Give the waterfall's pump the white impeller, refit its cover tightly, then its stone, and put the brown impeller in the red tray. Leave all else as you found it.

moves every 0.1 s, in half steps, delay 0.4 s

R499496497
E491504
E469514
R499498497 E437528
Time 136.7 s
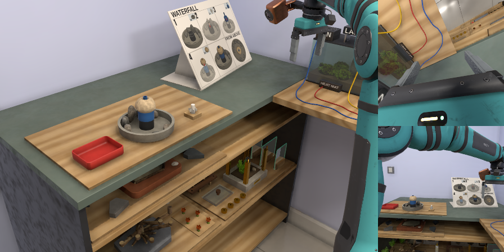C530 R598599543500600500415500447110

E404543
E376556
E359564
E353566
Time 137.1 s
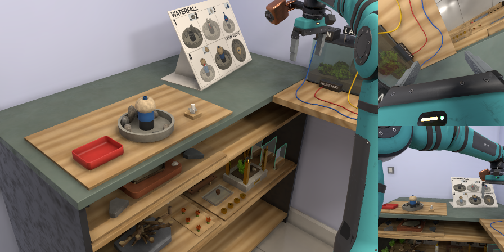C530 R598599543500600500415500447110

E360563
E380554
E410541
E446524
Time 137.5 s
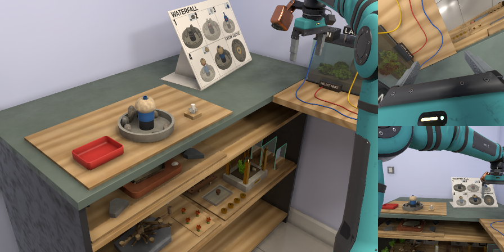C530 R598599543500600500415500447110

hold
hold
hold
hold
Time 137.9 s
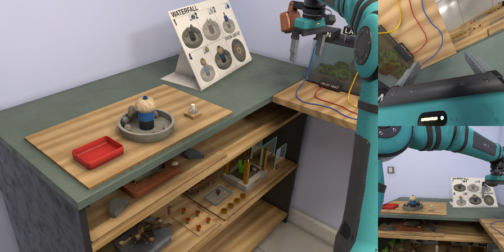C530 R598599543500600500415500447110

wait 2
R481496486503498502500
R459496472507498504500
R429496455511496505500
R410496445513496506500
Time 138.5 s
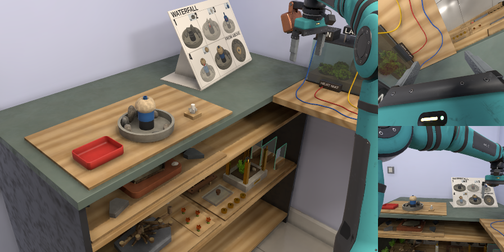C530 R598599543500600500415500447110

R396496435513494509500
R393496434514494512500
R390496434514494512500
R393496434515494510500
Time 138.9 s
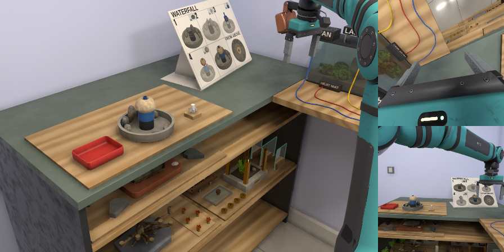C530 R587599536497600505416501445110

R391496433515494510500
R391496432514494512500
R391496433513494512500
R390496433513494512500
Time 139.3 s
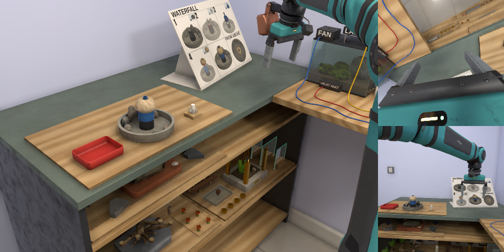C530 R570599526492599512418500442110

R391496433513494512500
R392496434513494513500
R392494433513492513500
R391496434513492513500
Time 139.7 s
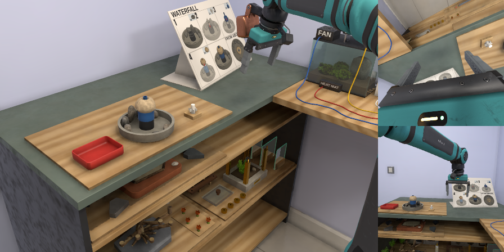C530 R551599514485597521420501439110

R391494431513494513500
R390496432513494513500
R392494432514494512500
R392496433514494512500
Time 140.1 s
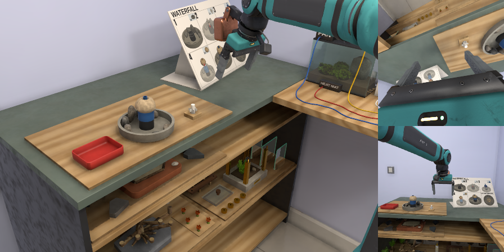C530 R531599503478593528423501436110

R391496433512494513500
R390496434512492513500
R389498437512492514500
R392502440512492514476
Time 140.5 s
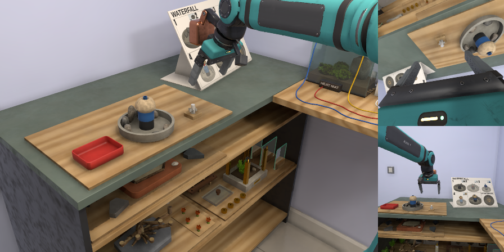C530 R511598491471589535425501434110

R399514456512494514500
R412524473512494514500
R436528493509494511500
R462524504506496508500
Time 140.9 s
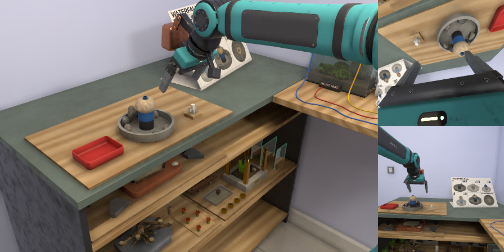C530 R491598479463584540428501431110

R484514507
hold
hold
hold
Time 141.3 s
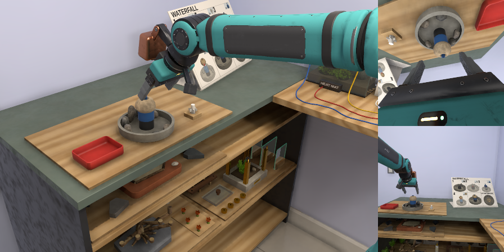C530 R477603475456578544430501428086

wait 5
R501496499
hold
hold
hold
R491516505
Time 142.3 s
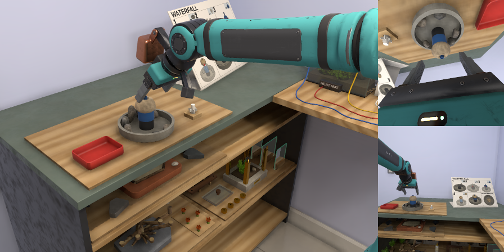C530 R475604476454577544431500428086

R481534515501500501488
R473550524
R473548526
R478538521
R486524514
R493512507
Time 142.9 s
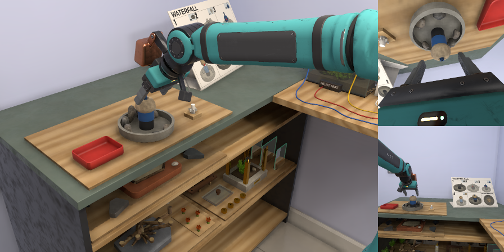C530 R473608477454577544431500428074

hold
hold
R501498499500500500460
R501498499500500500460
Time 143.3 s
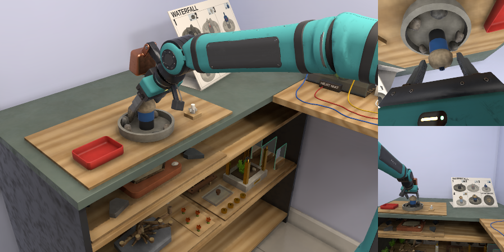C530 R469615481454577544431500428074

R501498499500500500460
R501496499500500500490
R501496499500500500490
R501496499500500500490
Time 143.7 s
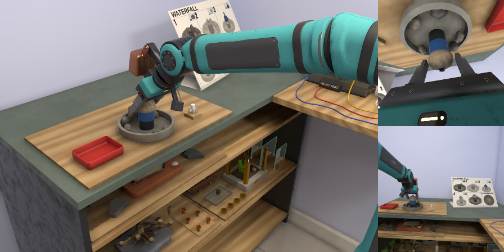C530 R469615481454577544431500428057

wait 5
R501476499
R501454499
R501430499
R506422503500502500500
R519428529500506500500
R539448557500510500500
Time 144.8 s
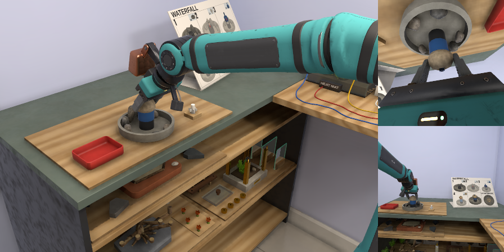C530 R469614482454577544431500428057

R553476585500512500500
R563498598501512501500
R565510603503514500500
R566516603501514499500
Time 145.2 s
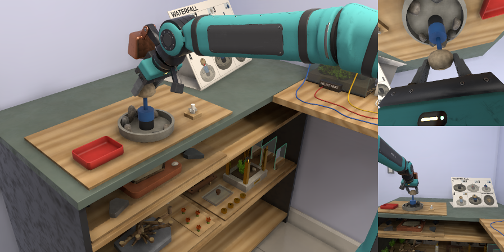C530 R470602483455577545430500429057

R563528598501514498500
R559548591500514500500
R546574570502516501500
R533592548503516500500
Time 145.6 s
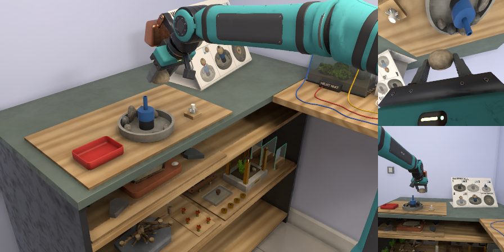C530 R480600500458577548425500434057

R520598524501514498500
R509590508
R503568499500506500500
R501544498
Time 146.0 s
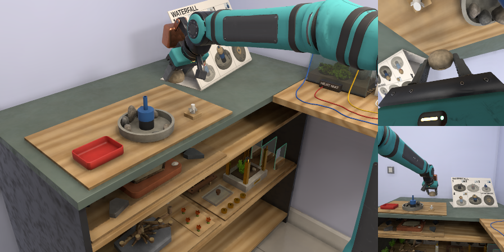C530 R490608516462577551419499441057

R502520497
R501506498
hold
hold
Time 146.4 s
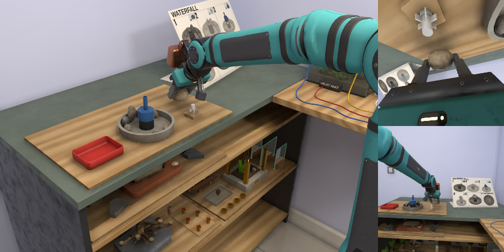C530 R492625520466577554416500446057

hold
R501504498
R501510498
R501514498
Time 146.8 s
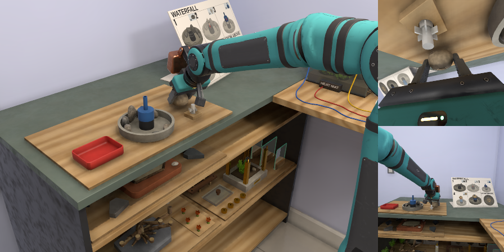C530 R493628520466577554415500447057

R501512498
hold
hold
hold
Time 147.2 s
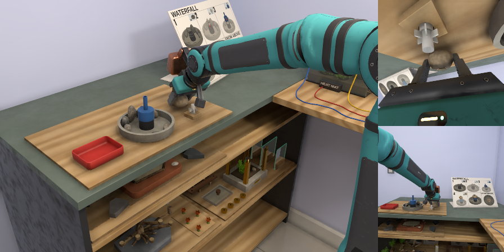C530 R492630520466577554415500447057

R501498498500500500517
hold
hold
hold
hold
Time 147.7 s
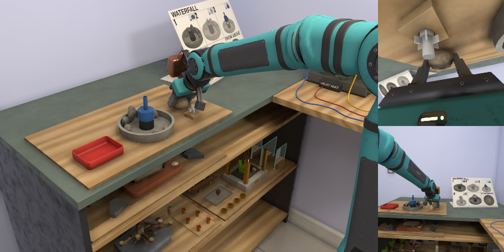C530 R492631520466577554415500447057

hold
R501474498
R501450498499502502500
R502428497490512508500
R500422496479526515500
R500422493465546524500
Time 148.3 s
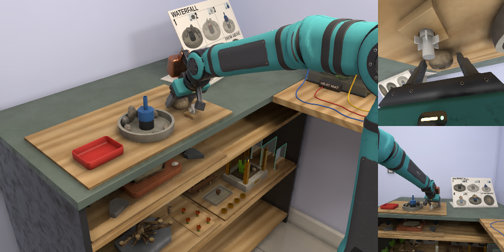C530 R492631520466577554415500447074

R496428486457562529500
R493438480452572531500
R489446474452576529500
R485454469451578525500
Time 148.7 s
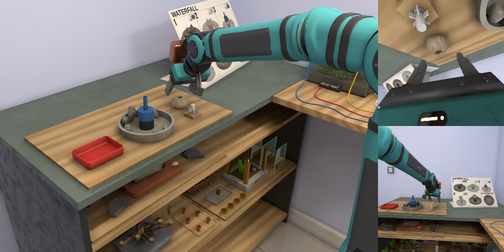C530 R492617519467580550409487461074

R483462464454580523500
R478470457454584518500
R474476449457584515500
R468484444459586511500
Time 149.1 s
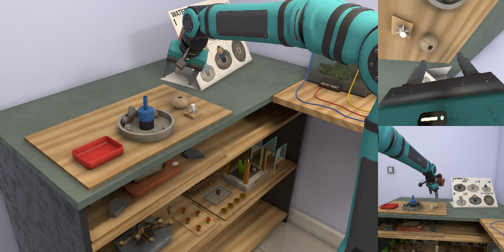C530 R491607515472588538407465513074

R466490438461586508500
R462496433463588505500
R461502431465588504500
R461504429469590499500
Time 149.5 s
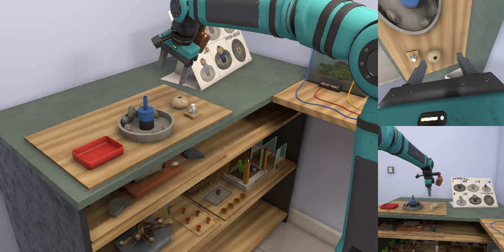C530 R486603507480594526433467566074

R459506428470590496497
R459508429473590493500
R461508432476586491500
R469508443481572492500
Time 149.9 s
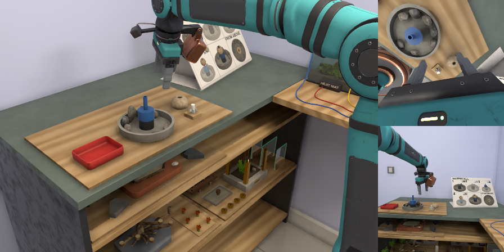C530 R479603495488598514481484597074

R478506458486552493500
R488504477492530494500
R496500491497512497500
hold
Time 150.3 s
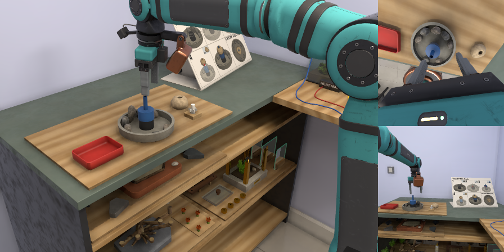C530 R473604484497600504529497596071

R502498499
hold
hold
hold
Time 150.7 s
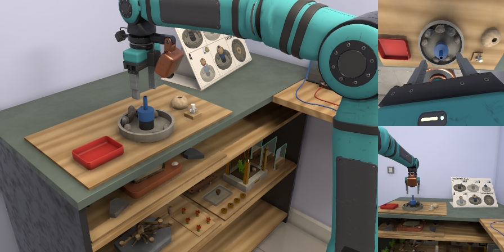C530 R470605480501600500546500589071

R502516499
R502538499500500500489
R502558499
R502566499
R504562498
R504554498
R504540498
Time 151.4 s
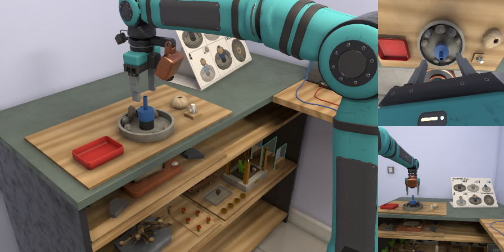C530 R470608480500600500545500589061

R502526499
R502512499
hold
R502498499
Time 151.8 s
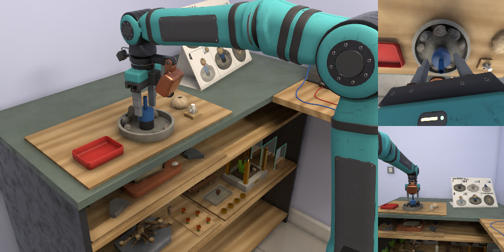C530 R470620480501600500545500589060

R502498499501500502460
R502498499501500502460
R502498499500500500460
R502496499500500500460
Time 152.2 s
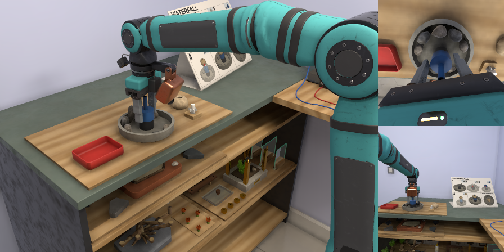C530 R470624480501600500545500589060

R502496499500500500490
R502496499500500500490
R502496499500500500490
hold
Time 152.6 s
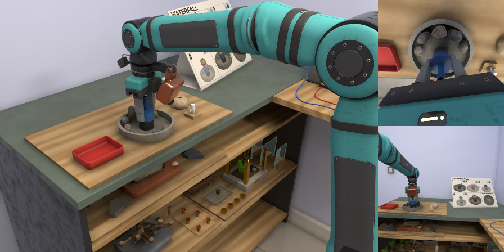C530 R470624480500600500545500589045

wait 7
R502498499500496500500
R502498499500488500500
R502500499500466500500
R502498499500438500500
R502498499500410500500
R502498499500388500500
R502498500500376500500
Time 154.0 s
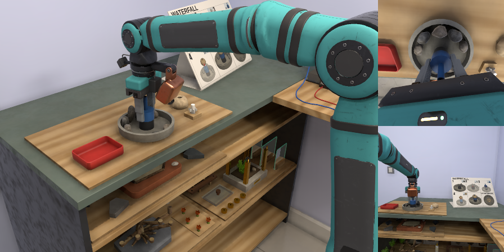C530 R470624480500600500544500590045

R502498500500374500500
R502498500500374500500
R503498499500374500500
R503498500500372500500
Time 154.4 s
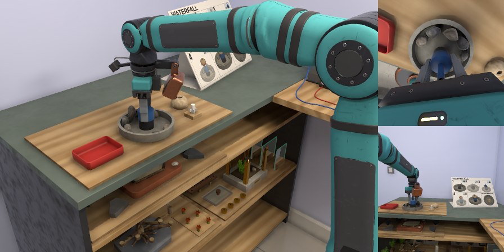C530 R470624480500600500495500600045

R501498499500372500500
R502498499500374500500
R502498499500374500500
R502496500500374500500
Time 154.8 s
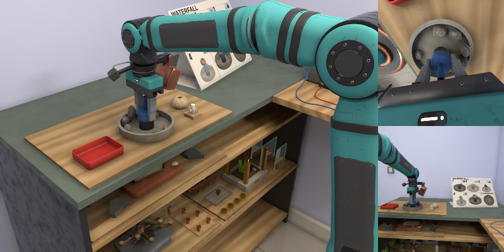C530 R470624480500600500425500566045

R502496500500372500500
R502496501500372500500
R502496501500374500500
R503496500500374500500
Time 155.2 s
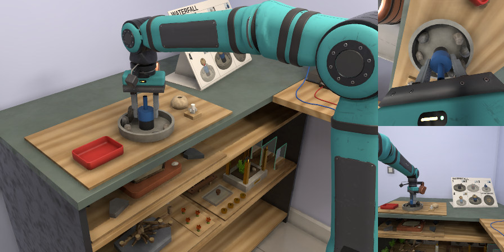C530 R470624480500600500400500492045

R502496499500374500500
R502496499500372500500
R502496499500372500500
R502496500500374500500
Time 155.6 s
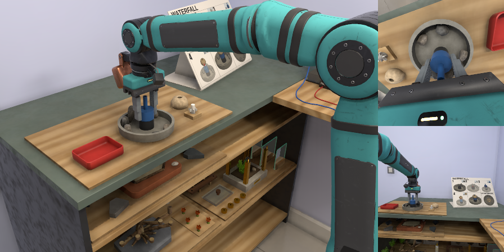C530 R470623480500600500437500423045

R502496500500374500500
R502496501500374500500
R503496499500372500500
R501496498500372500500
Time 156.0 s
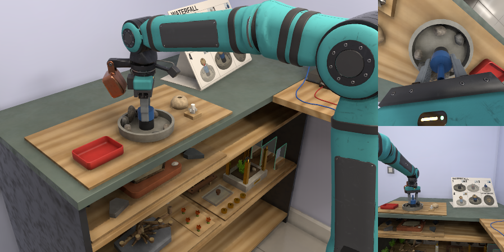C530 R470623480500600500512500401045

R502494499500374500500
R502494499500374500500
R502494500500378500500
R502494500500394500500
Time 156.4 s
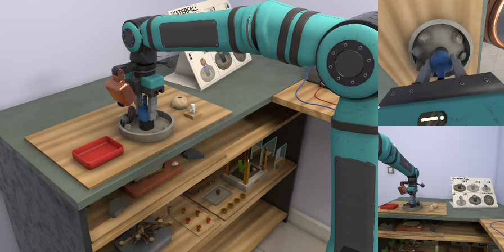C530 R470623480500600500579500439045

R502494500500420500500
R503494499500454500500
R503494499500480500514
R503494499500496500511
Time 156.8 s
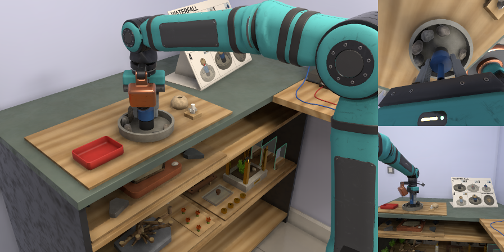C530 R470623480500600500599500514045

R503496499500506500500
R501498498500530500500
R500500500500556500500
R501498498500588500500
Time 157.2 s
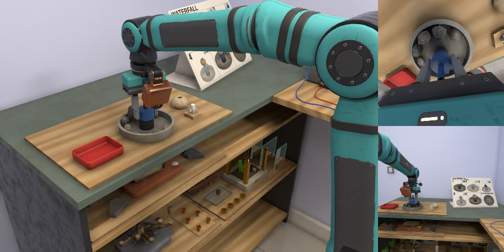C530 R470623480500600500587500549057

R503498499500610500500
R502498498500624500500
R502498500500628502500
R502498500500628502500
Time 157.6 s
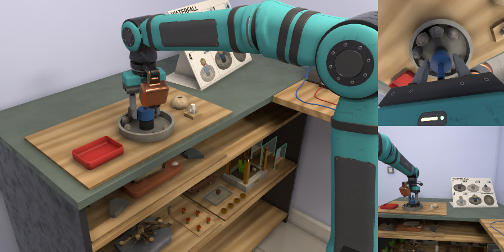C530 R470623480500600500594500535056

R502496499501628502500
R502496499500628500500
R501498499500628500500
R503498499500628500500
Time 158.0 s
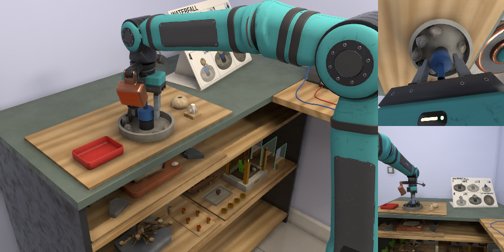C530 R470623480500600500589500454056

R503498499500628500500
R502496498500628500500
R502498498502628500500
R502498500502628500500
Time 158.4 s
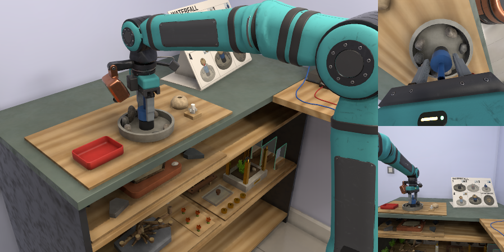C530 R470623480500600500537500407056

R502498499500628500500
R502496499500628500500
R501496499500624500500
R503496499502604501500
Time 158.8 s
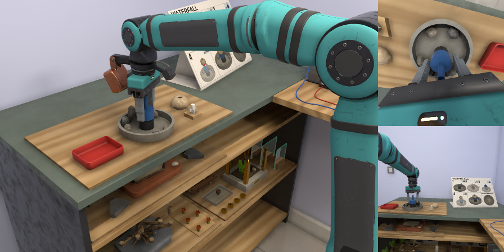C530 R470623480500600500449500414056

R503498499502580501500
R502498498500546500500
R502498498500520500460
R502498500500504500460
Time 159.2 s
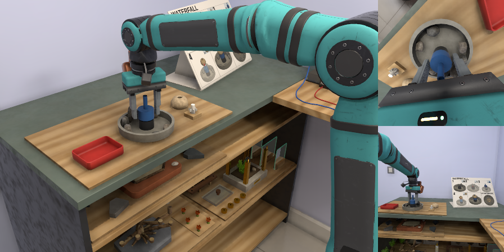C530 R470623480500600500405500467056

R502498500500498500460
R502498500500496500490
R502498500500498500490
R502498500500500500490
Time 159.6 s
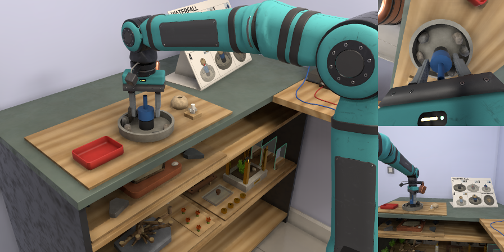C530 R470623480500600500400500504051

hold
hold
hold
hold
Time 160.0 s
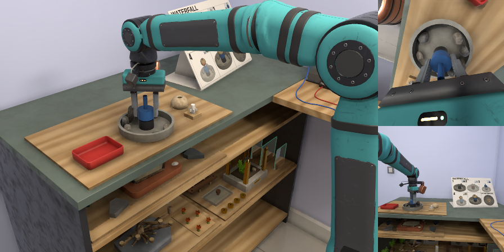C530 R470623480500600500400500503045

R502498500500472500500
R502498500500442500500
R502496500500408500500
R502496500500388500500
R502496499500376500500
R503496499500372500500
R503496500500372500500
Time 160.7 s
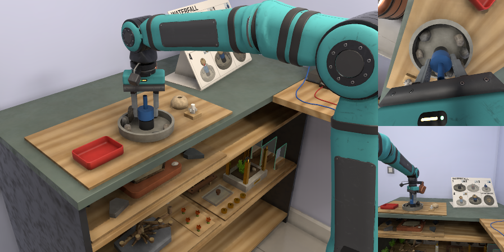C530 R470623480500600500401500488045

R502496499500372500500
R502496499500372500500
R502496499500372500500
R502496500500372500500
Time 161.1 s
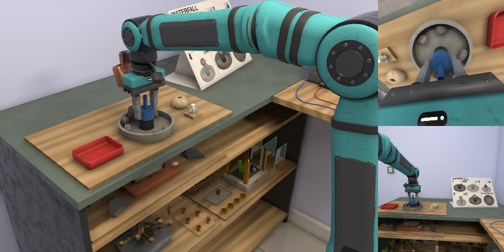C530 R470623480500600500443500418045

R502496500500372500500
R502496501500372500500
R503496499500372500500
R503496500500372500500
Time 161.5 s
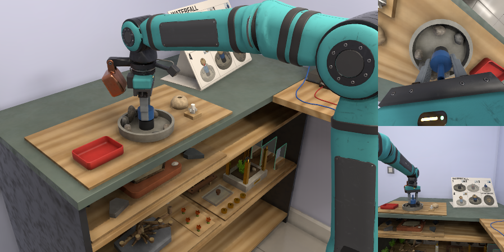C530 R470623480500600500510500401045

R502496499500372500500
R502496499500374500500
R502496499500376500500
R502496500500394500500
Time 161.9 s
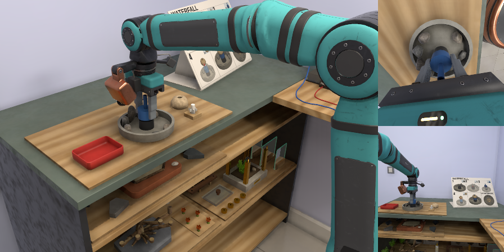C530 R470623480500600500579500439045

R502496500500420500500
R502498501500454500500
R503498499500480500514
R503498499500496500511
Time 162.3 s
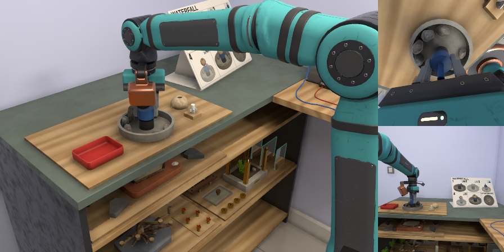C530 R470622480500600500599500514045

R501498498500506500500
R501496498500530500500
R501496498500558500500
R503498499500588500500
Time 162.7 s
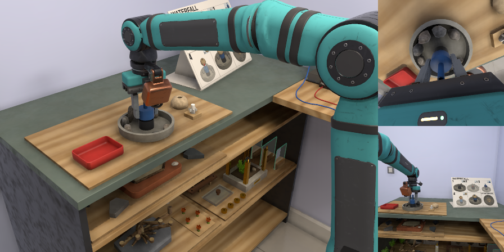C530 R470622480500600500587500549055

R502498501500610500500
R502498500500624500500
R502498500500628502500
R502498498500628502500
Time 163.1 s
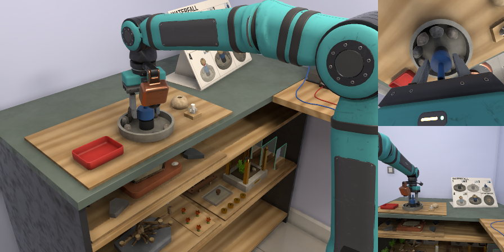C530 R470622480500600500596500528056

R502496499501628502500
R502496499500628500500
R503498500500628500500
R503498499500628500500
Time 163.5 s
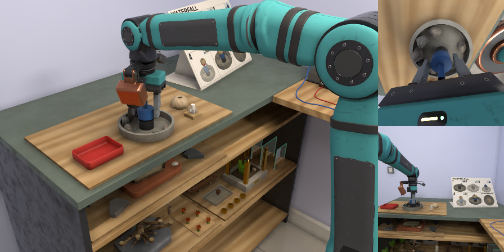C530 R470622480500600500589500453056

R503498499500628500500
R502496498502628500500
R502498498502626500500
R501498498500626500500
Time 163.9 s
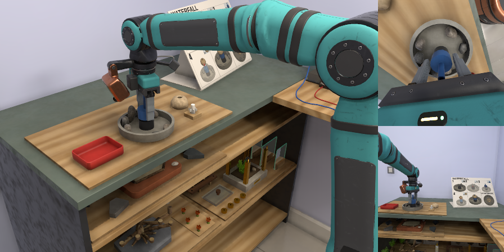C530 R470622480500600500537500407056

R502498499500628500500
R502496499500628500500
R501496499500624500500
R503496499502606501500
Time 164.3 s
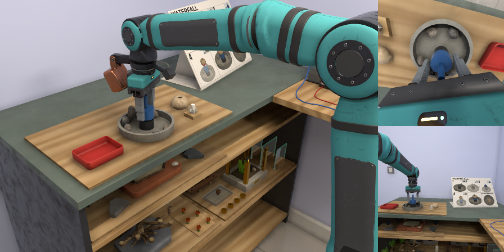C530 R470622480500600500458500409056

R503498499502580501500
R502498498500546500500
R502498498500520500460
R502498500500504500460
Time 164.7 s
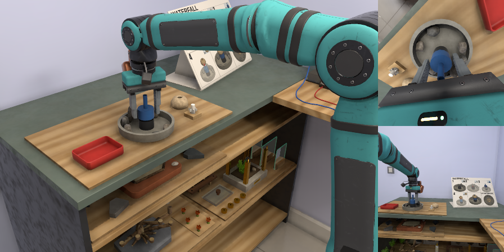C530 R470622480500600500406500467056

R502498500500498500460
R502498500500496500490
R502498500500492500490
R502498500500470500490
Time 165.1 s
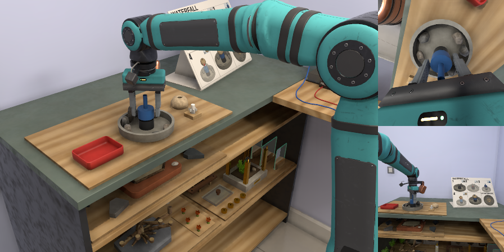C530 R470622480500600500400500504056

R502496500500442500500
R502496498500412500500
R502496498500390500500
R502496499500378500500
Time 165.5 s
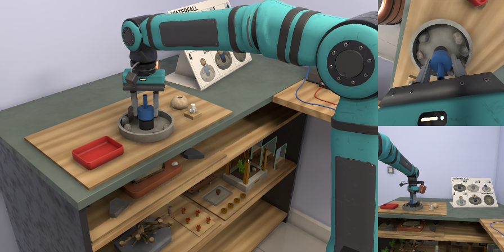C530 R470622480500600500400500502046

R503496499500374500500
R503496500500374500500
R502496499500372500500
R502496499500372500500
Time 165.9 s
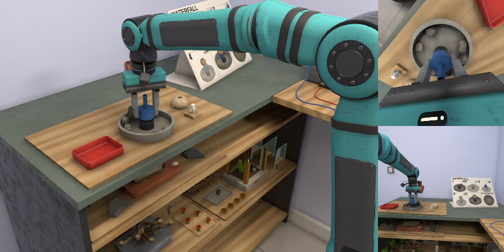C530 R470622480500600500411500455046

R502496499500372500500
R502496500500374500500
R502496500500374500500
R502496501500374500500
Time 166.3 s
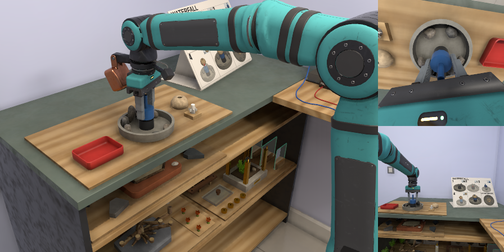C530 R470622480500600500470500405046

R503496499500372500500
R503496500500372500500
R502496499500372500500
R502496499500374500500
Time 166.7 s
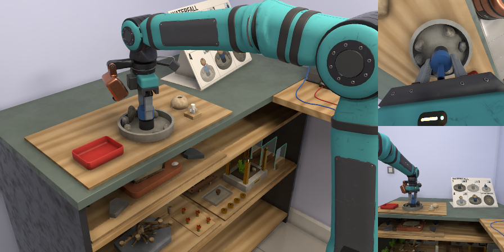C530 R470622480500600500548500412046

R502496499500378500500
R502496500500396500500
R502498500500420500500
R502496499500452500500
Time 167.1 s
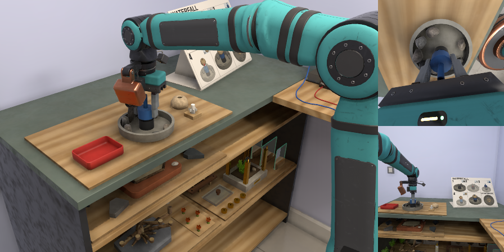C530 R470622480500600500597500474046

R503494499
hold
hold
R501496498
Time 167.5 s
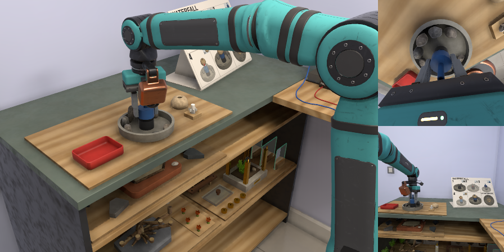C530 R470622480500600500590500544046

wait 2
R503480499500504500500
R497462501500512500500
R476450498500536500500
R445454497500560500500
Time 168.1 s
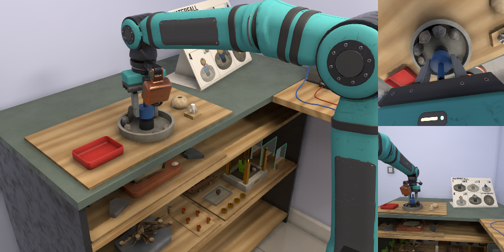C530 R470621480500600500587500548046

R415470495500576500500
R394486496500582500500
R387498496500584502500
R388506494500586502500
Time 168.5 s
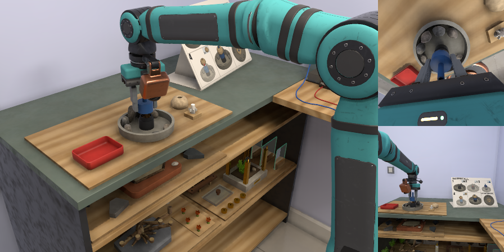C530 R469616480500600500591500541046

R405524494500588502500
R425544496500586502500
R456564497501576502500
R479570500501560502500
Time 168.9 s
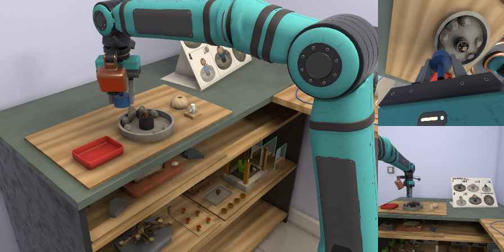C530 R451613480501600500600499492046

R496560498501536502500
R502542499
R503520500
R503508500
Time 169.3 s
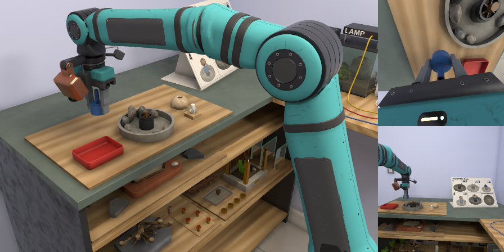C530 R436622479501600500578499438046

hold
hold
hold
R501504499
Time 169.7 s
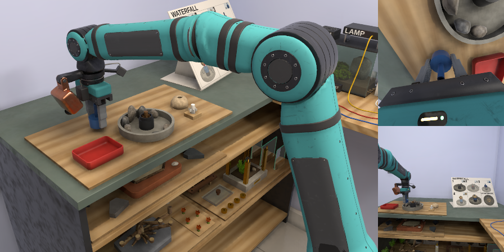C530 R435629479500600500571500430046

R501510499
R503512500
R503510500
hold
hold
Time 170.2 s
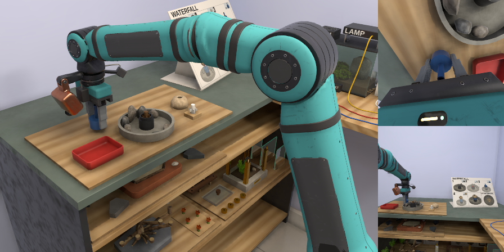C530 R435630479500600500571500430046

hold
hold
R504498499500500500518
hold
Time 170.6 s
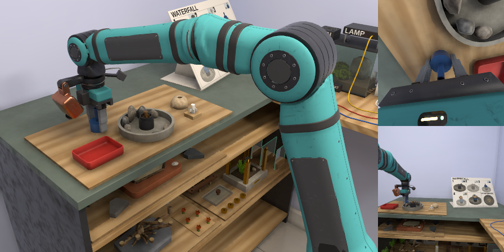C530 R435633479500600500571500430046

hold
hold
hold
hold
R501472499
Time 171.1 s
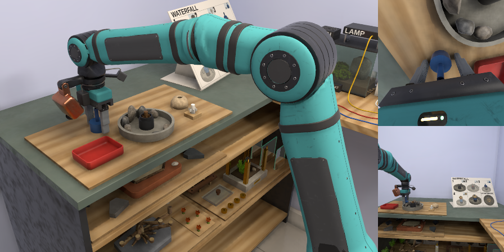C530 R435633479500600500571500430064

R501446499500504503500
R501414501506524511500
R506398503511548520500
R524404500515574531500
R548426500515590539500
R578456497514600548500
R600482497509602553478
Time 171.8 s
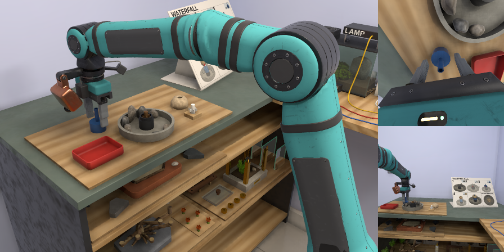C530 R435625479498600501568502427064

R616500494504600558500
R618508493500596560500
R612510493499586559500
R599512493497574556500
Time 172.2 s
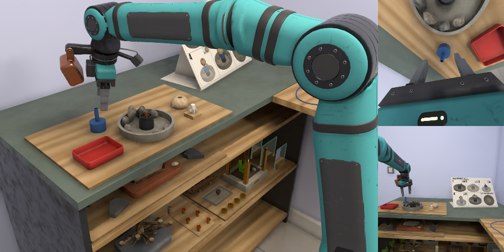C530 R444611479478596518511521403064

R576510495496554545500
R551508497497536531500
R527504499498520517500
R511502498500508506500
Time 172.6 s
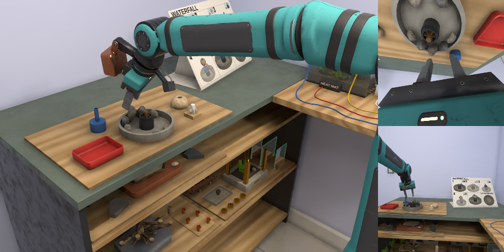C530 R462612478462586534455515412042

hold
hold
R501496499
hold
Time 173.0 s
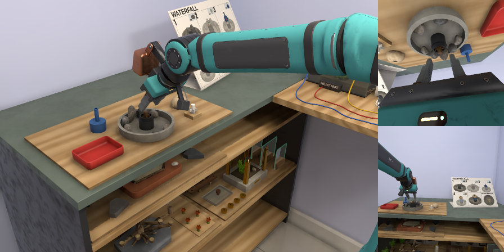C530 R473614478454577544431500427042

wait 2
R494510506
R487520512500500500484
R483530517
R483528517
R487522512
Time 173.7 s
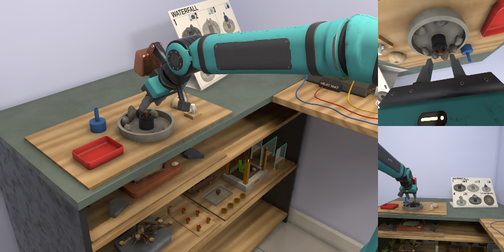C530 R473614478454577544431500428042

R491514508
hold
hold
hold
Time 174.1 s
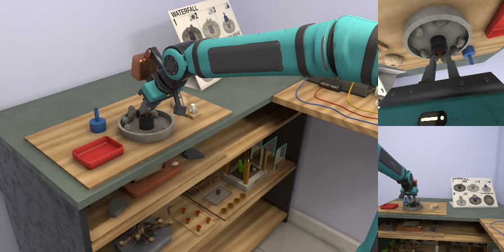C530 R470619481454577544431500428026

R501498499500500500474
hold
hold
hold
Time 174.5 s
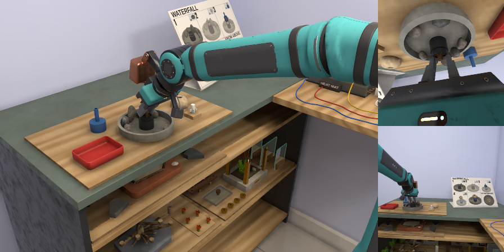C530 R469620482454577544431500428026

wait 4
R501500499
hold
hold
R501482499
R501462499
R499438496500498500500
R493430487501494501500
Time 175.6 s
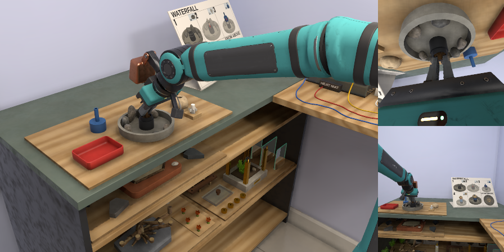C530 R469621482454577544431500428010

R471438458501488501500
R449456427500484500500
R430476404500482500500
R423492394500482500500
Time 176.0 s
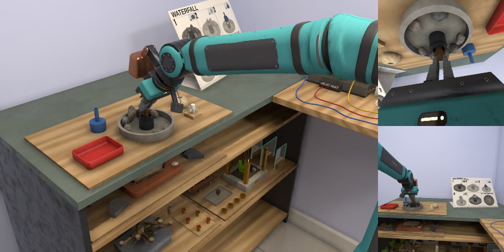C530 R469615481454577544431500428010

R421502392498482501500
R425510394498482501500
R435530409498482501500
R452548429498484501500
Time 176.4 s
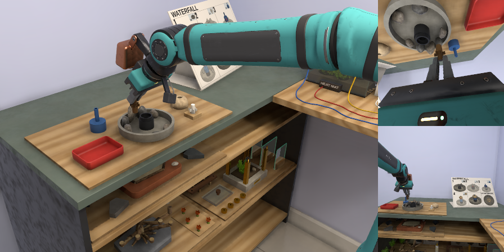C530 R461607471451577540437501422010

R472552456498486501500
R488542479
R498524492
R501508497500498500500
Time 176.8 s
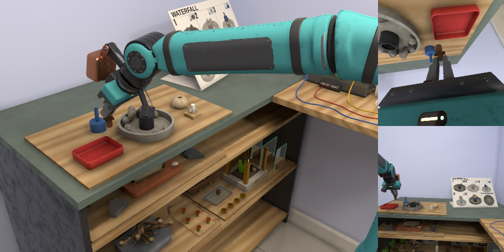C530 R446610451446577534447501415010

hold
hold
hold
R503516501
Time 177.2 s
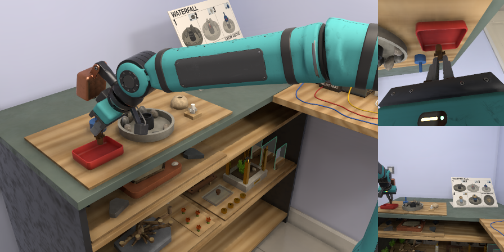C530 R443617447444577531451500413010

R503532501
R502538499
R502530499
R504516498
hold
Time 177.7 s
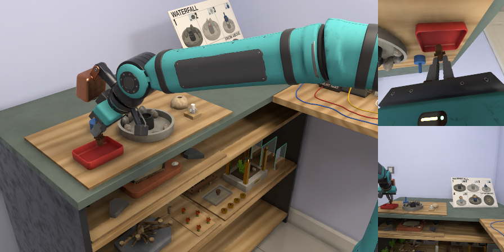C530 R443618447444577531452500412010

hold
hold
R502498499
R502498499500500500519
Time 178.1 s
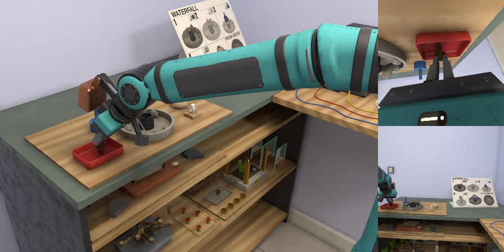C530 R443624447444577531452500412010

hold
R502498499
hold
hold
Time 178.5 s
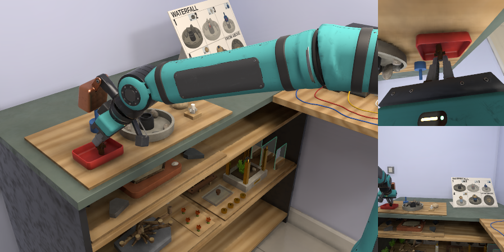C530 R443624447444577531452500412012

hold
R503474501500502500500
R509450504500506500512
R531436524500512500500
R559440547500518500500
R585460568500522500500
R597480578500524500500
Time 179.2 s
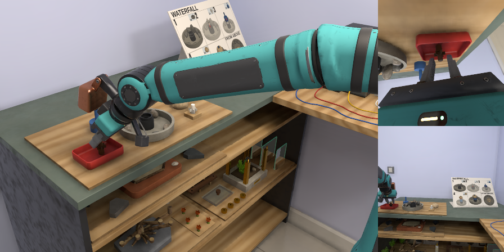C530 R443622447444577531451500413029

R603494583500522500500
R605500584500522500500
R607498583502522499500
R605500584502522499500
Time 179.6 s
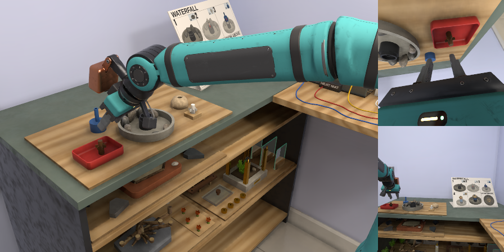C530 R451613454447577536443500418041

R606500585501522499500
R606500584501522499500
R606502583501524499500
R605504581501524499500
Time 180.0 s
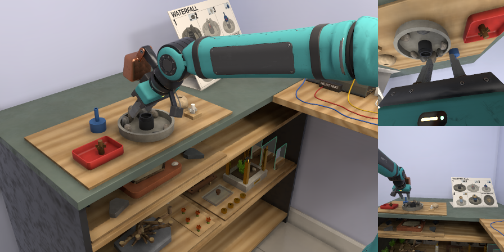C530 R470613469452577542433499426041

R594514574501522498500
R582520564501518498500
R561524549501514498500
R541520533501510498500
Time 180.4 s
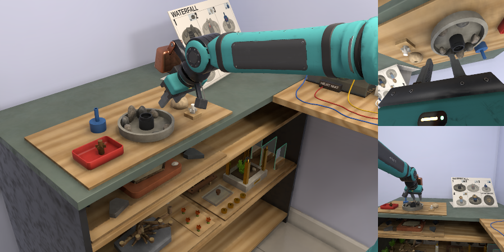C530 R489613484459577548423500436041

R522512514
hold
hold
hold
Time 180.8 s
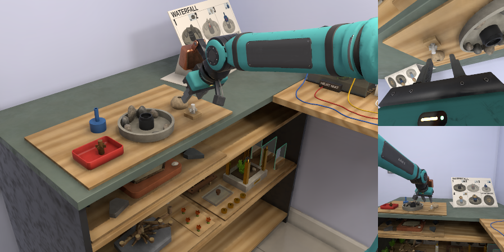C530 R504617497465577553417500445041

R500498500
hold
hold
hold
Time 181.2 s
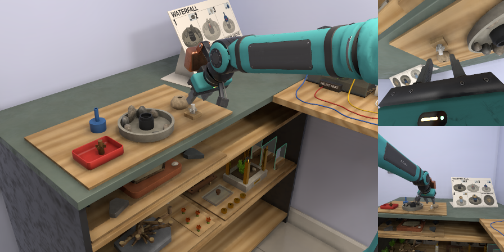C530 R506618499467577554415500447041

R497508505
R491520514500500500484
R487530520
R487528520
R490522515
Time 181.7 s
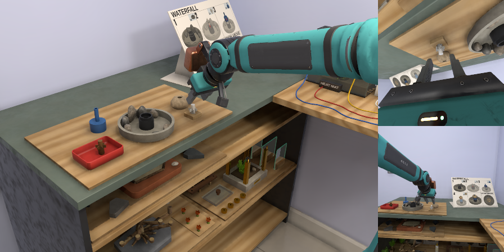C530 R506618499467577554415501447041

R495512508
R497506505
hold
hold
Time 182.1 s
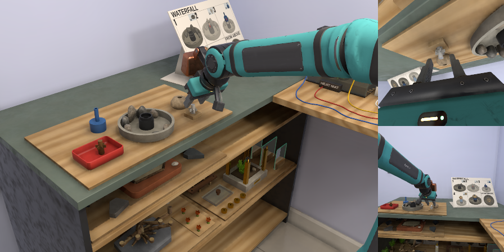C530 R504624502467577554415501447036

R501498498500500500474
hold
hold
hold
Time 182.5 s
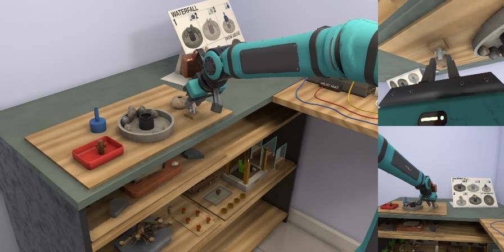C530 R503625504467577554415501447025

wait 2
R501480498
R499460497500498500500
R493430493500494500500
R482416487500488500500
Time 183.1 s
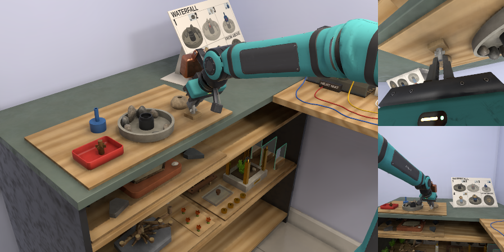C530 R503625504467577554415501447011

R457416470499484502500
R430430453501480503500
R407456441502480501500
R397480434500482500500
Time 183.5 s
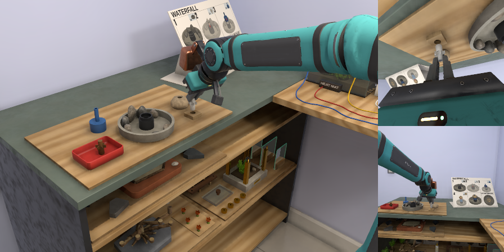C530 R502617503466577553416501445011

R393494431499484502500
R397500433499484502500
R416514444499486501500
R436530457499490501500
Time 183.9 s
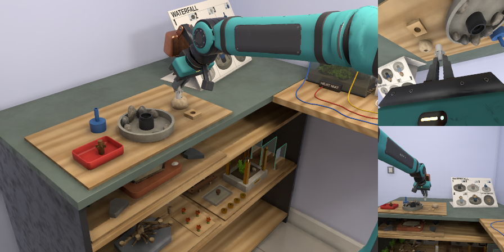C530 R489606495460577549423501436011

R464538476499494501500
R486534489
R499520496501498501500
hold
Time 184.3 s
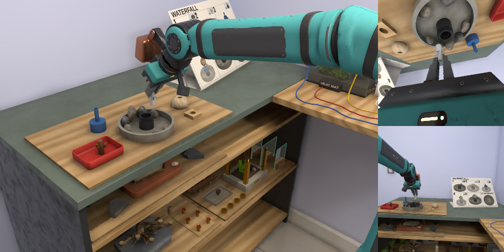C530 R472607484456578545429501429011

hold
hold
hold
hold
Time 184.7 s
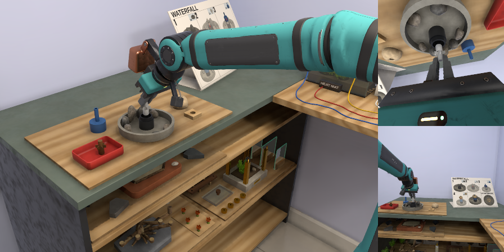C530 R469613482454577544431500428011

R501498499
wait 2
R501500499
R501504499
R501508499
R501510499
R501512499
R501512499
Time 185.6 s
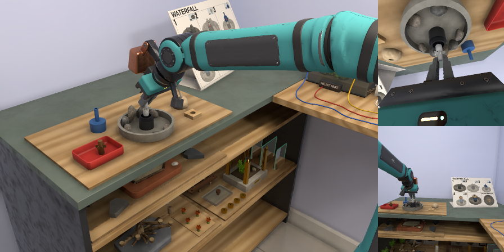C530 R469614482454577544431500428011

R501512499
R501510499
R501510499
R501512499
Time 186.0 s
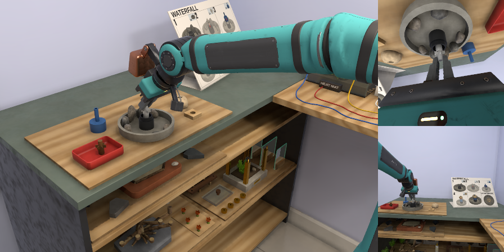C530 R469616482454577544431500428011

R501512499
R501510499
R501506499
hold
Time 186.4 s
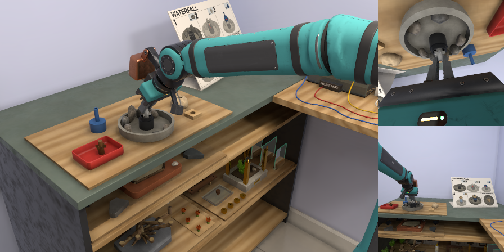C530 R469619482454577544431500428011

R501500499
hold
hold
R501498499500500500519
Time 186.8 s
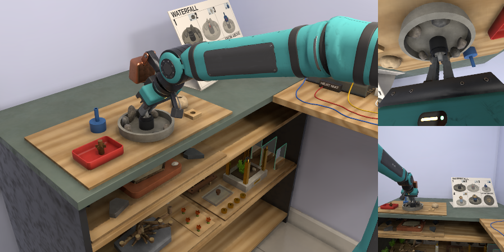C530 R469621482454577544431500428011

hold
hold
hold
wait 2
R501474499502492493500
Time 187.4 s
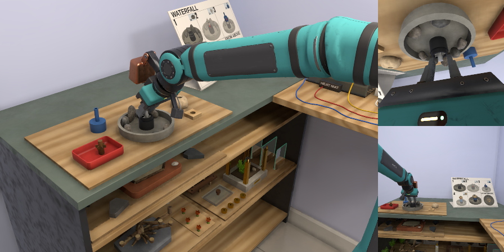C530 R469621482454577544431500428030

R499454499502480484540
R483444497504454463540
R464454495505430445534
R435474493504410435500
R415490492501402436500
R404502492497398439500
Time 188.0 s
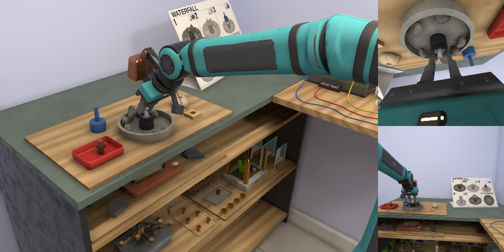C530 R469617482455579543435504424038

R403506492493396444500
R408508493489396450500
R414510493484402458500
R431512495484420468500
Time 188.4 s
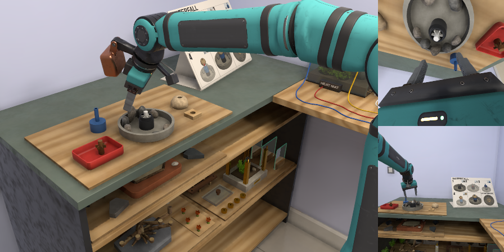C530 R459612481470592526484522404072

R454510496487444479500
R477504497491470488500
hold
hold
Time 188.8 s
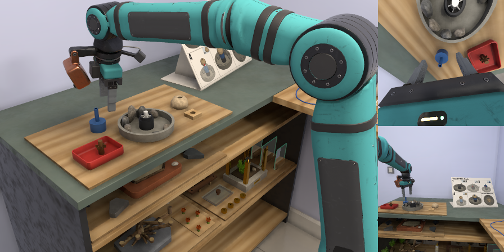C530 R442613480491599507550511414072

hold
hold
R503498500
hold
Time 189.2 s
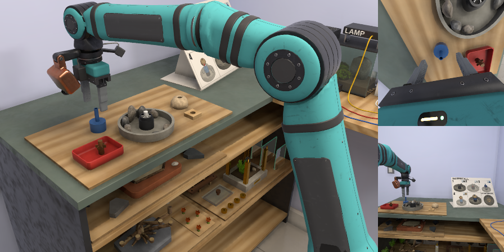C530 R435615479500600500571500430072

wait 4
R504496499
hold
hold
hold
R503516500
R503536500500500500488
R503556500
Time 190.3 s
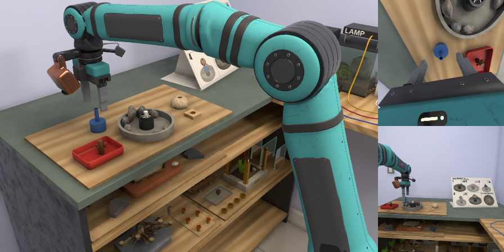C530 R435615479500600500571500430072

R503564500
R503562500
R503552500
R501536499
R501524499
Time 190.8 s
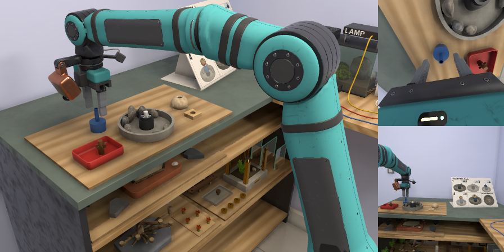C530 R435622479500600500571500430060

R501512499
hold
hold
R503498500500500500460
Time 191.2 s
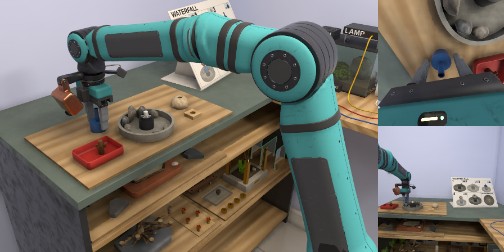C530 R435631479500600500571500430060

R503498500500500500460
R503496500500500500460
R503496500500500500490
R503496500501500501490
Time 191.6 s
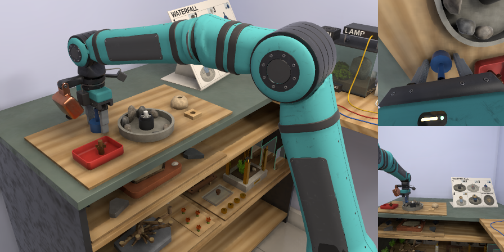C530 R435633479500600500571500430060

R503498500501500501490
hold
hold
R501496499
hold
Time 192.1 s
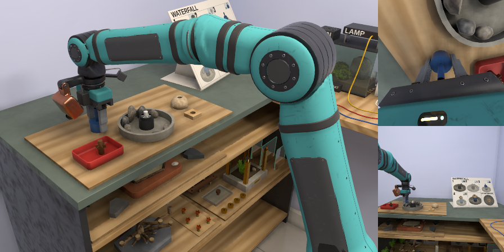C530 R435633479500600500571500430046

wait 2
R503476500500492500500
R504452499500482500500
R507420499500458500500
R516404499500434500500
R537410502500418500500
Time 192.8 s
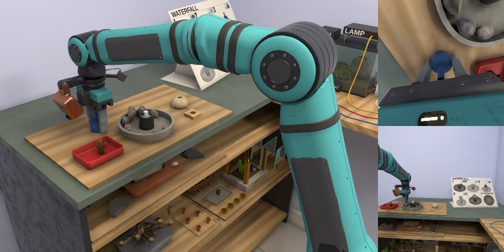C530 R435633479500600500571500430046

R560430503500412500500
R589458503499412498500
R609478503499412498500
R619492503500414498500
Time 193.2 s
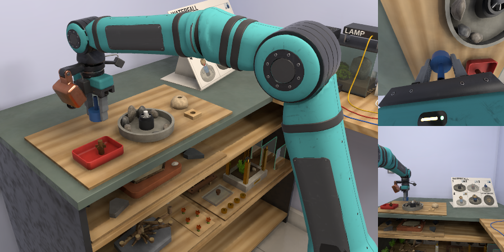C530 R436621479500600500585501448046

R618498503500418500500
R599514503500432500500
R574528502501448498500
R543536500501470498500
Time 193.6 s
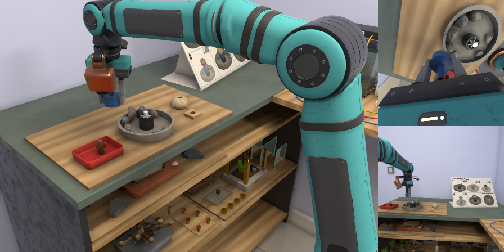C530 R450612480500600500600500501046

R521532499
R505520498
hold
hold
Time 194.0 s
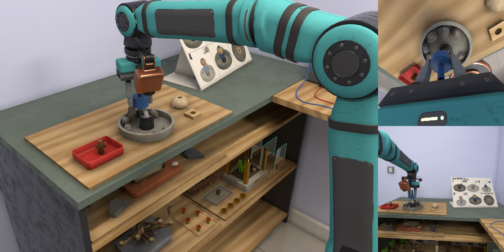C530 R468614480499600500590501544046

hold
hold
hold
R503498499
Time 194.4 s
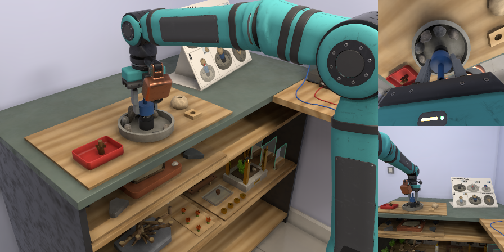C530 R470619480500600500587500549046

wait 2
R503502499
R504506498
R504510498
R501510498
R501510498
R501510498
hold
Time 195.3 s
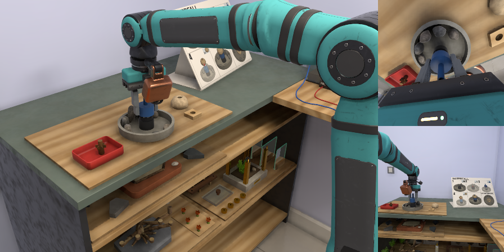C530 R470620480500600500587500549046

hold
hold
R503500499500526500500
R503500499500556500500
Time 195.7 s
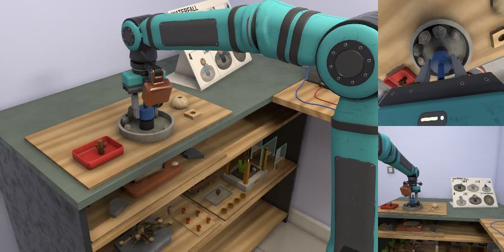C530 R470622480500600500587500549046

R503500499500592500500
R503500499500612500500
R502500498500624500500
R502500500500628500500
R502500500500630500500
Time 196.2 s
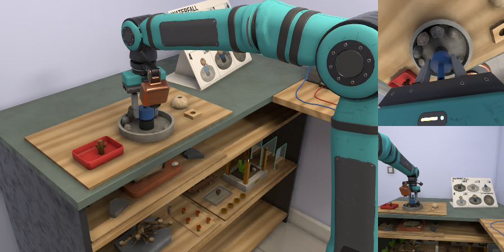C530 R470622480500600500595500530046

R502500499500630500500
R502500499500628500500
R501500499500628500500
R503500499500628500500
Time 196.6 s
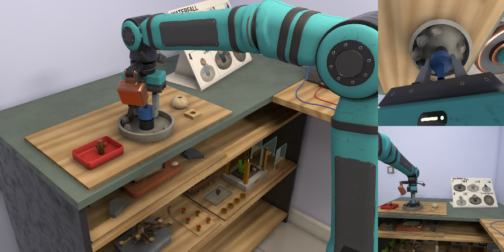C530 R470622480500600500589500455046

R503500499500628500500
R502500500500628500500
R502500500500628500500
R502500500500628500500
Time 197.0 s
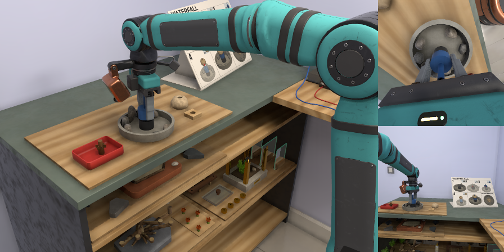C530 R470622480500600500539500408046

R502500499500628500500
R502500499500628500500
R503500500500628500500
R503500499500630500500
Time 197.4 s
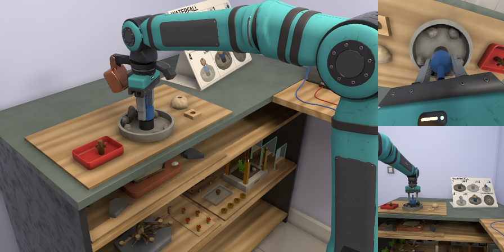C530 R470623480500600500451500413046

R502500501500630500500
R502500500500628500500
R502500500500628500500
R502500499500628500500
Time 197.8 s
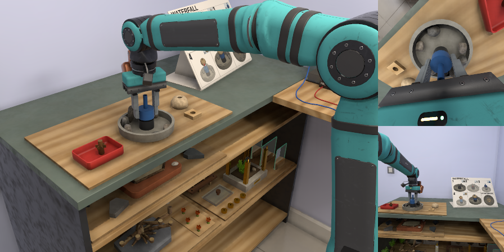C530 R470623480500600500403500475046

R502500499500628500500
R503500500500628500500
R503500500500628500500
R503500499500628500500
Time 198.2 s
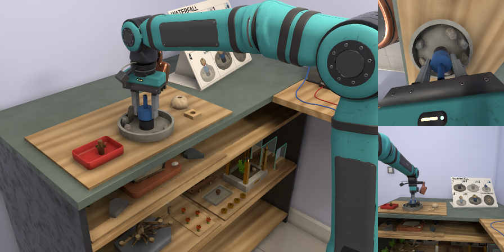C530 R470623480500600500410500544046

R503500499500626500500
R502500500500606500500
R502500500500582500500
R502498499500548500500
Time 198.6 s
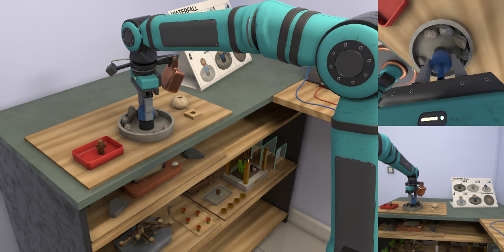C530 R470623480500600500470500595046

R502498499500522500514
R502498499500504500510
R502498499500494500500
R504498498500470500500
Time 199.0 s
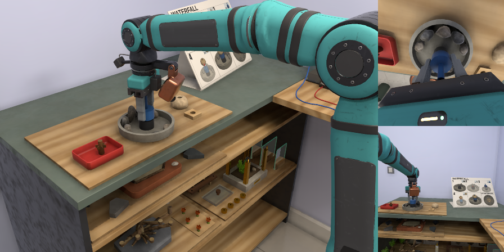C530 R470623480500600500537500593046

R504498498500442500500
R502498499500408500500
R502496499500386500500
R502496500500374500500
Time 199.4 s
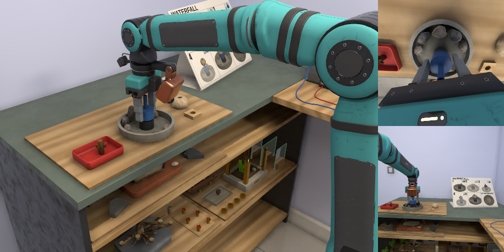C530 R470623480500600500545500590056

R502498498500370500500
R502498499500368500500
R503498499500368500500
R503496500500370500500
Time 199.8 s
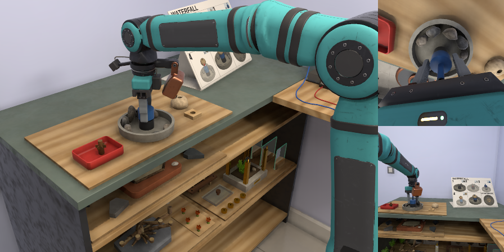C530 R470623480501600500496500600056

R502496499500370500500
R502498499501370502500
R502498499501368502500
R502498500500368502500
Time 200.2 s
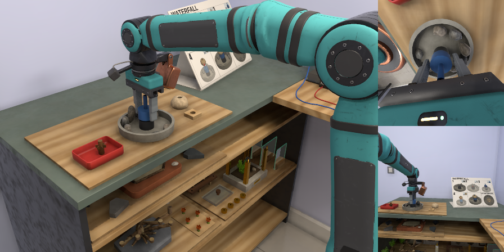C530 R470623480501600500424501565056

R502496500500370500500
R503498499500370500500
R503498499500370500500
R501498499500368500500
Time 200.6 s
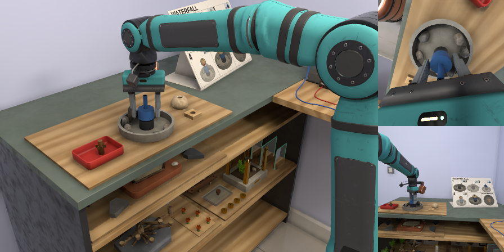C530 R470623480500600501401500488056

R502496499500368500500
R502496499498370501500
R502498500498370500500
R502498500500370500500
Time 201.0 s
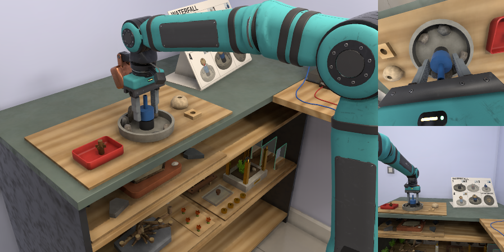C530 R470623480500600501442501419056

R502498498500372500500
R503496499500392500500
R501498498500418500500
R501498499500452500500
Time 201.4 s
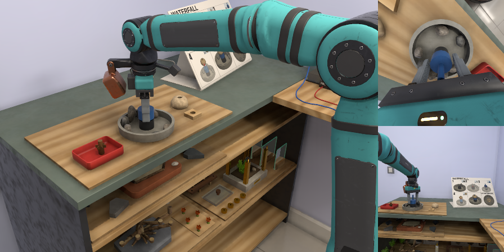C530 R470623480500600500520500402056

R502498499500480500460
R502496499500496500460
R502498499500502500460
R502498499500502500490
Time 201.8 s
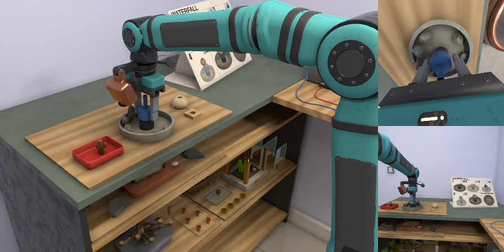C530 R470623480500600500579500438056

R502498499500502500490
R502498499500502500490
hold
hold
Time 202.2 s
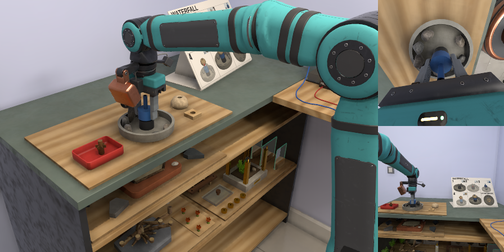C530 R470623480500600500584500446046

hold
hold
hold
hold
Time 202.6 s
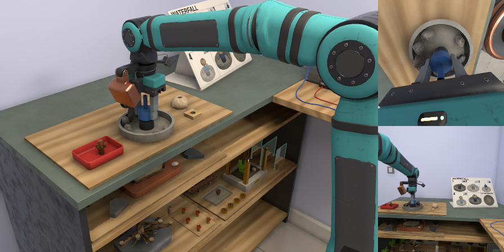C530 R470623480500600500583500445046

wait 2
R502498499500528500500
R502498499500558500500
R502498499500592500500
R501500499500614500500
R501500498500626500500
R501500498500630500500
R500500500500630500500
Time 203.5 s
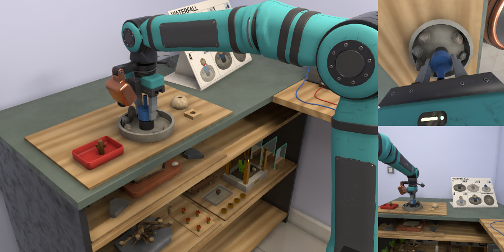C530 R470623480500600500569500428046

R500500500500630500500
R500500500500630500500
R500500500500632500500
R502500499500632500500
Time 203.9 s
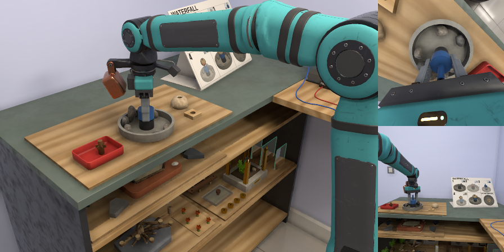C530 R470623480500600500487500401046

R501500499500632500500
R501500498500630500500
R500500500500630500500
R502500500500630500500
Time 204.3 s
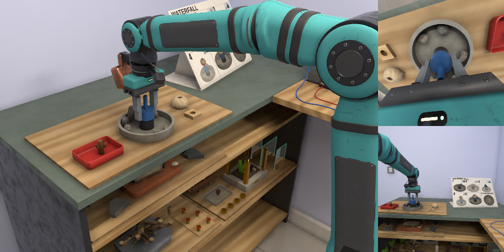C530 R470623480500600500425500434046

R502500500500632500500
R502500500500632500500
R502500499500632500500
R502500499500630500500
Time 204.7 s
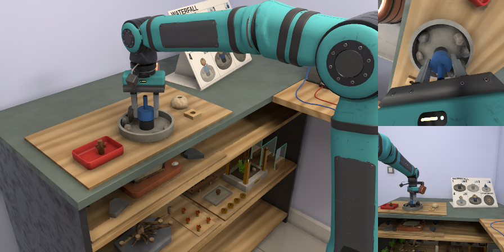C530 R470623480500600500402500521046

R501500499500630500500
R501500498500630500500
R503500499500628500500
R502500500500608500500
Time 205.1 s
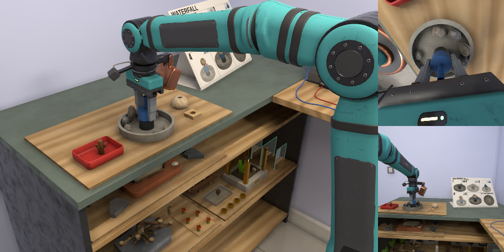C530 R470624480500600500441500581046

R502498500500582500500
R502498499500548500500
R502498499500522500515
R502498499500504500510
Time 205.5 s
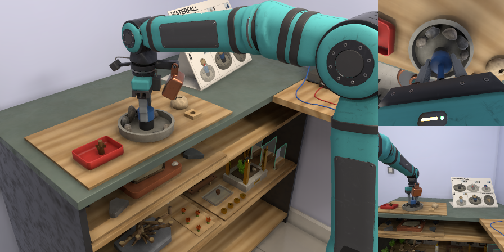C530 R470624480500600500518500598046

R502498499500494500500
R502498499500472500500
R502498499500448500500
R502498499500420500500
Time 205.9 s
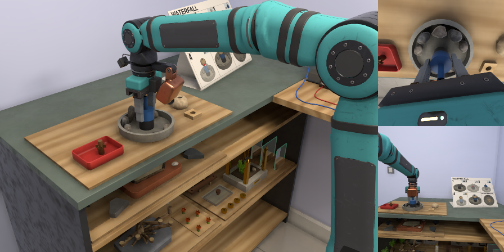C530 R470624480500600500546500589059

R502498499500400500500
R502496498500388500500
R502496498500386500500
R502496498500384500500
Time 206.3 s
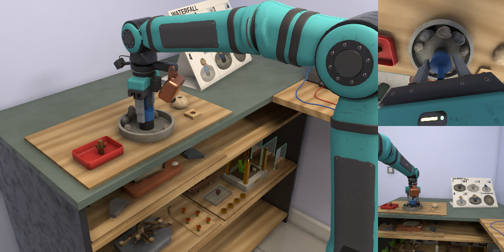C530 R470624480500600500526500597056

R503498499500384500500
R503498499502384501500
R503498500502386501500
R502496499501386502500
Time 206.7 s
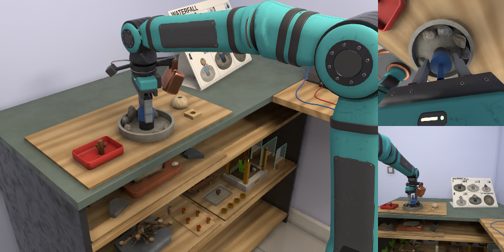C530 R470624480501600499458501591056

R502498499500384500500
R502498499500384500500
R502498500500384500500
R502496500500384500500
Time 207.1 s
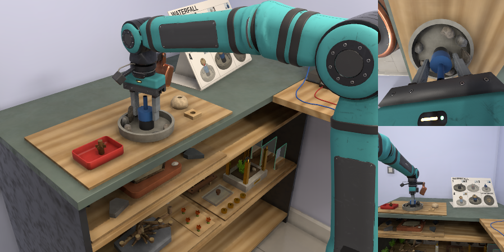C530 R470624480500600500405500531056

R502496499500388500500
R503498499499406502500
R501498498499428502500
R501498499500458500500
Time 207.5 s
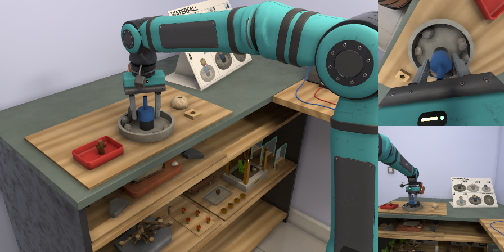C530 R470624480501600500409501459056

R502498499500482500460
R502498499500496500460
R503498500500502500460
R502498499500502500490
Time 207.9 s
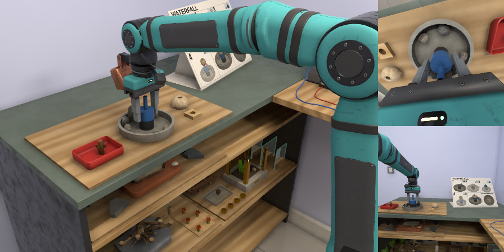C530 R470624480500600500437500422056

R502498499500502500490
R502498499500502500490
hold
hold
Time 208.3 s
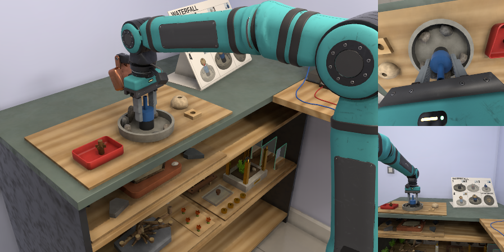C530 R470624480500600500440500420046

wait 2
R502498499500524500500
R502498499500552500500
R503498500500582500500
R503500500500602500500
R503500500500614500500
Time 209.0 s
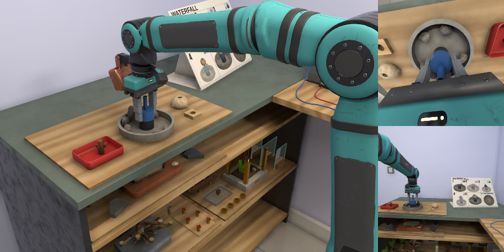C530 R470624480500600500437500423046

R503500499500616500500
R502500499500616500500
R502500498500618500500
R502502500500618500500
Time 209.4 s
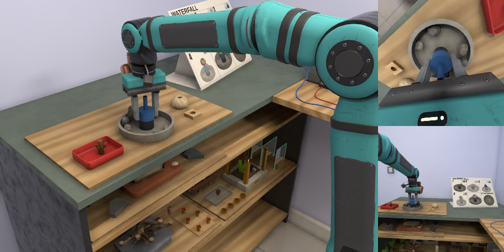C530 R470624480500600500407500462046

R502502499500618500500
R502502499500616500500
R502502499500614500500
R501502499500596500500
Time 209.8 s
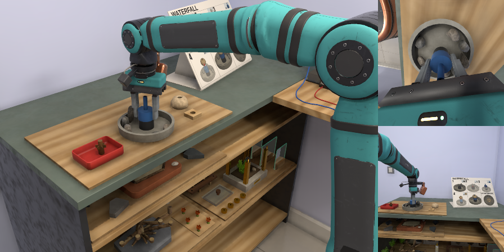C530 R470624480500600500410500543046

R501504498500576500500
R501502498500554500500
R500502500500542500500
R502502500500530500500
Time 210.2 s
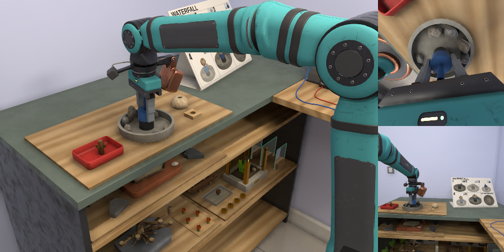C530 R470624480500600500453500588046

R502504500500524500500
R502504498
hold
hold
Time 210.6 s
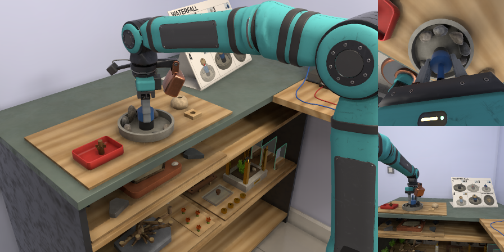C530 R470624480500600500484500599046

R502500498500504500518
R502498498
hold
hold
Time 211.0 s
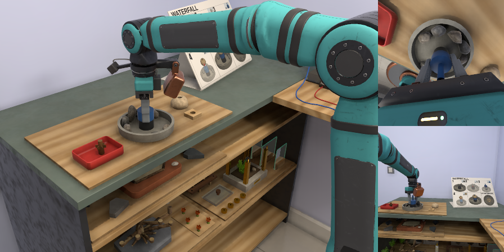C530 R470624480500600500491500600045

hold
hold
R502474500
R502450500500496500500
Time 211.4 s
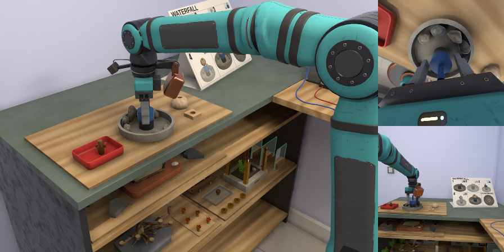C530 R470624480500600500492500600063

R500428500506476504500
R500420502511452507500
R503420506517430510500
R509428514520420510520
R518446527523414508500
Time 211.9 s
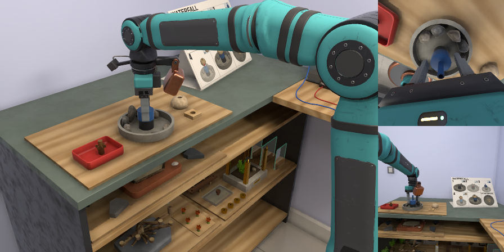C530 R470620480500600500492500600063

R528462538527414504500
R538480550530414501500
R547492559534416498500
R552500566536416496500
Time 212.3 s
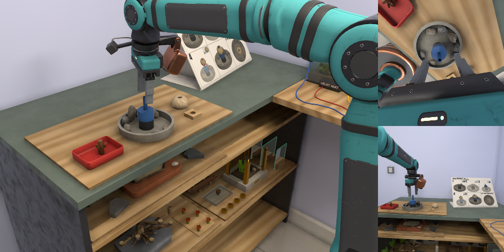C530 R470607481494600507456490589067

R555502567537418492500
R556504570538418488500
R555506568542420485500
R551508565544422483500
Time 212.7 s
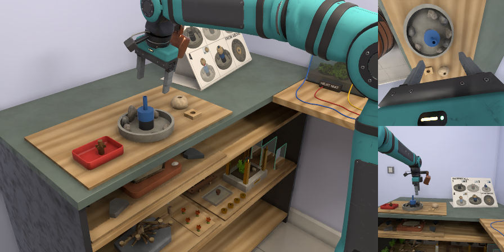C530 R476602490485597519417477550083

R548514558545424480500
R542524550544434479500
R534538544541448484500
R527554534533470495500
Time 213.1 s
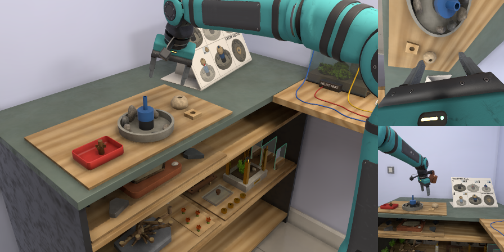C530 R485603503478592531403478496083

R517564523527486505500
R509558512518498509500
R504542505512500507500
R502522501
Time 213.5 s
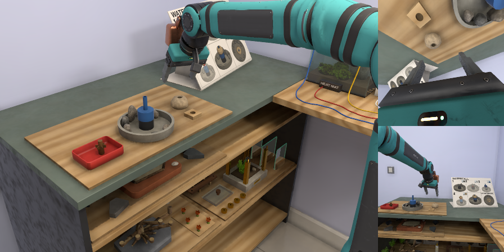C530 R493608513472585544412496452083

R501508498503500502500
hold
hold
R501498498
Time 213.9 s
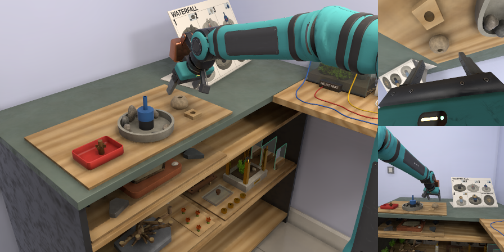C530 R495619516466578553415500447083

hold
hold
R497518505
R493536512500500500490
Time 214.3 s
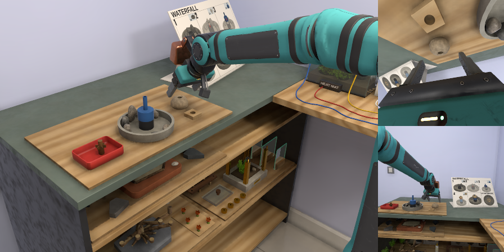C530 R495620516466577554415500447083

R488552519
R489550517
R493540512
R495528508
R498512503
hold
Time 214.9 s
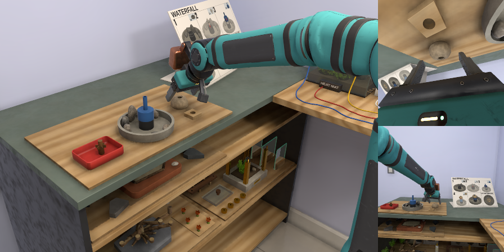C530 R494625518466577554415500447083

hold
R501498498500500500460
R501498498500500500460
R501498498500500500460
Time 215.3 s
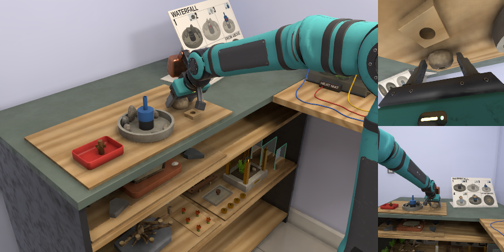C530 R492631520466577554415500447073

R501498498500500500490
R501498498500500500490
R501498498500500500490
hold
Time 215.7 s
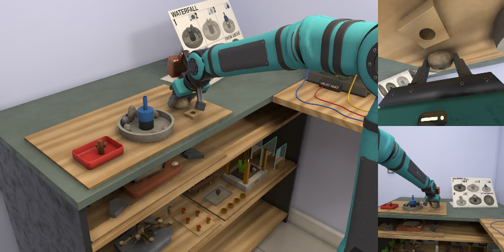C530 R492631520466577554415500447057

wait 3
R501478498
R501452498
R499416497500496500500
R497394493500492500500
R489382484500488500500
R480386468502486501500
R466406443502484501500
R454428420502484501500
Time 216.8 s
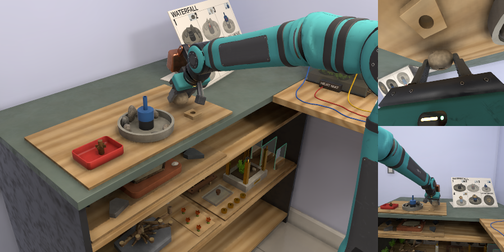C530 R492625520466577554416500446057

R443458404500486500500
R437476396499486502500
R435488394499486502500
R438492395499486502500
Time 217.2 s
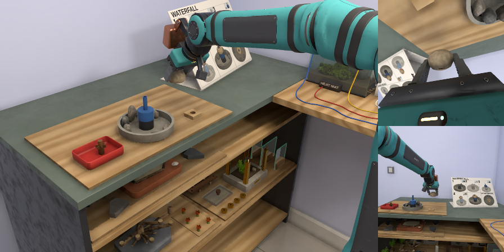C530 R489605515462577551420501439057

R446500405500488500500
R456510422500490500500
R471520449
R486522474499496501500
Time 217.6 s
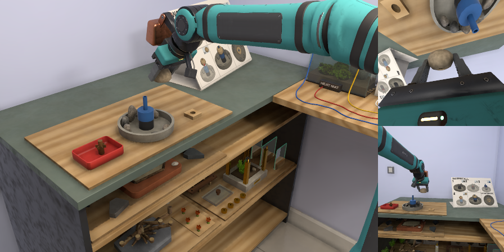C530 R477600495457577547427501432057

R496516490
R501508496
hold
hold
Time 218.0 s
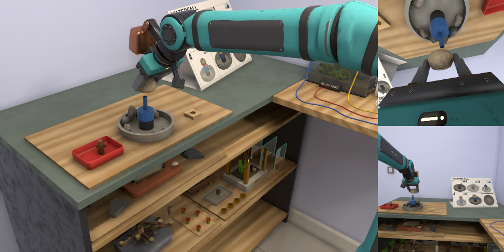C530 R469601483455577545430501428057

hold
hold
hold
R501502499
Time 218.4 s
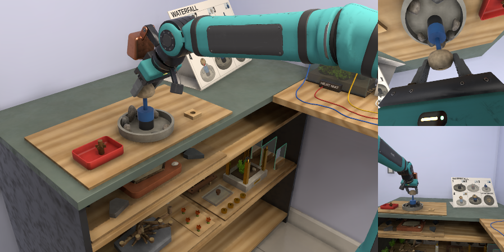C530 R469604482454577544431500428057

R501510499
R501518499
R501524499
R501532499
R501540499
R501538499
R503528497
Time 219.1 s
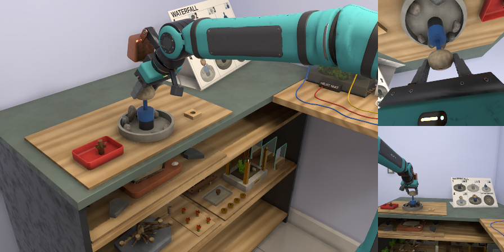C530 R469606482454577544431500428057

R503514497
hold
R501498499
hold
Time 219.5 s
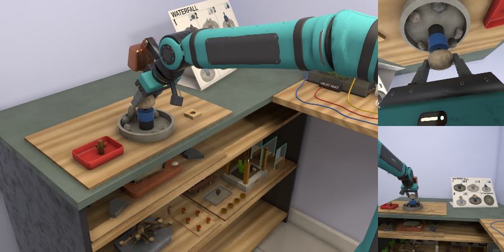C530 R469613482454577544431500428057

hold
R503498500500500500521
hold
hold
hold
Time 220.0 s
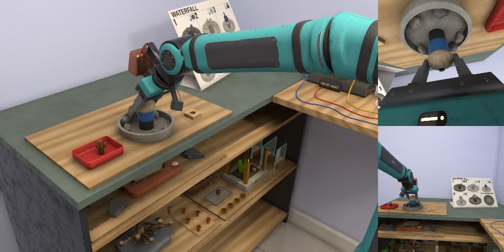C530 R469615481454577544431500428057

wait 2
R509480492500500500532
R517458483
R530430471
R538414464
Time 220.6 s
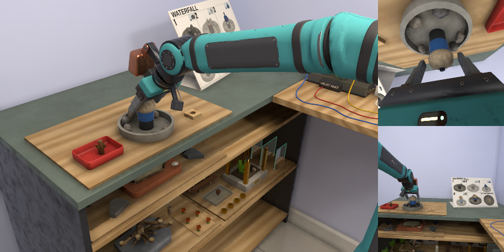C530 R469615482454577544431500428078

R539412463
R535420467
R526440475
R517460483
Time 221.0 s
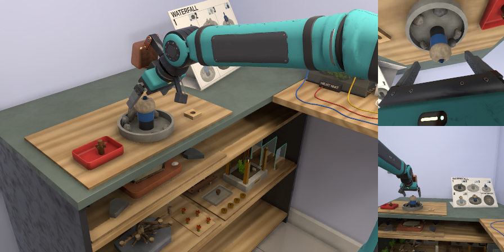C530 R472607478454577544431500428110

R510478490
hold
hold
hold
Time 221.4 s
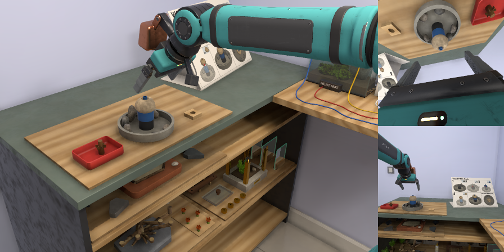C530 R478594473454577544431500428110

hold
hold
hold
hold
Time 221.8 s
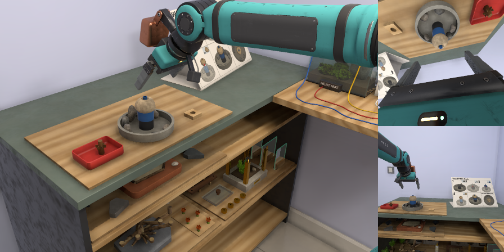C530 R479592472454577544431500428110

hold
hold
hold
hold
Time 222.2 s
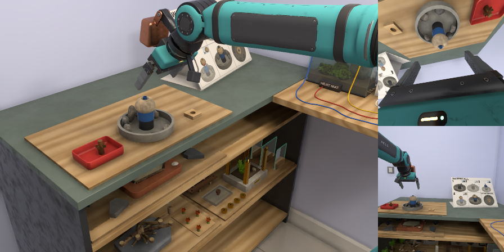C530 R479592472454577544431500428110

hold
hold
hold
hold
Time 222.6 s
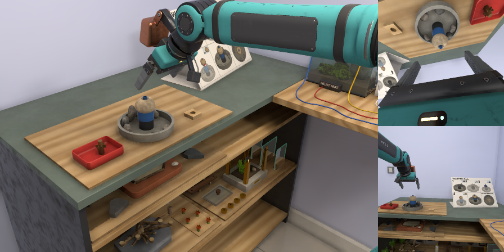C530 R479592472454577544431500428110

done
